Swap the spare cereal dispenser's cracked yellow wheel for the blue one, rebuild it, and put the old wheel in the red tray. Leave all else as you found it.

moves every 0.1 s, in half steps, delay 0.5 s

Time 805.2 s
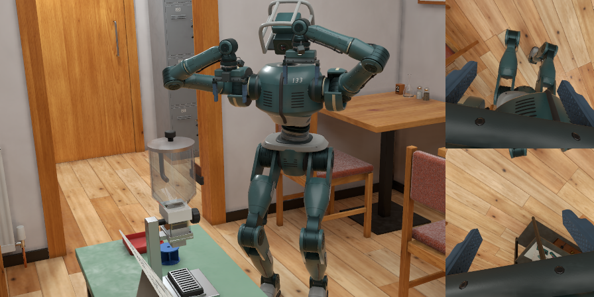C517 R503626828500600501593500464110e444604860 L573608813501600499406501535110e637582790

hold
B503500498
B511501494
B523502488
B535502483
B545502478
B552503473
B559503469
B564503467
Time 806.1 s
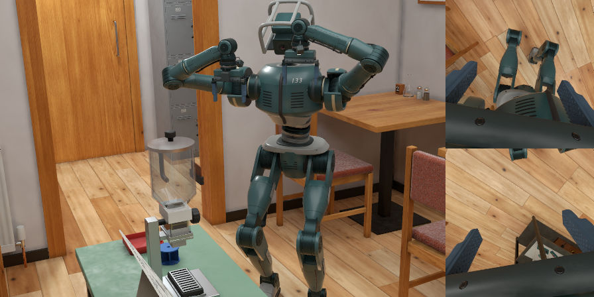C517 R501625825500600500593500463110e442604857 L570607810500600499407501536110e634582784

B567503465
B567503465
B565503466
B561503468
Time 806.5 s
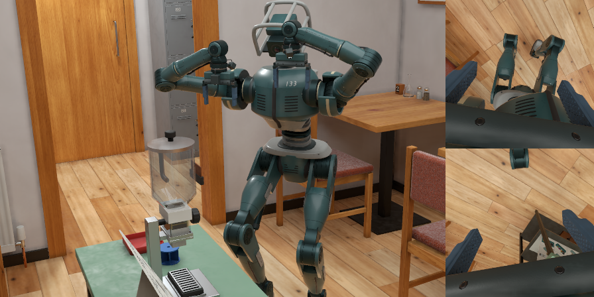C517 R489625810500600500590500456110e434604847 L558608789500600499410501543110e619582759

B556503471
B549503475
B540502479
B530501484
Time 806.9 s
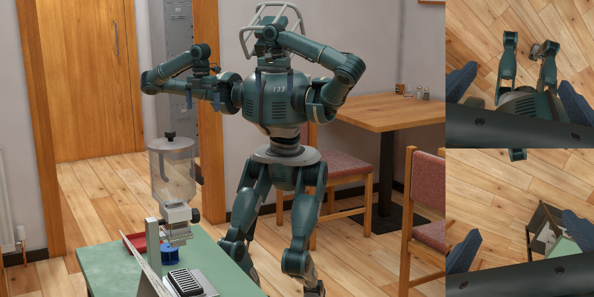C517 R472626791500600501584500447110e421604834 L538608763500600499415501553110e597582728

B519501490
hold
B501502499
B500503499
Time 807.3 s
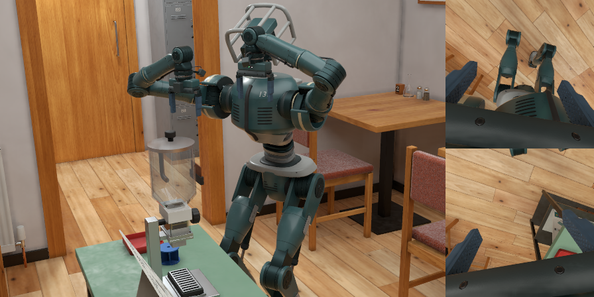C517 R458626778500600501580500440110e411604825 L522608745501600500419501559110e577582706

B502505498
B503507497
B504510495
B504512494
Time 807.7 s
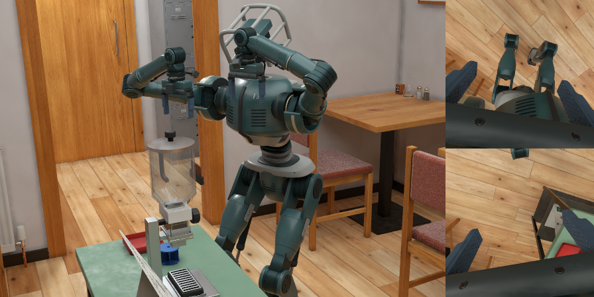C517 R455626776500600501579500439110e408604823 L518608742500600499420501560110e573582701

B505514494
B505516493
B506518492
B507520491
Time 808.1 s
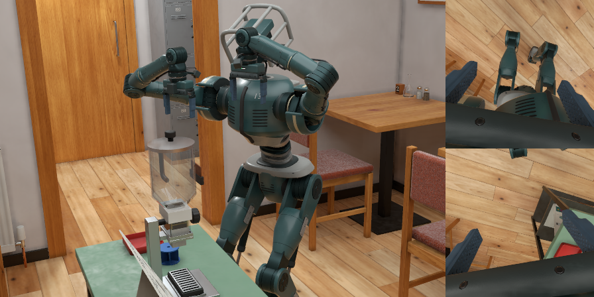C517 R457626774500600500578500438110e410604822 L519608740500600499421501561110e574582698

B507522490
B508524489
B508525488
B509527488
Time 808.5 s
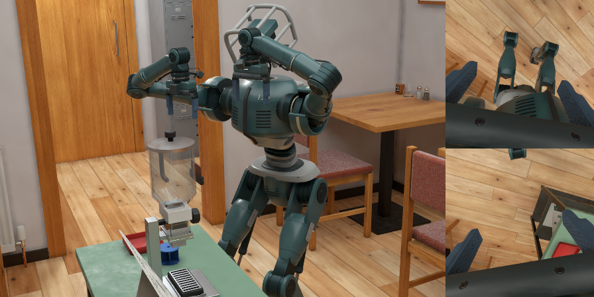C517 R460626770500600500577500436110e414604819 L522608734500600499422501563110e575582691

B509529487
B510530486
B511532485
B511533485
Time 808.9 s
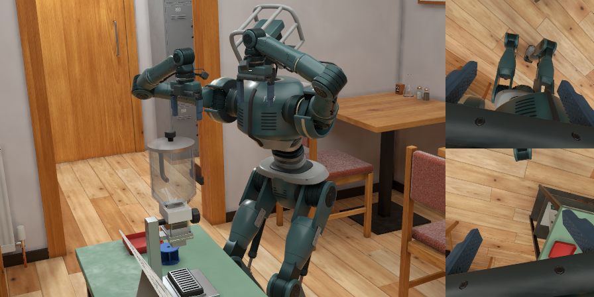C517 R464626765500600500575500434110e419604815 L525608727500600499424501565110e577582684

B511535484
B512535484
B513537483
B513537483
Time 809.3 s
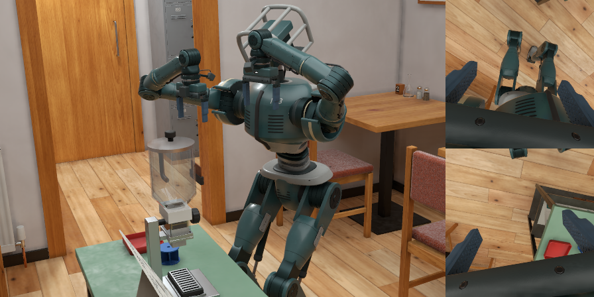C517 R470626756500600500572500431110e428604808 L529608715500600499427501568110e579582669

B512538483
B513539482
B513540482
B514540481
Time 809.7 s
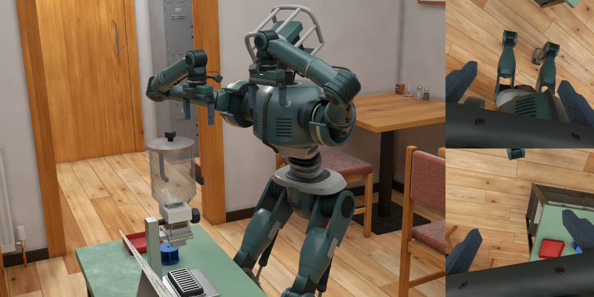C517 R476626745500600500569500427110e437604799 L533608702500600499430501572110e581582653

B514541481
B514541481
B514542481
B514542481
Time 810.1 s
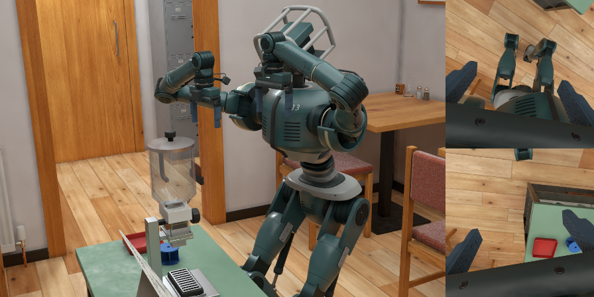C517 R482626734500600500565500424110e446604790 L537608688500600499434501575110e582582637

B514541482
B513541482
B513541481
B514540481
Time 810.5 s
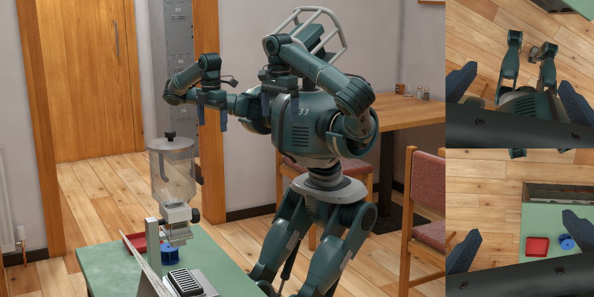C517 R488626722500600500561500420110e455604780 L540608673500600499439501579110e583582619

B514540482
B513539482
B513539482
B513538483
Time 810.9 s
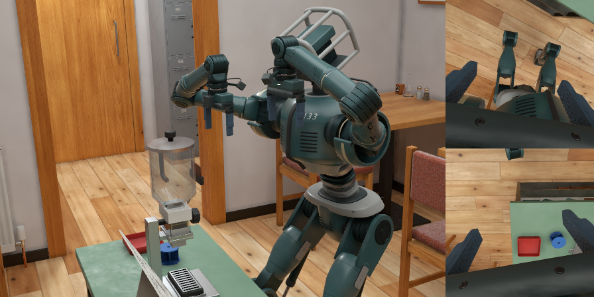C517 R494626709500600500556500417110e464604769 L543608657500600499443501582110e582582601

B512537483
B511535484
B511534484
B511533485
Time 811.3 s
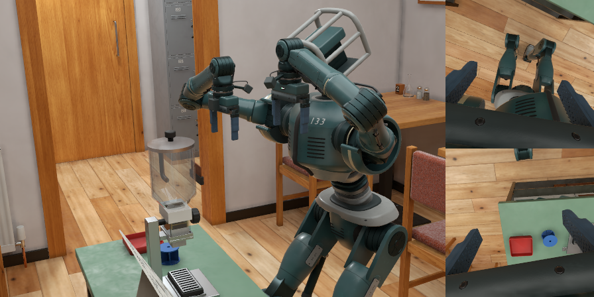C517 R498626697500600500551500414110e471604758 L544608642500600499448501585110e580582584

B511532485
B510530486
B510529487
B509527488
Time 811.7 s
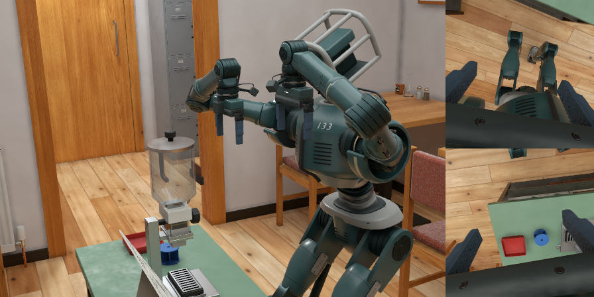C517 R501626685500600500547500412110e478604748 L545608629500600499452501588110e578582569

B508526489
B508524489
B507522490
B507520491
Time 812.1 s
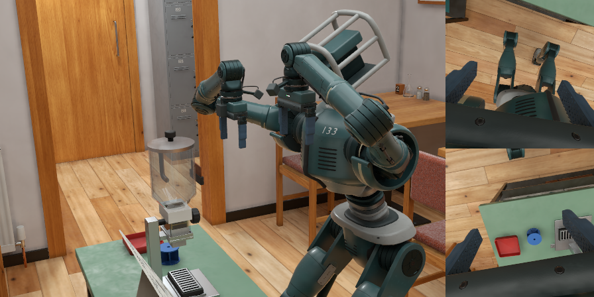C517 R504626675500600500544500410110e483604739 L545608617500600499456501590110e576582556

B506518492
B505516492
B504513493
B504511495
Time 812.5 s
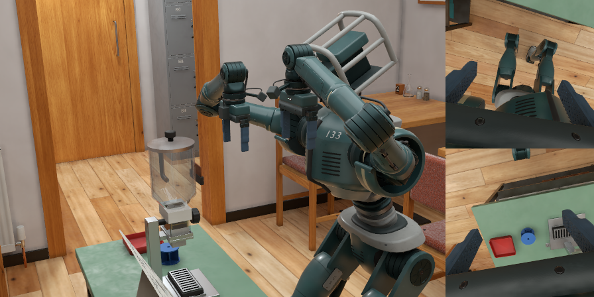C517 R505626667500600500541500409110e486604732 L545608608500600499458501591110e573582546

B503510496
B502508497
B502506497
hold
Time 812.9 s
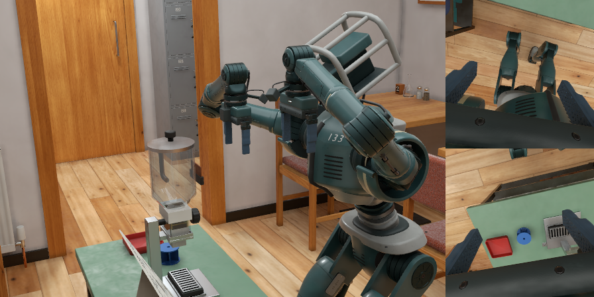C517 R506626662500600500538500408110e489604727 L544608602500600499461501592110e572582539

hold
hold
hold
hold
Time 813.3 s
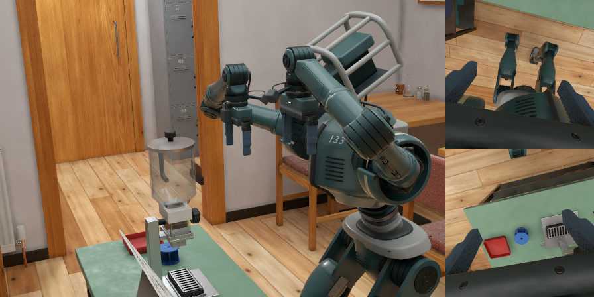C517 R507626659500600500538500407110e490604724 L544608599500600499461501592110e571582535

R479494509497514492460e512494529
R458488518493526484460e524486548 L495504502499500502500
R449486520490532481460e528484552 L469522513496500509500e500486511
R448488516492532482460e527484541 L439542523493500517500e485486520
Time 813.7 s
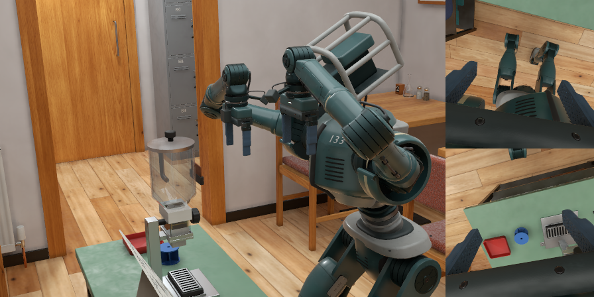C517 R507626659500600500537500407110e490604724 L544608599500600499462501592110e571582535

R447488513492532482460e522484531 L424552528492498520500e471494525
R445488508492532482465e515490521 L420556528491498522500
R443488503490534481500 L419556530490500524500
R444490499490534481500 L421556531490500524500
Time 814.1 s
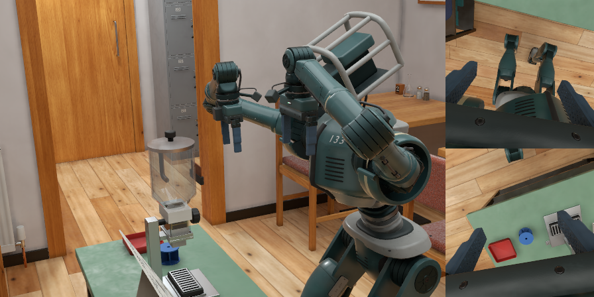C517 R500624662509599496523494403089e494602732 L541610600497600498462501592110e570581536

R443492496492532482500 L422554529491500522500
R443492492492532482500 L420554528493500523500
R444494488492532482500 L422554529492500525500
R443494486492532482500 L421554531490498524500
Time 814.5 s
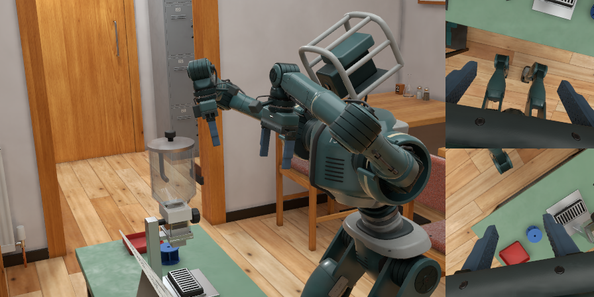C517 R488621664521597486497487401053e497600736 L525621605482598491461501592110e563580542

R443492481492532482500 L423552531491498522500
R444494478492532482500 L429546527494500521500
R446494474492532482500e489496474 L457530515496500516500
R447496470492532482500 L485510505
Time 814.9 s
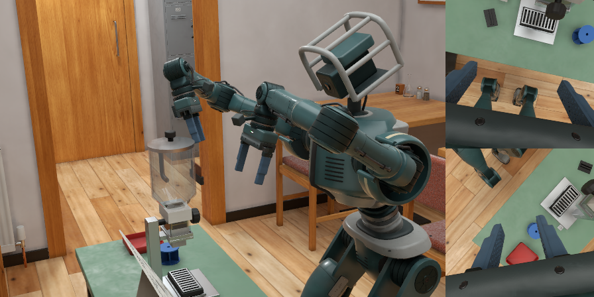C517 R476620663530592475471483406045e495602734 L509632611467593485461501592110e553583550

R450494463490532481500 L497500501
R455498456492532482500
R460500449492534482500
R468502446492532482500
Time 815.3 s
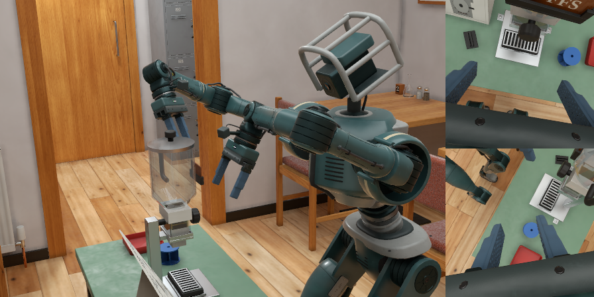C517 R464618658535586462448484416045e492602728 L495642617455587480460500592110e545586558

R478504442490532481500
R489506437490532481500
R497512438492534482500
R504512443492530484500
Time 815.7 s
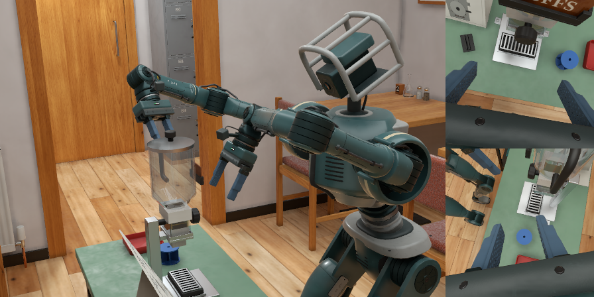C517 R454618649536578449427489432045e489602721 L495642617454586480460500592110e545586558

R503508465496518490500
hold
R500500500500502500500
hold
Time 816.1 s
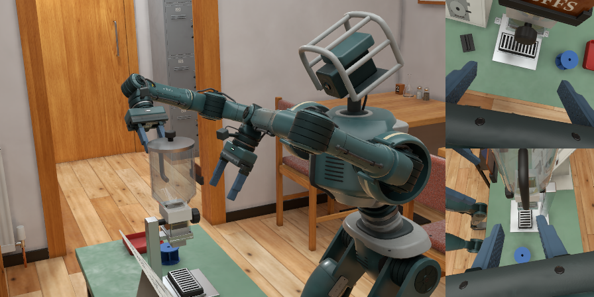C517 R451619638533571437414496450045e488604717 L495642617454586480460500592110e545586558

hold
R507520483500500500487
R516540466
R522552457500502500500
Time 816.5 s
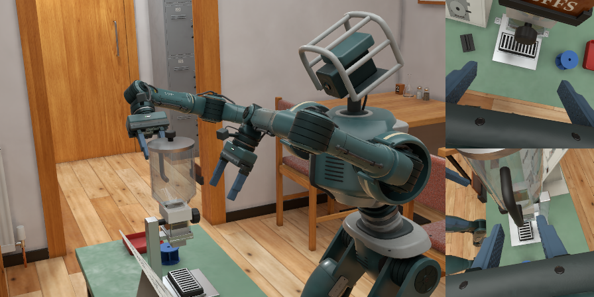C517 R451620632530567432408500460045e487606718 L495642617454586480460500592110e545586558

R520546461
R518540466
R513528473
R507516483
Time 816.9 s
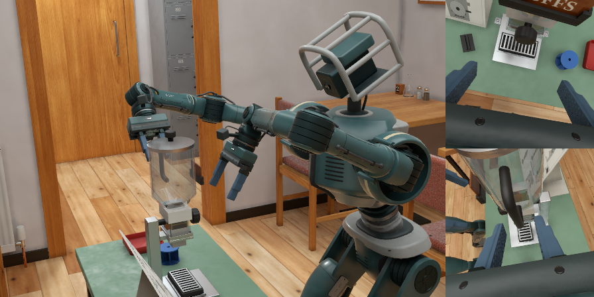C517 R453625628529567432408500460032e487608717 L495642617454586480460500592110e545586558

R502504494
hold
R500500500498500499468
hold
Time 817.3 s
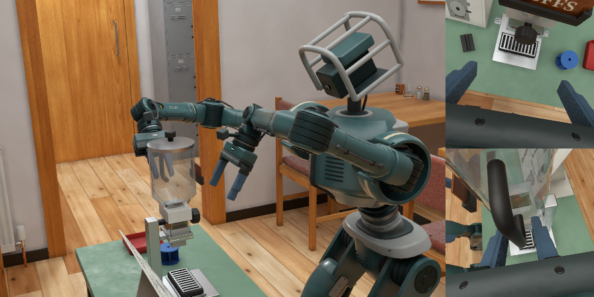C517 R457633621529567432408500461032e486612716 L495642617454586480460500592110e545586558

hold
hold
hold
hold
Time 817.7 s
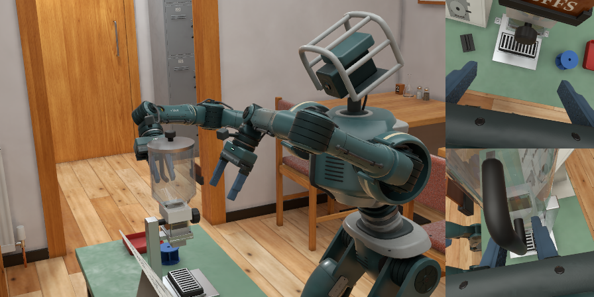C517 R457634620529567431408500461029e486612716 L495642617454586480460500592110e545586558

hold
hold
hold
hold
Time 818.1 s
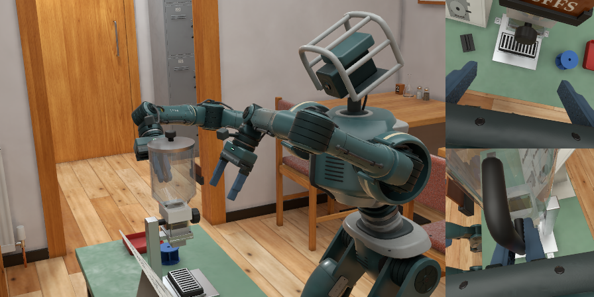C517 R457634620529566431408500461013e486612716 L495642617454586480460500592110e545586558

R500488500
R500476500
R500460500
R501456503
R500470500
R500488500
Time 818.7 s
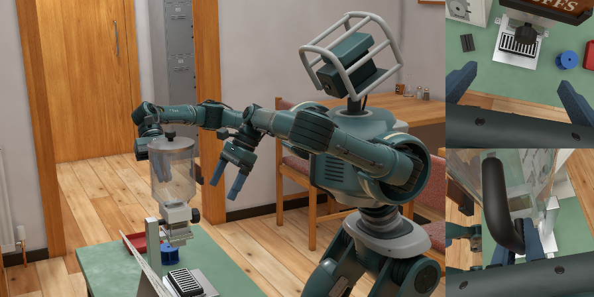C517 R457634620529567432408500461013e486612716 L495642617454586480460500592110e545586558

hold
hold
R476482523498510499500
R450470544498520499500
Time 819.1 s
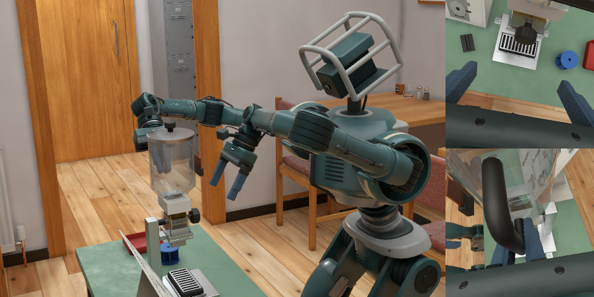C517 R457626620529567432408500461013e486609715 L495642617454586480460500592110e545586558

R430476560496528499500
R423498564496530499500
R421528561498530499500
R429552553498528499500e507516531 L496502499500500500460
R442574541498528499500 L480512492500502500460
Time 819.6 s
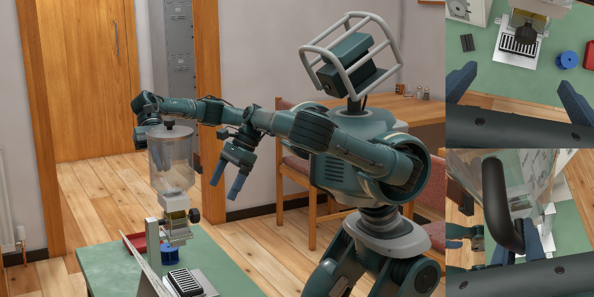C517 R455625622527567431407500463013e487608715 L495642617454586480460500592110e545586558

R454586529498530499500 L459522484500502500460
R463596517500530500500 L450528480500502500460
R470598510498528499500 L450530480500500500468
R475598507497528501500 L454530481500500500500
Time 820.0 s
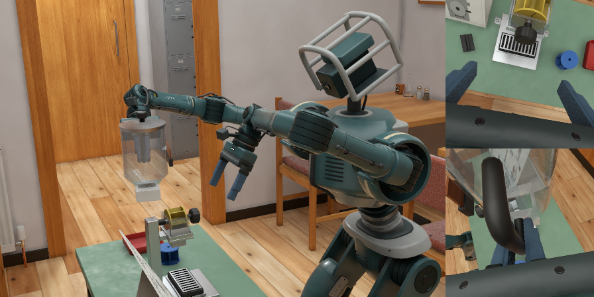C517 R438627636510567426401500486013e488610723 L495642617454586480460500592109e545586558

R476600505497528501500 L458530481
R476600505498524499500 L467530485500502500500
R478598506498518499500 L474532490
R480592507499510502500 L480530492
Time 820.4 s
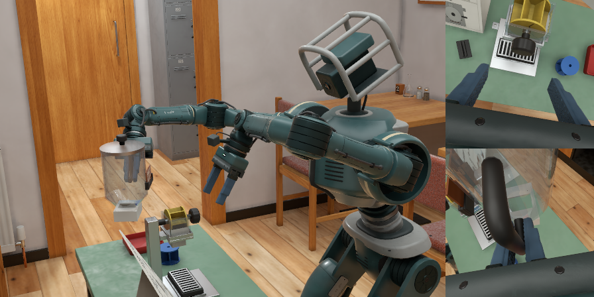C517 R428646641494567426400500508013e490617729 L486646613454587481461500592072e543590557

R484586508499504502500 L485528494
R490564504 L491518496
R495544502
R500528500
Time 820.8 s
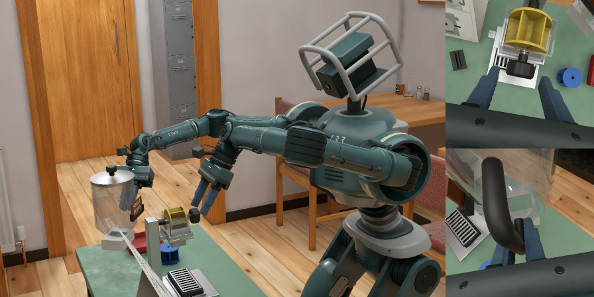C517 R424665643482567428403501525013e491623731 L479652610454587481461500592054e541594557

R500520500
R500510500
hold
L502500501500500500460
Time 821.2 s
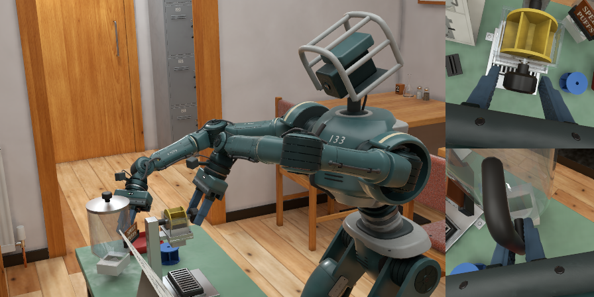C517 R420684644478567429405500530013e490633728 L475658609454587481462500592054e540598557

L500500500500500500460
L500500500500500500460
L500500500500500500460
L501500498500500500490
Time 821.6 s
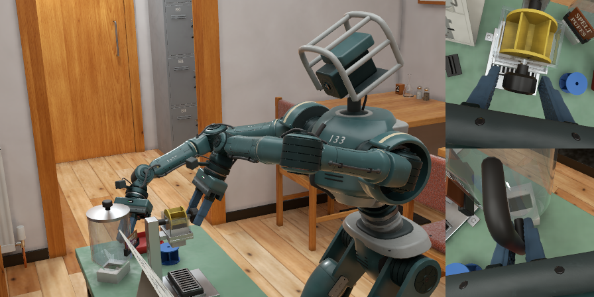C517 R420688644478566429404500530013e490634728 L475658609454587481462500592054e540598557

L501500498500500500490
L501500498500500500490
hold
hold
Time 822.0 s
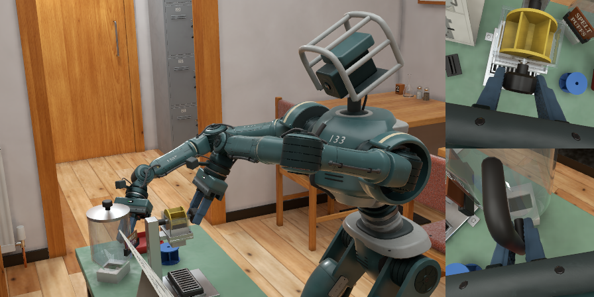C517 R420688644478566429405500530013e490634728 L475658609454587481462500592039e540598557

hold
hold
R500502500502500501532
hold
hold
R501498498
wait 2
R506486513e503484514 L506500500
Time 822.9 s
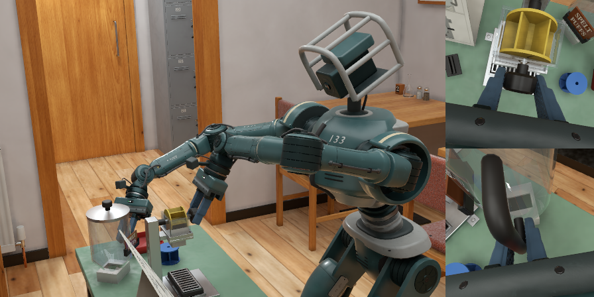C517 R420689644478567429405500530024e490634728 L475658609454587481462500592039e540598557

R513462538 L514500503
R522438558500500500520 L528498511
R529426568 L541498516e506484502
R536418555506494500500 L550498520
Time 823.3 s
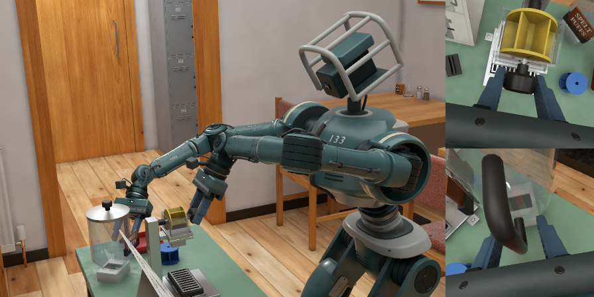C517 R420689644478567429405500530045e490634728 L475658609454587481462500592039e540598557

R546410536515486500500 L554500522
R551412501522478500500 L554500522
R554422468526474500500 L553500524
R554434440528472500500 L556494505
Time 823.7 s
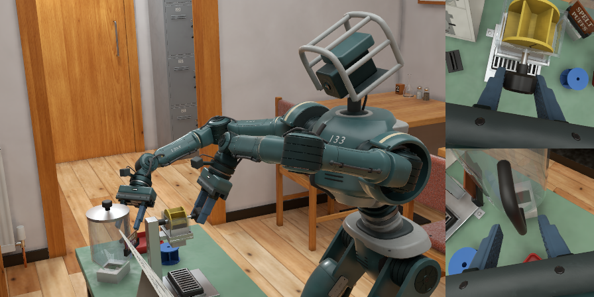C517 R423679653477567429405500530053e493629735 L479658610454587481462500592039e540597557

R550444423528472500500 L559484472
R549454416528472500500e463450420 L554472440499504502500
R549456412528472500500 L546464419499512504500
R547458415527474502500 L529462408500520506500
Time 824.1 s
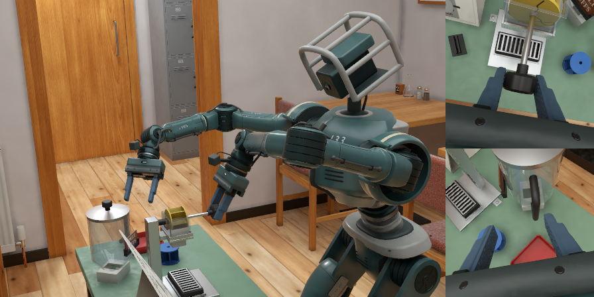C517 R434659656486576436401496517065e497618742 L492658616454587481462500592039e541593557

R550458414527474502500 L509462402499528508500
R549460416528474500500 L488464400498532510500
R552460415528472500500 L473464401498534510500
R551466417525474502500 L469466401498534510500
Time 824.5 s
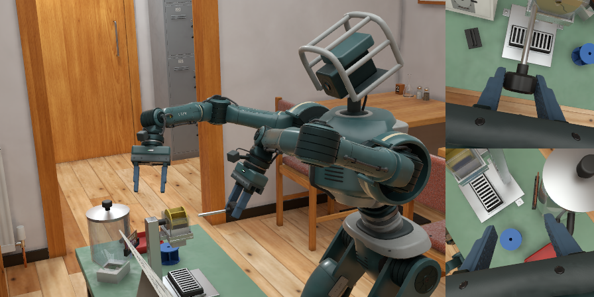C517 R445649639497587451400494495065e490608726 L503653605452586483466500594039e552590545

R547476420523476501500 L471464402497534512500e594536454
R535486439519482501500 L478462400499534513500e590536465
R518494471510490502500 L488462402497534512500e584532474
R504498495502498501500 L493470426498528510500
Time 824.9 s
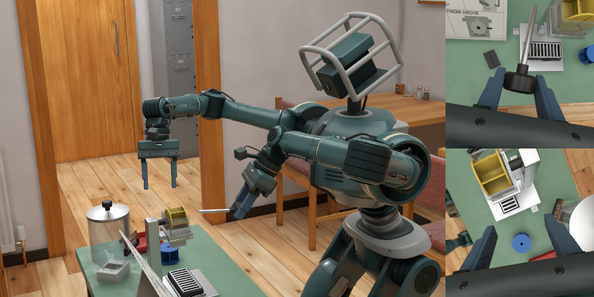C517 R455640621504595471403496474065e487599703 L502645585443582494488498599039e574596526

L497484464498514506500
hold
hold
hold
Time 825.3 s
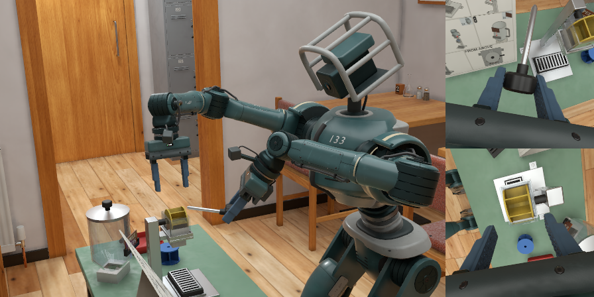C517 R463636609506599485408500462065e489595685 L498637564437577509513499599039e594604518

hold
R500524496
R501546492
R501556492
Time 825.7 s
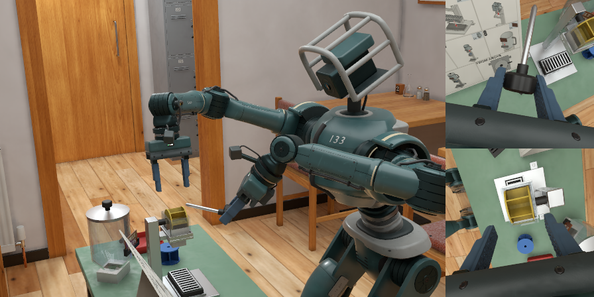C517 R463636609506599484408500462065e489595685 L497635559436576512519500598039e597606517

R501550492
R502542494
R502532494e498508499
hold
R501504498
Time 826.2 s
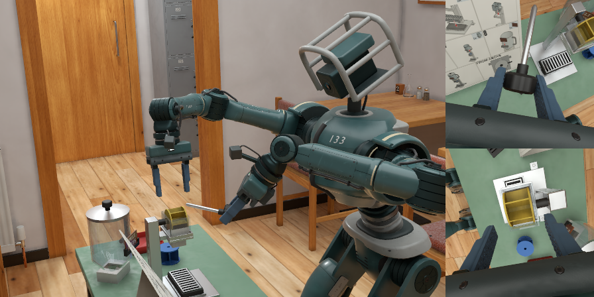C517 R463642608506599484408500462065e488598685 L497635559436576512519500598039e597605517

R500500500
R500500500500500500460
R500500500500500500460
R500500500500500500460
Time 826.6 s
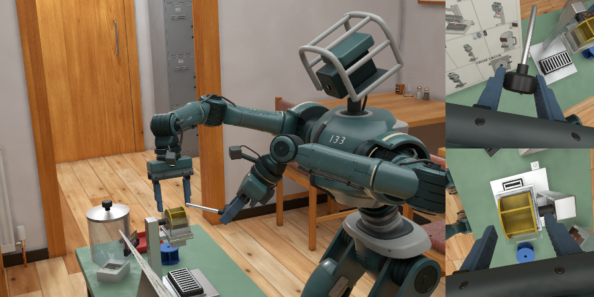C517 R463650607506599484408500462065e488601685 L497635559436576512519500598039e597606517

R500500500500500500460
R500500500500500500460
R500500500500500500490
R500500500500500500490
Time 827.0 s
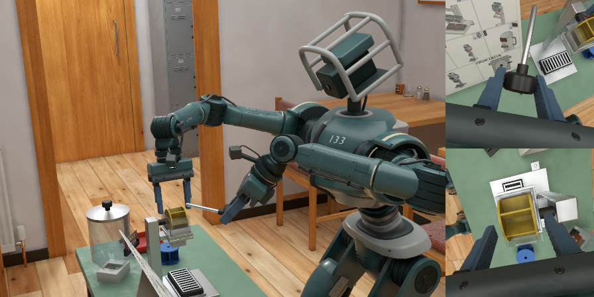C517 R463650607506599484408500462055e488601685 L497635559436576512519500598039e597606517

R500500500500500500490
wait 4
R500482500
R499460502
R501442503
R502436505
R504440534498498499500
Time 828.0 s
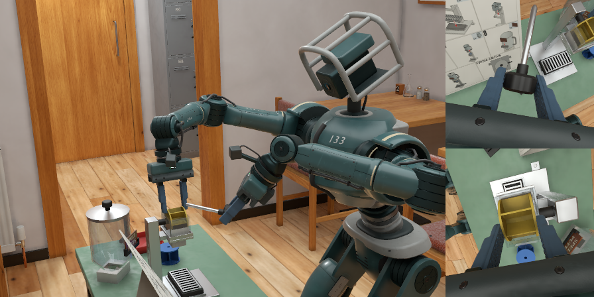C517 R463650607506599484408500462044e488601685 L497635559436576512519500598039e597606517

R507452568496498499500
R511476595494500498500
R517502602493500495500
R520536594493500495500e502522613
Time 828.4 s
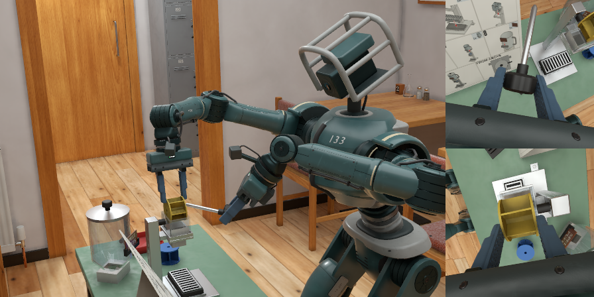C517 R463640607506598484408500462044e489596684 L497635559436576512519500598039e597606517

R522566580495500496500e505534599
R525588562495498496500e506544582
R525600545495498496500e505552567
R526606536494500498500e507550557
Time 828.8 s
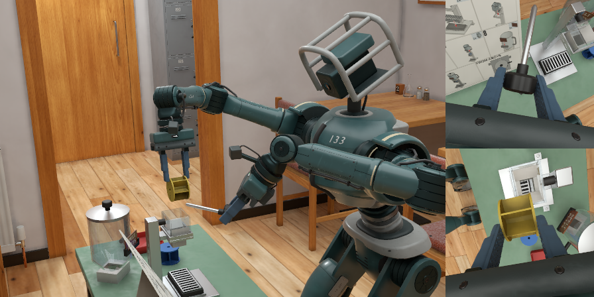C517 R466634625508598480408499461044e488595704 L497635559436576512519500598039e597606517

R525606534494500498500e510546549
R523604533493500497500
R525606534493500495500
R526602538493500497500
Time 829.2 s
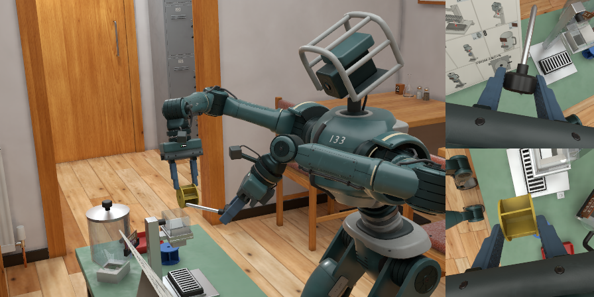C517 R470648638510597476408500461044e489601719 L497635559436576512519500598039e597606517

R523596539494500498500
R519576533
R514560525
R506540513
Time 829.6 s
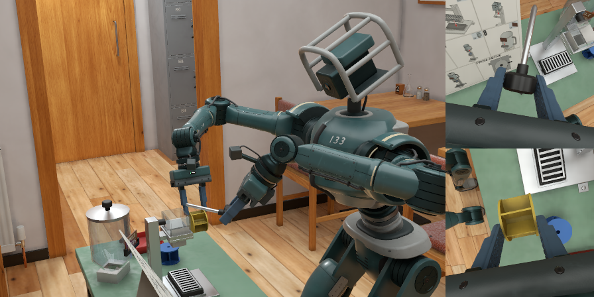C517 R476671645512595472408500461044e491611730 L497635559436576512519500598039e597606517

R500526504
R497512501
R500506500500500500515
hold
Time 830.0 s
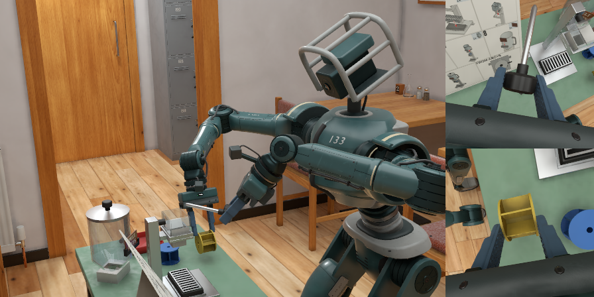C517 R480691653513594469408500460044e495622740 L497635559436576512519500598039e597606517

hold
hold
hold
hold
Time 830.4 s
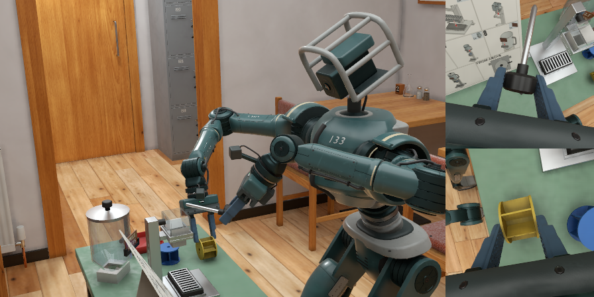C517 R481694653513594469408500460045e495623740 L497635559436576512519500598039e597606517

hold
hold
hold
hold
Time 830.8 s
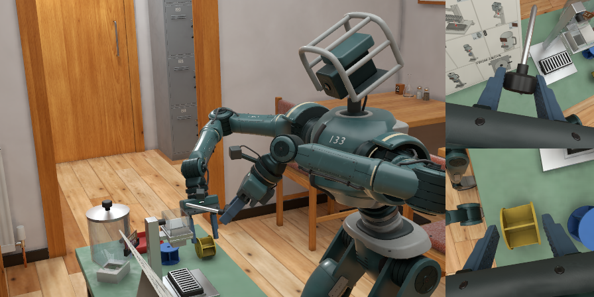C517 R481694653513594469408500460059e495623740 L497635559436576512519500598039e597606517

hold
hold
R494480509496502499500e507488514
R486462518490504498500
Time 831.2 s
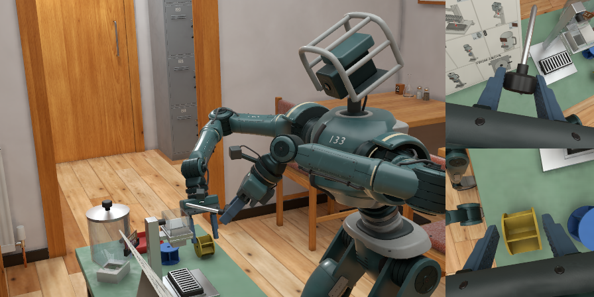C517 R481694653513594469408500460059e495623740 L497635559436576512519500598039e597606517

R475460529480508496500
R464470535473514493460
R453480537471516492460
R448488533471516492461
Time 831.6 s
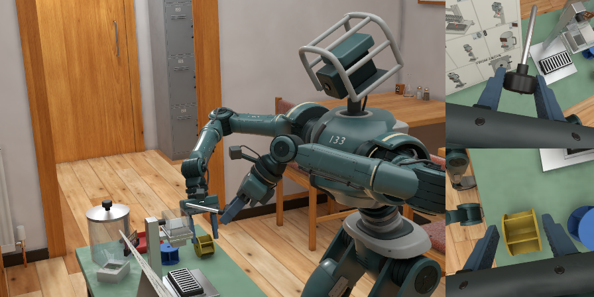C517 R480693654514594468408500461059e496622740 L497635559436576512519500598039e597606517

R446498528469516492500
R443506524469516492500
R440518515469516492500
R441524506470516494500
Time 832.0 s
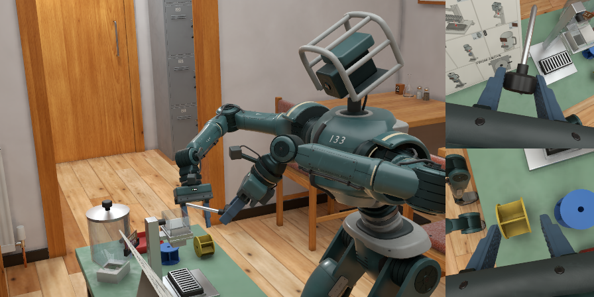C517 R473686661514586451405498470045e504623750 L497635559436576512519500598039e597605517

R443530496470518494500
R446528489473516493500
R467518491483510495500
R489506496
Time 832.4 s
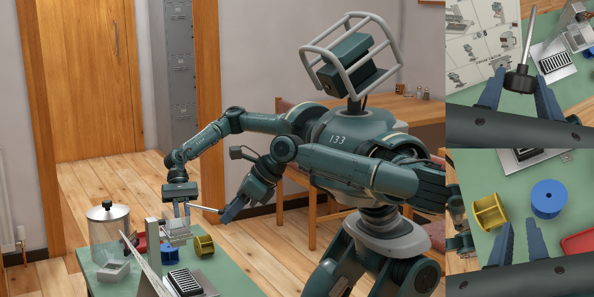C517 R461687666512572431402498482015e506627753 L497635559436576512519500598039e597605517

hold
hold
R504520491
R506538479
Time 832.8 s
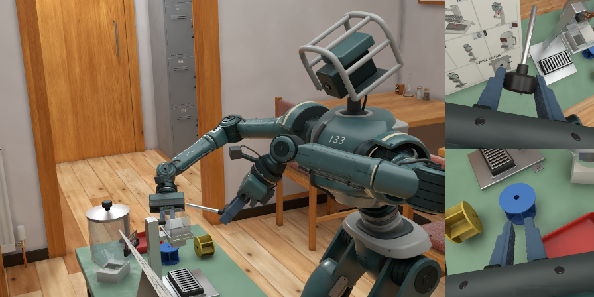C517 R451693665507558419400500492015e504632750 L497635559436576512519500598039e597605517

R509546473e488514482
R506542474
R504530474
R503518475
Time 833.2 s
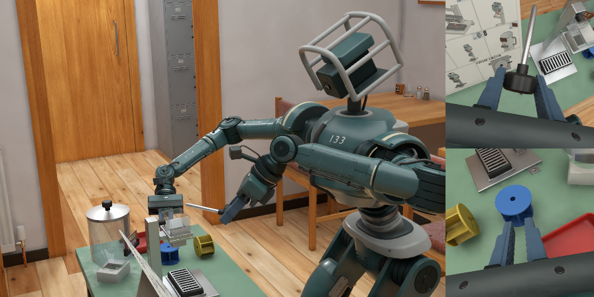C517 R451694664506558418400500492015e504634749 L497635559436576512519500598039e597605517

R503508477
R502504479
R502502486
hold
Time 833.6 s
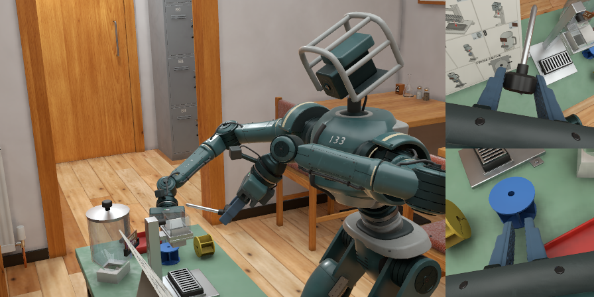C517 R452702659506558418400500492015e502637746 L497635559436576512519500598039e597606517

hold
R500500500499500502485
hold
hold
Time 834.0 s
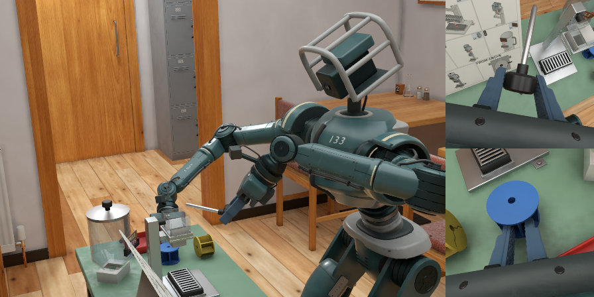C517 R453704654506558419400500492015e500639743 L497635559436576512519500598039e597606517

hold
hold
hold
R503480497503494503500
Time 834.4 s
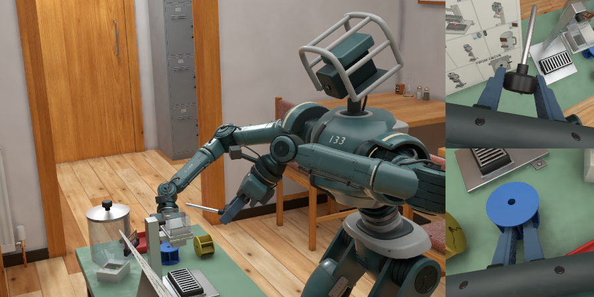C517 R453704654506557418400499492002e500639743 L497635559436576512519500598039e597606517

R505458493504488510500
R508442486508482518500
R511442483513476522500
R511440483514472525500
R512442486514472525500
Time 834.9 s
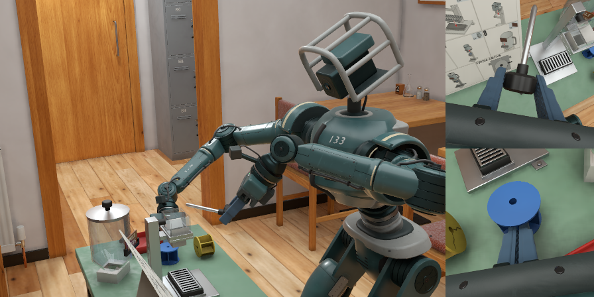C517 R453703654507558419400499491001e500638743 L497635559436576512519500598039e597606517

R512440486514472525500
R512440487512472524500e489462489
R512440487512474524500
R511438489514474525500
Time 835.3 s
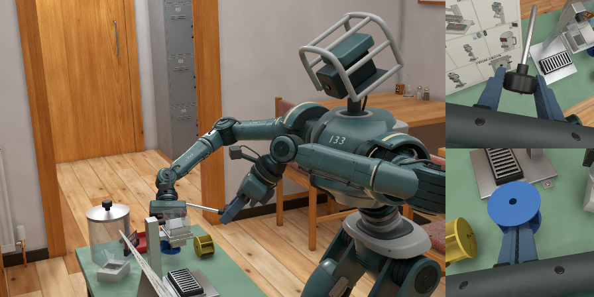C517 R455691650510565425405485474001e498631743 L497635559436576512519500598039e597606517

R511440489514472523500
R509438489512472524500
R507440488512474524500
R507440488514474525500
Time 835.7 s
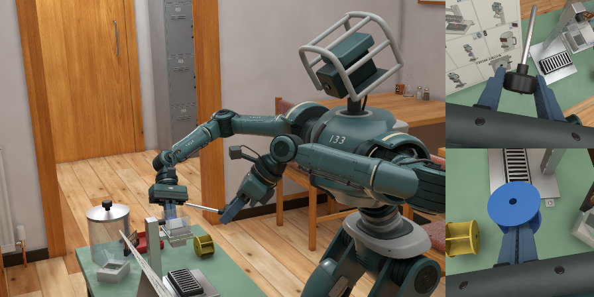C517 R457678648511574434416472454001e497623742 L497635559436576512519500598039e597605517

R509440484514472525500
R507440481512472524500e490462472
R506444479513472522500e490462470
R505444476514474525500e490460466
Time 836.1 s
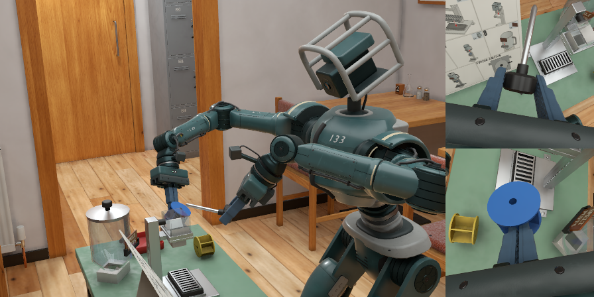C517 R459666646510581442431464437001e495618740 L497635559436576512519500598039e597605517

R504446469514474525500
R504450463512474524500
R503456456512472524500
R502462451512472524500
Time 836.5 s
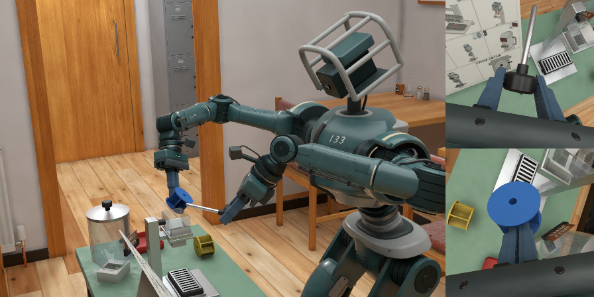C517 R460654642506587452452460422001e493611735 L497635559436576512519500598039e597605517

R500470446514474525500
R499474444514474525500
R498482441512474524500
R497488438512472524500
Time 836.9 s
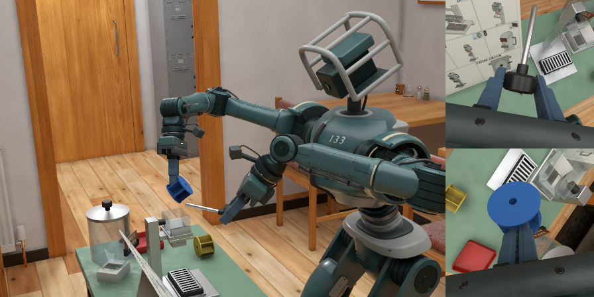C517 R461642635498592461476461411001e491603726 L497635559436576512519500598039e597605517

R495494438514472525500
R495500438512474524500e505480435
R494508439510474523500
R492512445510476523500
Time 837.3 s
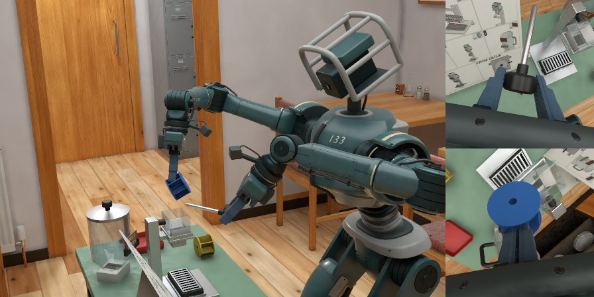C517 R461636624488594469502469405001e489597713 L497635559436576512519500598039e597605517

R495508465507486514500
R498504488502496505500
hold
R499500502
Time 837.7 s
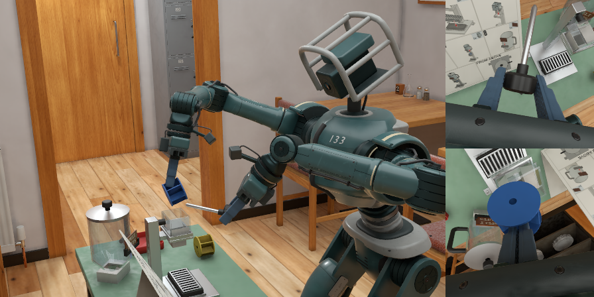C517 R460636609476594474528481406001e489592696 L497635559436576512519500598039e597606517

hold
R505506498
R509514499
R504516500
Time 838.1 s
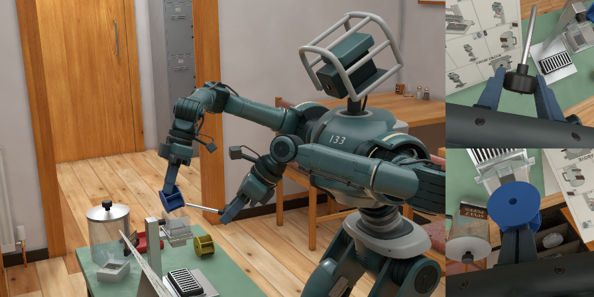C517 R459637604471593475535486407001e490592691 L497635559436576512519500598039e597605517

R496512499
R494510498498500506500
R498506499496500511500
R504506501493500517500
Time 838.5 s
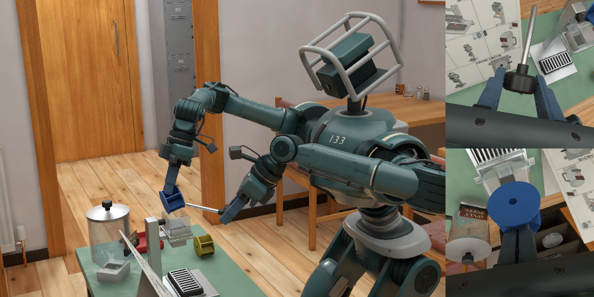C517 R460638604471593475535486407001e490592691 L497635559436576512519500598039e597605517

R507508503492500520500
R509512504492500520500
R507512503493500517500
R506508502
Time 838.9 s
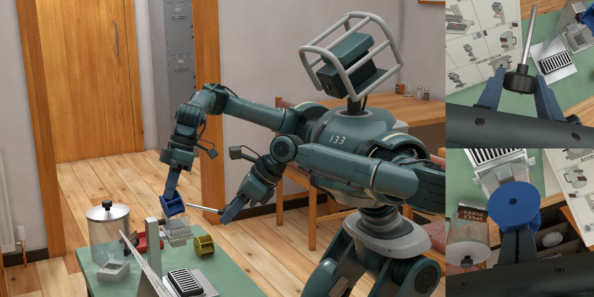C517 R459641604468591474536486408001e489593692 L497635559436576512519500598039e597606517

R502502501
R500500500500500500500
hold
R500502500
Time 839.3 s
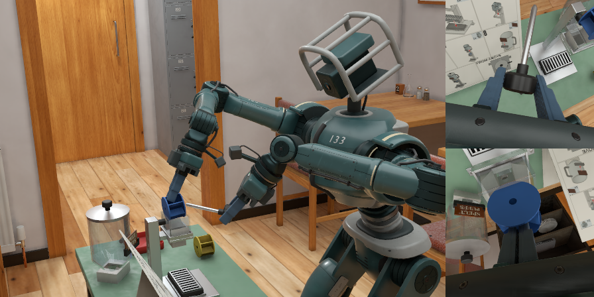C517 R461643604456584469538486408001e489592696 L497635559436576512519500598039e597606517

R502510501499500504500
R504520501498500506500
R504526501499500504500
R502526501499500502500
R500526500499500502500
R500524500
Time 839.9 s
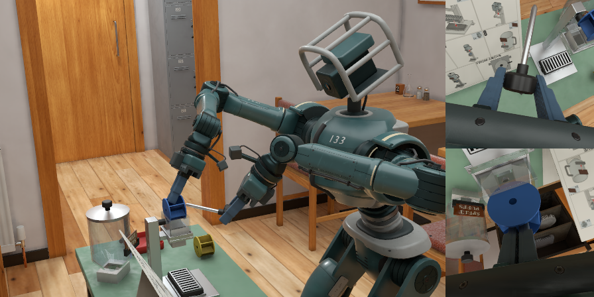C517 R461643605455583468538486409001e489593697 L497635559436576512519500598039e597606517

R500514500
R502506501
hold
hold
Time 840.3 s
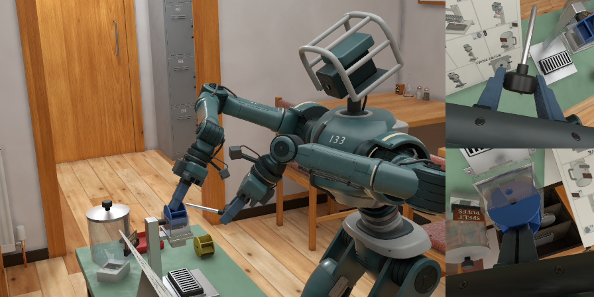C517 R462650605452582467538486409001e488595697 L497635559436576512519500598039e597606517

hold
R500502500500500500514
R500502500500500500512
R500502500
hold
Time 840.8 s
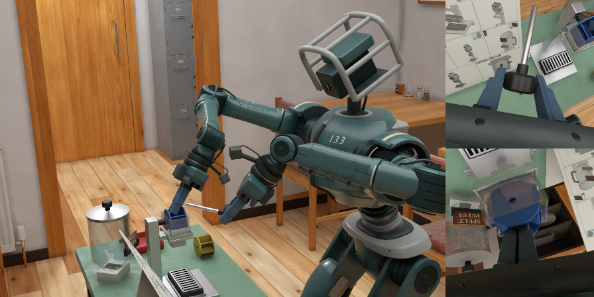C517 R462651605452581467538486409001e488596697 L497635559436576512519500598039e597605517

R504492501
R510480506
R514466514499502497500
R517460522498506495500
R510466530493512491500 L500508522501498498500
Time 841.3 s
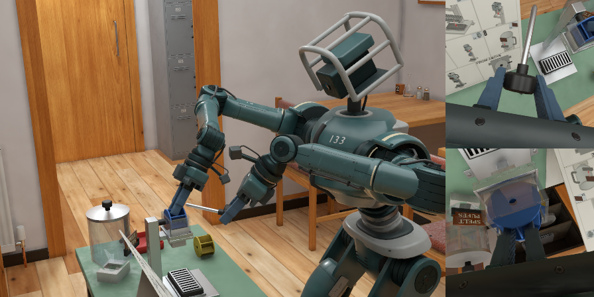C517 R462651605452581467538486409013e488596697 L497635559436576512519500598039e597606517

R498482538487520484500e505494541 L502522559501494498500
R486494544484524481531 L509532590500486496500
R484498545485526479500 L520532599501478492500
R485500543485526479500 L528526596501474492500
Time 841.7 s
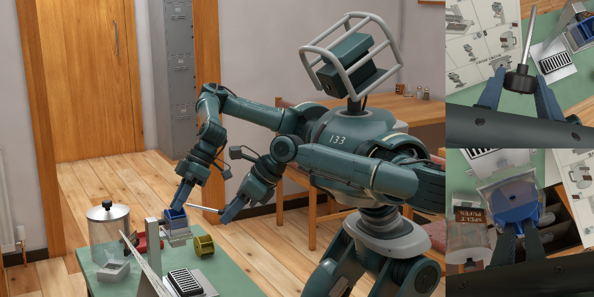C517 R464646607452582467537485408013e489593700 L497635559436576512519500598039e597606517

R483500543483526478500 L535524594502472490500
R482502545483526478500 L531526594502472490500e408454556
R482504545485526479500 L519530596502470490500e395456574
R483504543484526481500 L500536595502470490500e389466589
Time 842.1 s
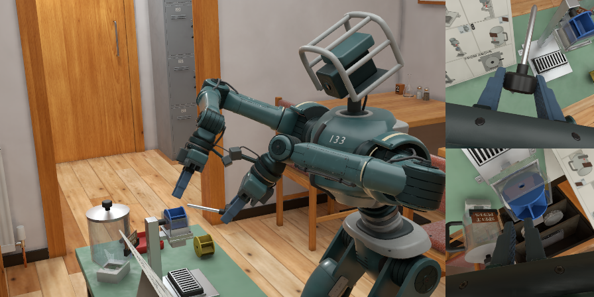C517 R463643615457584466521473406019e490593710 L499640573437578508512500599039e587602519

R481506542482526480500 L484540593502472490500
R481506542483526478500 L472542586502472490500
R481508542485526479500 L463540576503474493500
R481508542485526479500 L463532554502480494500
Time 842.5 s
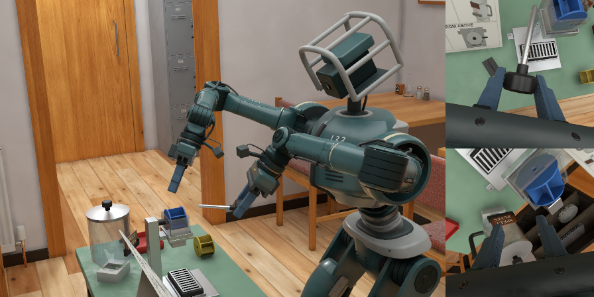C517 R459643625464586464497460408044e491597720 L505646593442582496491499600039e567593531

R479510541485526479500 L465518527501488496500
R480510539483526478500 L475508509501494498500
R481512537482526480500
R480514539484526481500
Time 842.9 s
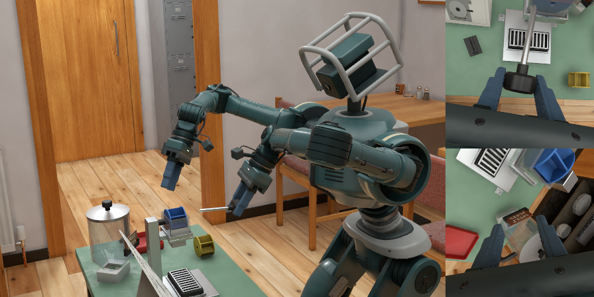C517 R456644634470586460473452417044e492602729 L501654611451586485470500595039e546591552

R478516539485526479500e515512528 L500500500
R479518537485526479500
R477518536483526478500
R478522534483526478500
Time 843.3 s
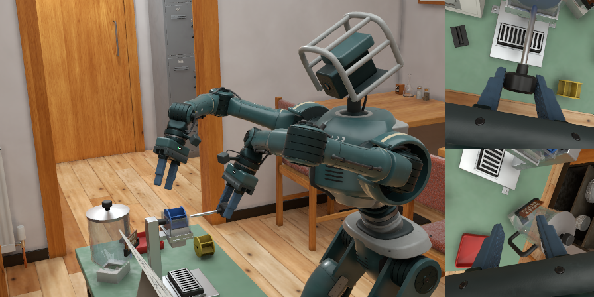C517 R451647642475586455450449430044e495607736 L495658617454587481462500592039e541593558

R476524531485526479500
R477526530484526481500
R476526527484526481500
R474528526483526478500
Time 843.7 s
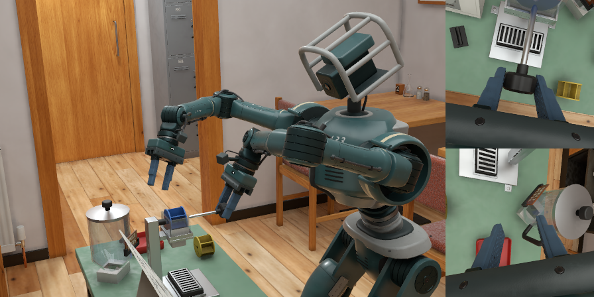C517 R447650650479584450430451448044e498610742 L495658617454587481462500592039e541593558

R474532522483526478500
R472534517484526481500
R472536510484528481500
R473536504485526479500
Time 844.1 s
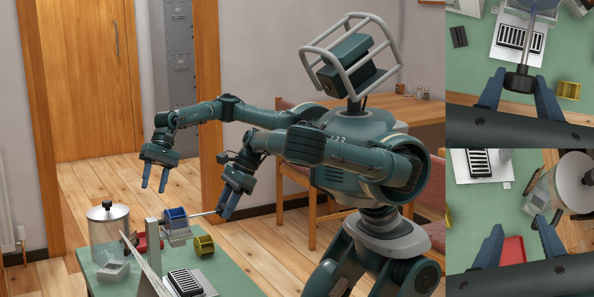C517 R442655657481580443415458469044e500614746 L495658617454587481462500592039e541593558

R470538499483526478500
R471536492483526478500
R470536488483526478500
R470532484484526481500
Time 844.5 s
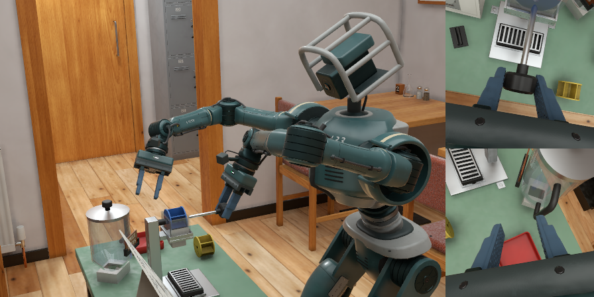C517 R436662661482576438405470491044e501618747 L495658617454587481462500592039e541593558

R467532480484526481500
R474526483489520485500
R487514490494510493500
hold
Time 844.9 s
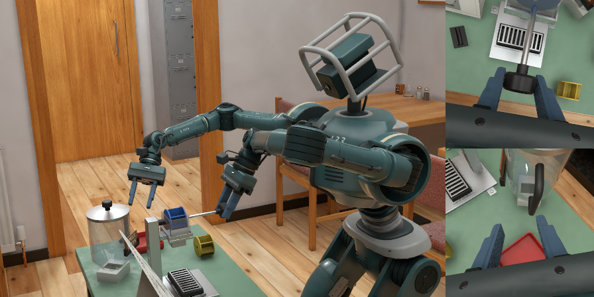C517 R430670661481571432402486513044e498622744 L495658617454587481462500592039e541593558

hold
hold
R495514485500500500488e491498485 L493500497
R492528471 L485498494
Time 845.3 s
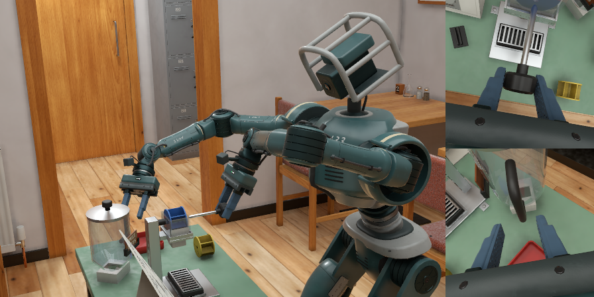C517 R424676657479567429404500529044e495625740 L494658617454587481462500592039e541593558

R489534463 L480500490500498500500
R488534465 L482500491
R489530468 L489500496499500502500
R490528470
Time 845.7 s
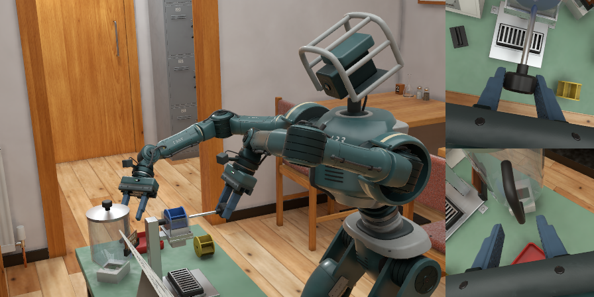C517 R424676657478567429404500530044e495625739 L494658617454587481462500592039e541593558

R492524473
R493520480
R496510490
hold
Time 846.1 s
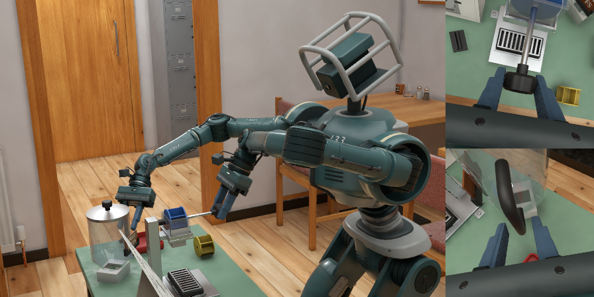C517 R422684649478567429404500529032e491628732 L491658615454587481461500592039e541594557

hold
R502500501500500500468 L485498494
L468498487
L460500482
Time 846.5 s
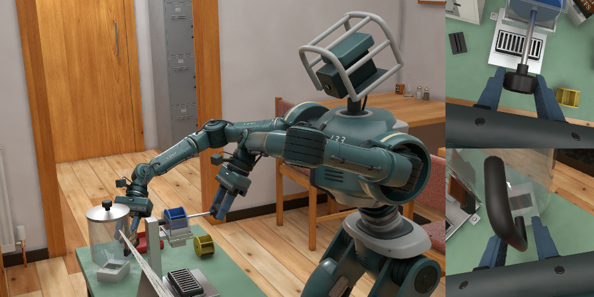C517 R420688644478567429404500529032e490631727 L491658615454586481461500592039e541594557

L462500482
R500500500 L468500487
L476498490
L481498493
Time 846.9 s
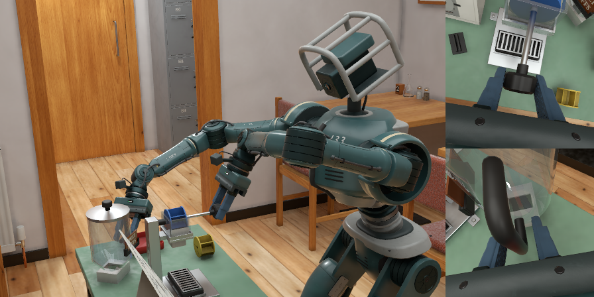C517 R420688644478567429404500529030e490631727 L489658615454586481461500592039e541594557

L481500493
L481500493
L480500492
L480498492
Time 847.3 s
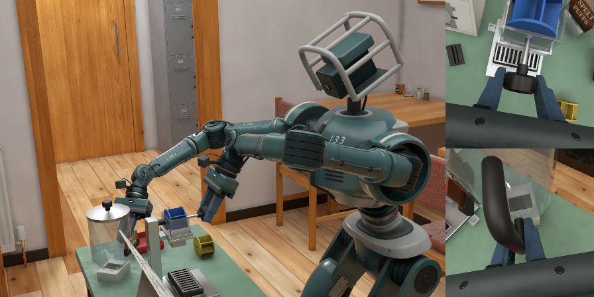C517 R420688644478567429404500530013e490631727 L481658611454587481461500592039e541596557

L481498493
L490500494
hold
hold
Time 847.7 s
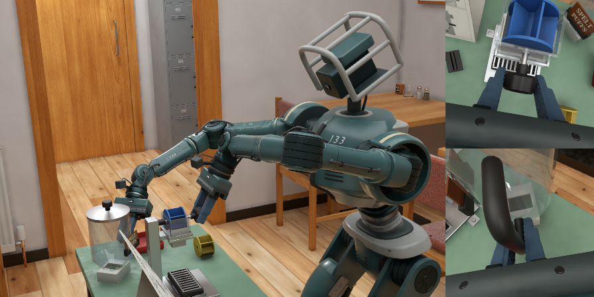C517 R420688644478567429404500530013e490631727 L478658610454587481462500592039e540597557

hold
hold
R498500499
R496500499
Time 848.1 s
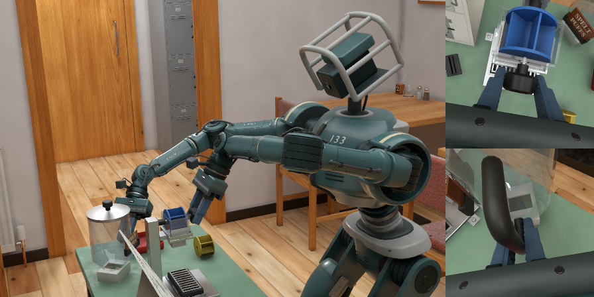C517 R421688644478567429404500530013e490631727 L475658609454587481462500592039e540597557

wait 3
L493500495
L497500497
L501500498
L504498500
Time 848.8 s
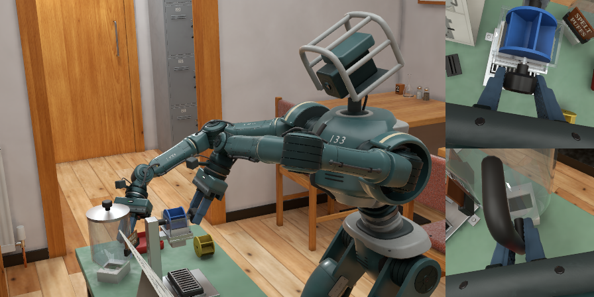C517 R420688644478567429404500529013e489631727 L475658609454587481462500592039e540597557

hold
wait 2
R504476500502498501500 L503498499
R509450499502494501500 L501500498500500500540
R517414494497486501500 L499500497500500500540
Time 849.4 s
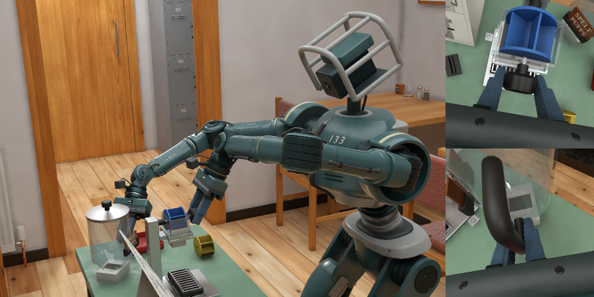C517 R420688644478567429404500529013e489631727 L475658609454587481462500592039e540597557

R528396494497478501500 L499500497499498502540
R532386496497474501500 L500500500499500502540
R532388496498474499500 L506494502500500500540
R527388496498476499500e498460495 L519474507500500500540
R526384493496476500500e497458490 L534452516500500500533
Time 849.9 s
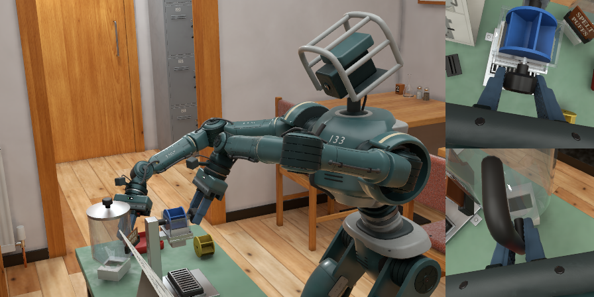C517 R421682644481568429404500526013e490626728 L475658609454587481462500592046e540597557

R527386492496476500500e496460483 L555442524
R529388486497474501500e495460474 L570442528
R538394476498474499500e494458467 L578444531
R547402465498474499500 L577448533
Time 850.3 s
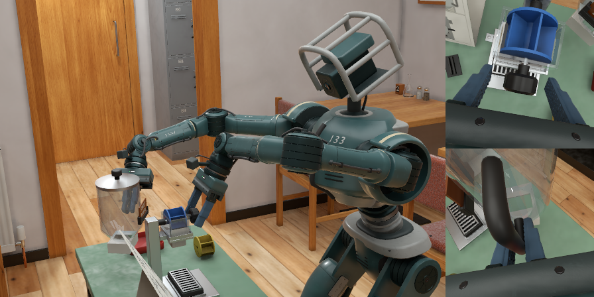C517 R428659643494568427400500508013e490618729 L476657609454587480461500592082e541596557

R561426449498476499500 L549468522
R572454439497476501500 L519490507
R577486432498476499500
R571508436498478499500
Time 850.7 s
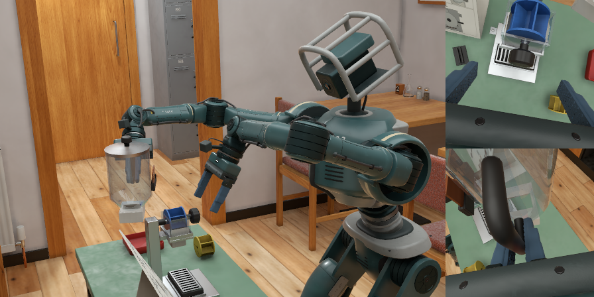C517 R433636641508568427401500490013e489609724 L488645614453586481461500592110e545588557

R552522456498484499500
R529526477498490499500
R512518492
hold
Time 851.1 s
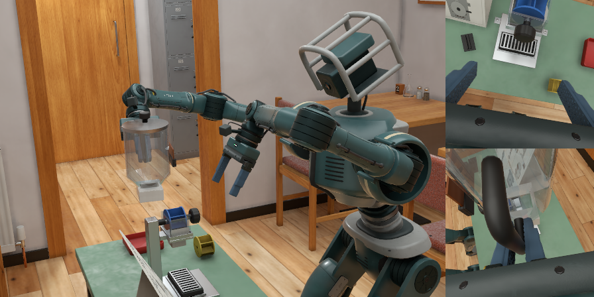C517 R447623630521568429404500472013e488604718 L496639618454586480461500592110e546584558

hold
R500498500496500499500
hold
hold
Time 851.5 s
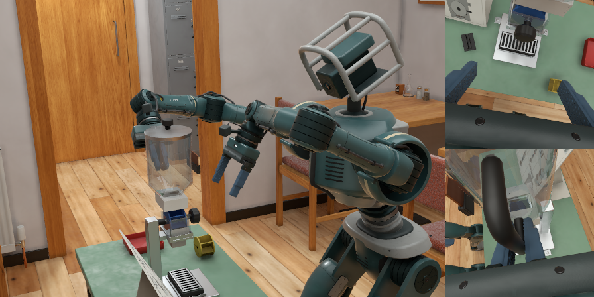C517 R456627621528568432408500462013e487606715 L496639617454586480461500592110e546584558

hold
hold
hold
R502496501
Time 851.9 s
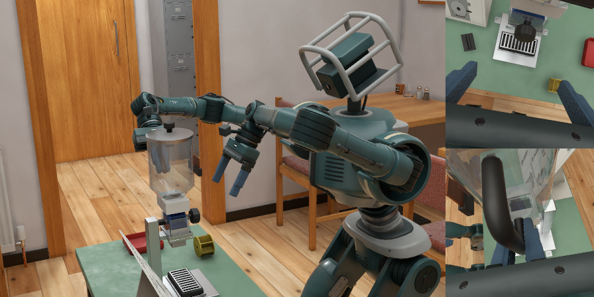C517 R456628621528567432408500462013e487607716 L496639618454586480461500592110e546584558

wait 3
R499506504497500497500
R496514505496500494500
R493516506497500492500e498506499
R492512503497500492500
R491508501496500490500
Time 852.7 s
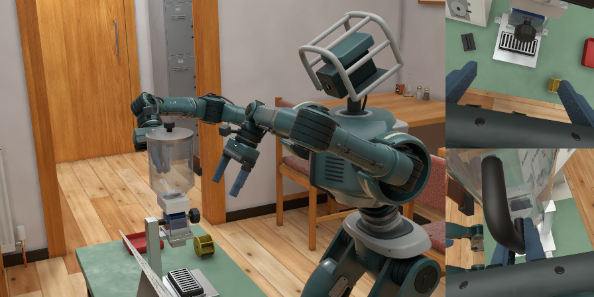C517 R457628621528567432408500462013e487607716 L496639618454586480461500592110e546584558

R489508500496500490500
R494506498
R501506496
R509502495
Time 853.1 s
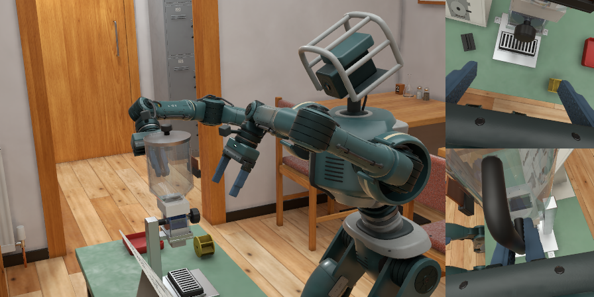C517 R455631622531565431408504462013e487608716 L496640618454586480461500592110e546585558

R511500494
R511498494
R511498494499500502500
R510500496500500506500
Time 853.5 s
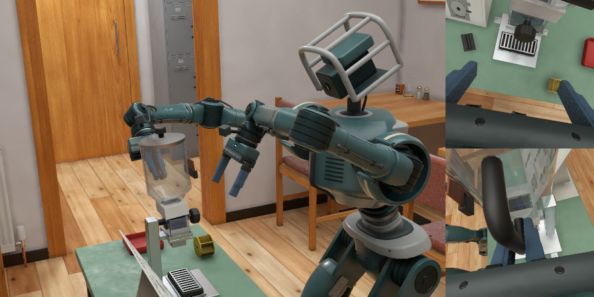C517 R454633622534563430408507461013e486610714 L496639618454586480461500592110e546585558

R510500497499498508500
R508502497500498506500
R508504497500500506500
R503506499
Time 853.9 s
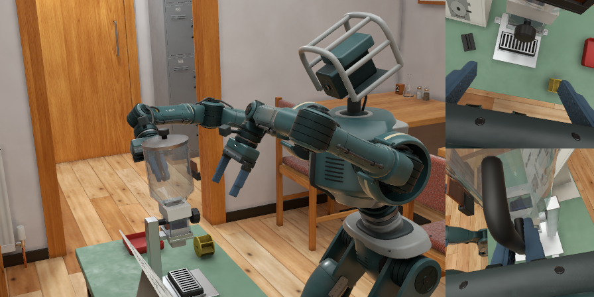C517 R456633620534563430408507462013e486610715 L496639618454586480461500592110e546585558

R497510501500500500500
hold
R498510499
hold
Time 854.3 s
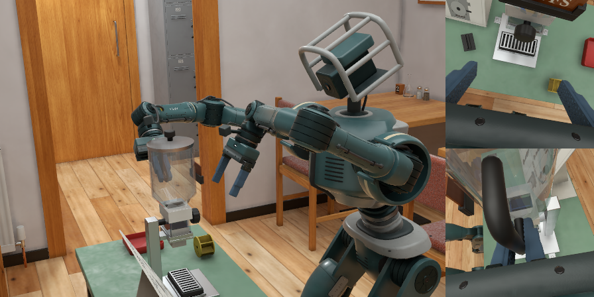C517 R458634620529566431408500462013e487609717 L496639618454586480461500592110e546585558

hold
R498504499
R498500499
R498496499
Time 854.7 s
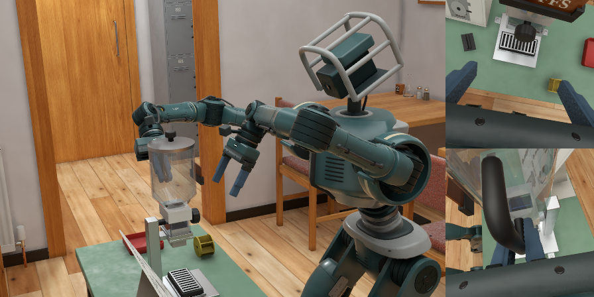C517 R458634620529566431408501462013e487609717 L497639618454586480461500592110e546585558

R500492500
R500492500
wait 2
R499500502 L512496460
R499506502497500501532 L526492420e549500427
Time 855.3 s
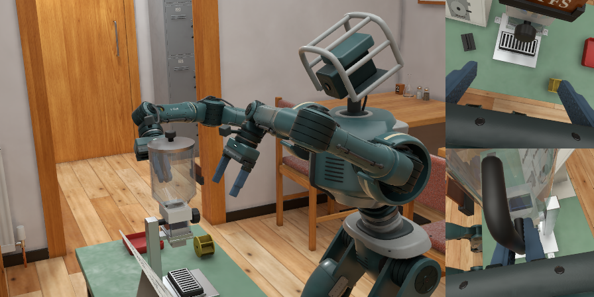C517 R457634620529567432408501462013e487609716 L496639618454586480461500592110e546585558

L532492401e565504414
R499500504 L531494402e570512418
R490480524 L530494400e575518420
R482462545502500501500 L529492402
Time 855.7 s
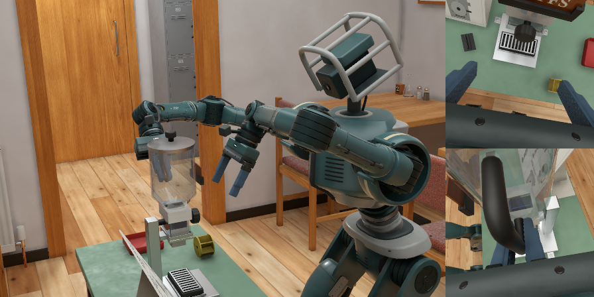C517 R457634620529567431408501462013e487609716 L497639615454586480461500592110e548585555

R473482562507500503500 L531492402
R470522570513498505520 L531492402
R473554571515498506500 L529492402
R485572569517500507500 L531492402
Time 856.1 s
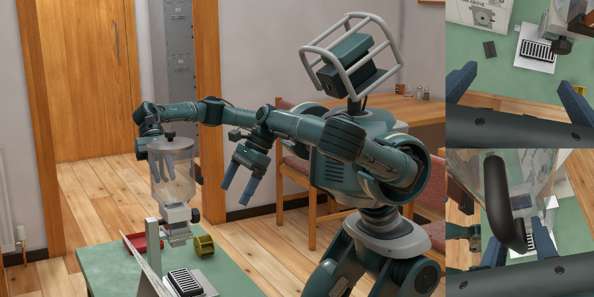C517 R457632622528567431408500462040e487609718 L504638594454586481462500592110e563587537

R503580566519500507500e516512545 L531492402e590534463
R521582560520498508500 L529494408e584532474
R540578551519498507500 L519496443
R553578545519500507500
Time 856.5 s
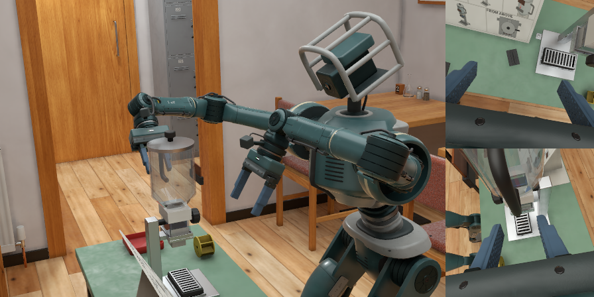C517 R451635636526572436408499461055e489609723 L510636573454586481462500592110e581594524

R562576538519500507500
R567572531519500507500
R565576531519498507500
R556578531519498507500
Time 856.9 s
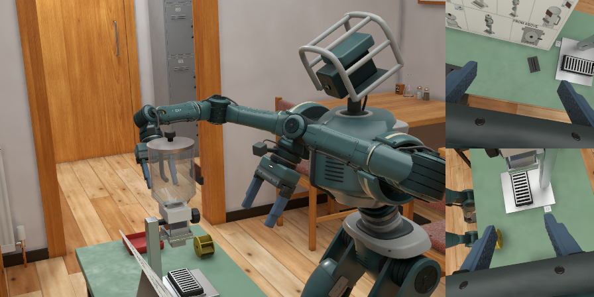C517 R455652649523582447408500460065e493612733 L516635555454587481462500592110e597601518

R543582532519500507500e512510518 L500500500
R528576531515500506500e507508509
R516548519509500504500
hold
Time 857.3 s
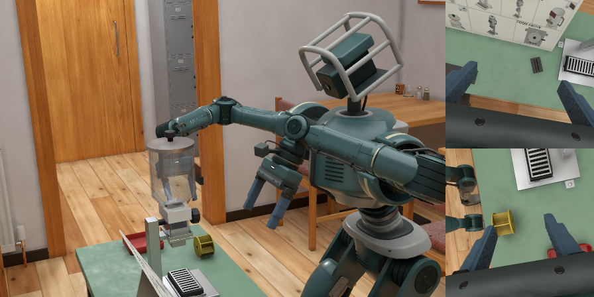C517 R468667656518589459408499460065e498615743 L516635555454587481461500592110e597601518

hold
hold
R500500500
hold
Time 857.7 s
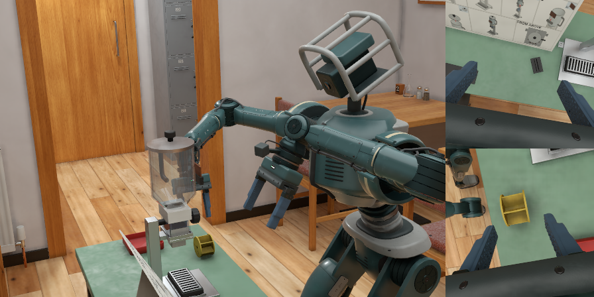C517 R475682662514594468409499459065e500617746 L516635555454587481461500592110e597600518

R500502500
hold
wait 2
R505524493
R512546486501500498500
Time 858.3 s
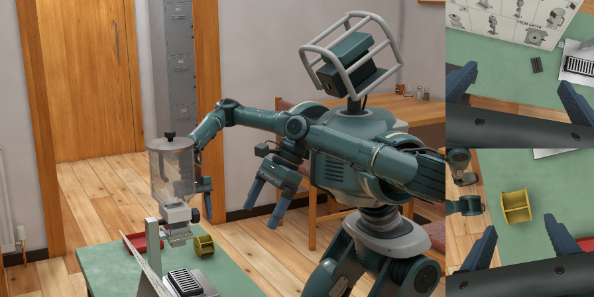C517 R476682662513594468409499459065e500617746 L516635555454587480461500592110e597600518

R514556482
R511548483500502500500
R508542486
R507536488
R503522493
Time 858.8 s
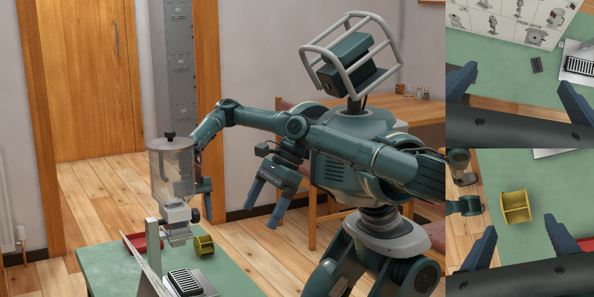C517 R476686661514594469409500460065e499619745 L516635555454587480461500592110e597600518

hold
hold
R500498500500500500460
R500498500500500500460
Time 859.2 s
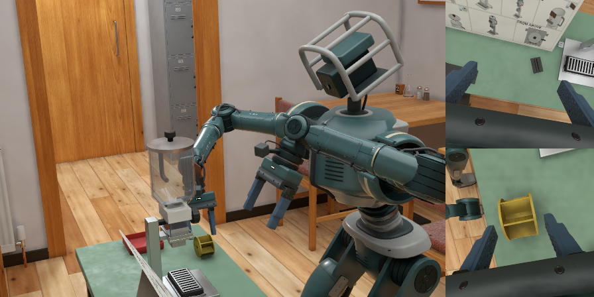C517 R479696658514594469408500460065e497622742 L516635555454587480461500592110e597600518

R500500500500500500460
R500500500500500500460
R500500500500500500460
R500500500500500500490
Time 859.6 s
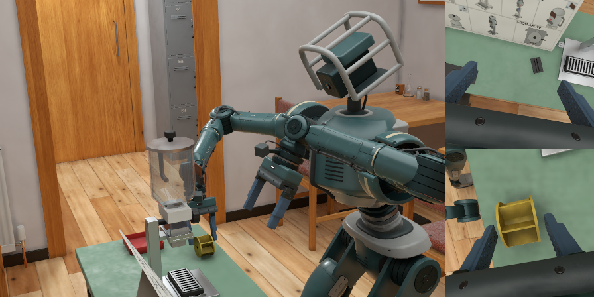C517 R479698657514594469408500460063e496622741 L516635555454587480461500592110e597600518

R500500500500500500490
R500500500500500500490
hold
hold
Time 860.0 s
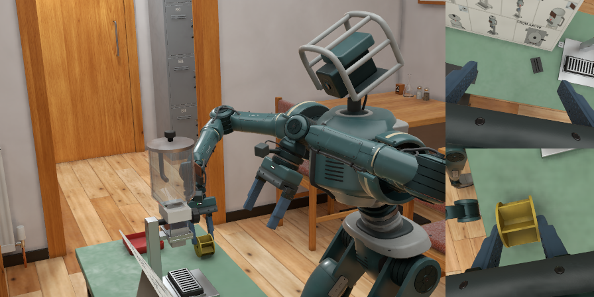C517 R479697657514594469408500460045e497622741 L516635555454587480461500592110e597600518

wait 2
R488484504
R473466508
R447460520
R426466528
R411468533e494486489
R409470532
R409472532
R409478534499500502500
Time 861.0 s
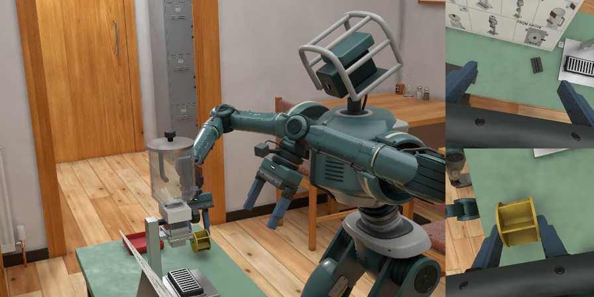C517 R473692660514594469408500460045e497621742 L516635555454587481461500592110e597600518

R407494533
R407506532
R414516530
R427520525
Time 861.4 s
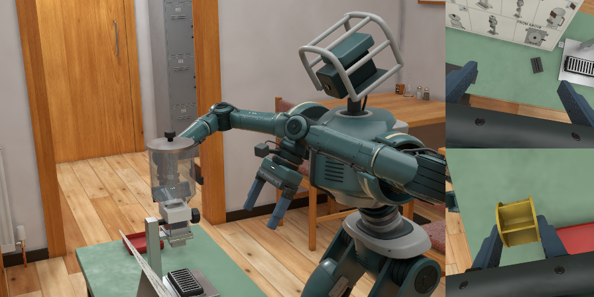C517 R454686667514594469408501460045e495619739 L516635555454587480461500592110e597601518

R457516515
hold
hold
hold
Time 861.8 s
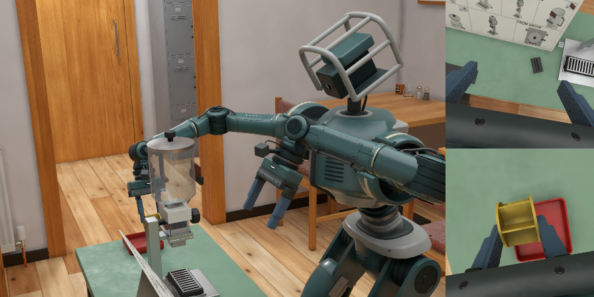C517 R437685673514594468408500460045e491620732 L516635555454587480461500592110e597601518

R500526504
R500550506
R500548504
R500528500
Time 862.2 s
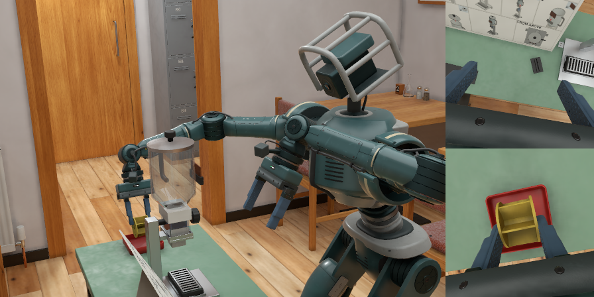C517 R429688675514594469408500460045e488623725 L516635555454587480461500592110e597601518

hold
R500502500500500500518
hold
hold
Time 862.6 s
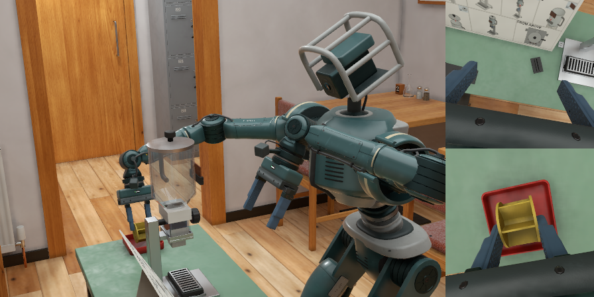C517 R429695676514594469408500460045e488626724 L516635555454587480461500592110e597601518

hold
hold
hold
hold
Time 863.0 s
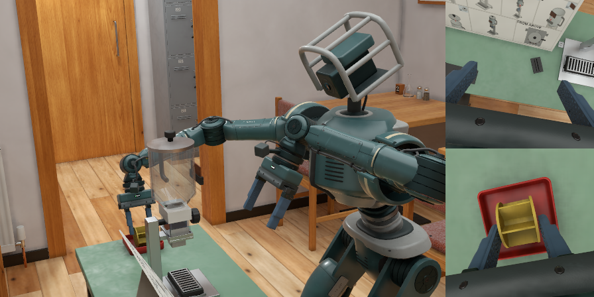C517 R429697676514594469408500460059e488627724 L516635555454587480461500592110e597601518

hold
R499476508
R495452517
R499434523
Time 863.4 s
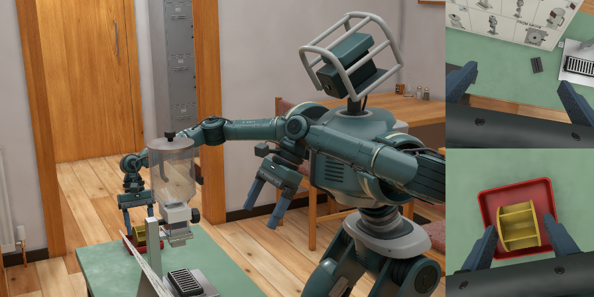C517 R429697676514594469408500460063e488627724 L516635555454587480461500592110e597601518

R507434525
R520428525e515460536
R533424526
R541420527
R543422528
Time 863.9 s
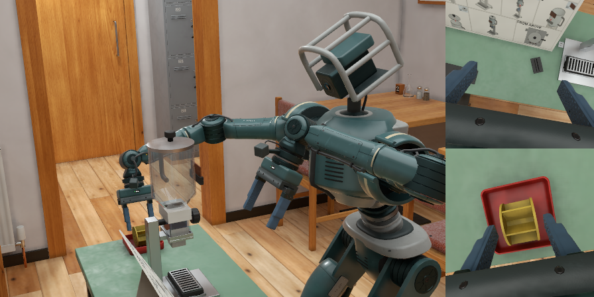C517 R429690679513594469408500460063e489623727 L516635555454587480461500592110e597601518

R545422527
R542428525
R526454517
hold
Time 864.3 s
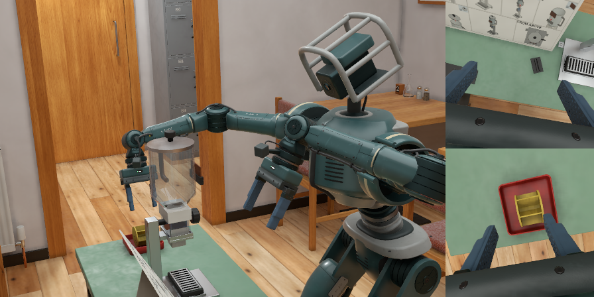C517 R434674684513594469408500460063e494616737 L516635555454587481461500592110e597601518

hold
hold
hold
hold
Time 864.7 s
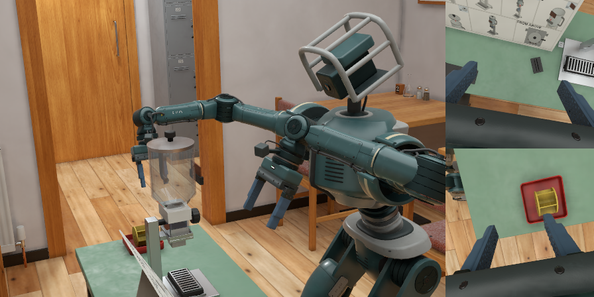C517 R442660689513594468408499461063e499612744 L516635555454587481461500592110e597601518

hold
hold
hold
hold
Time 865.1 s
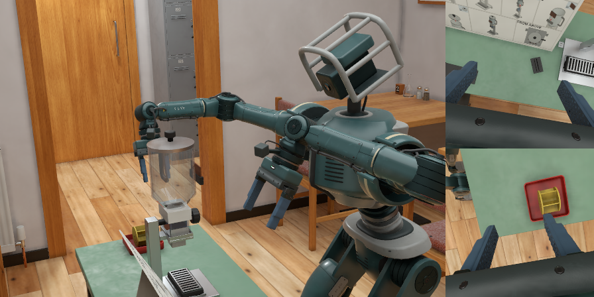C517 R443658690514594469408500460063e500612745 L516635555454587480461500592110e597601518

hold
hold
hold
hold
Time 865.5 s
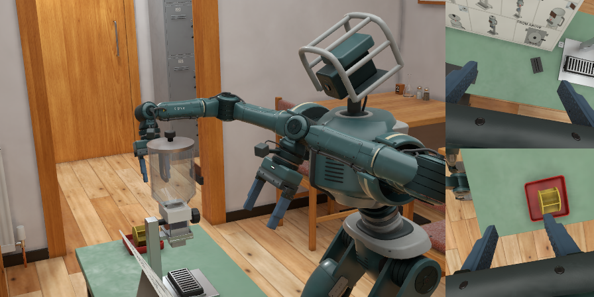C517 R443658690514594469408500460063e500612745 L516635555454587480461500592110e597601518

hold
hold
hold
hold
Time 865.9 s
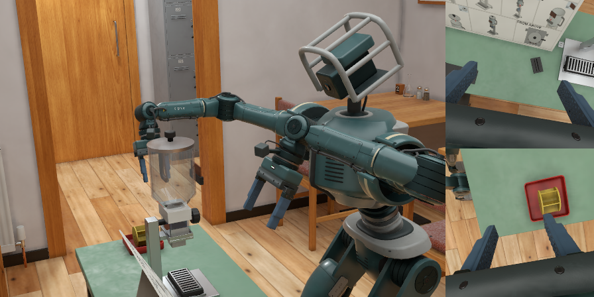C517 R443658690514594469408500460063e500612745 L516635555454587480461500592110e597601518

done
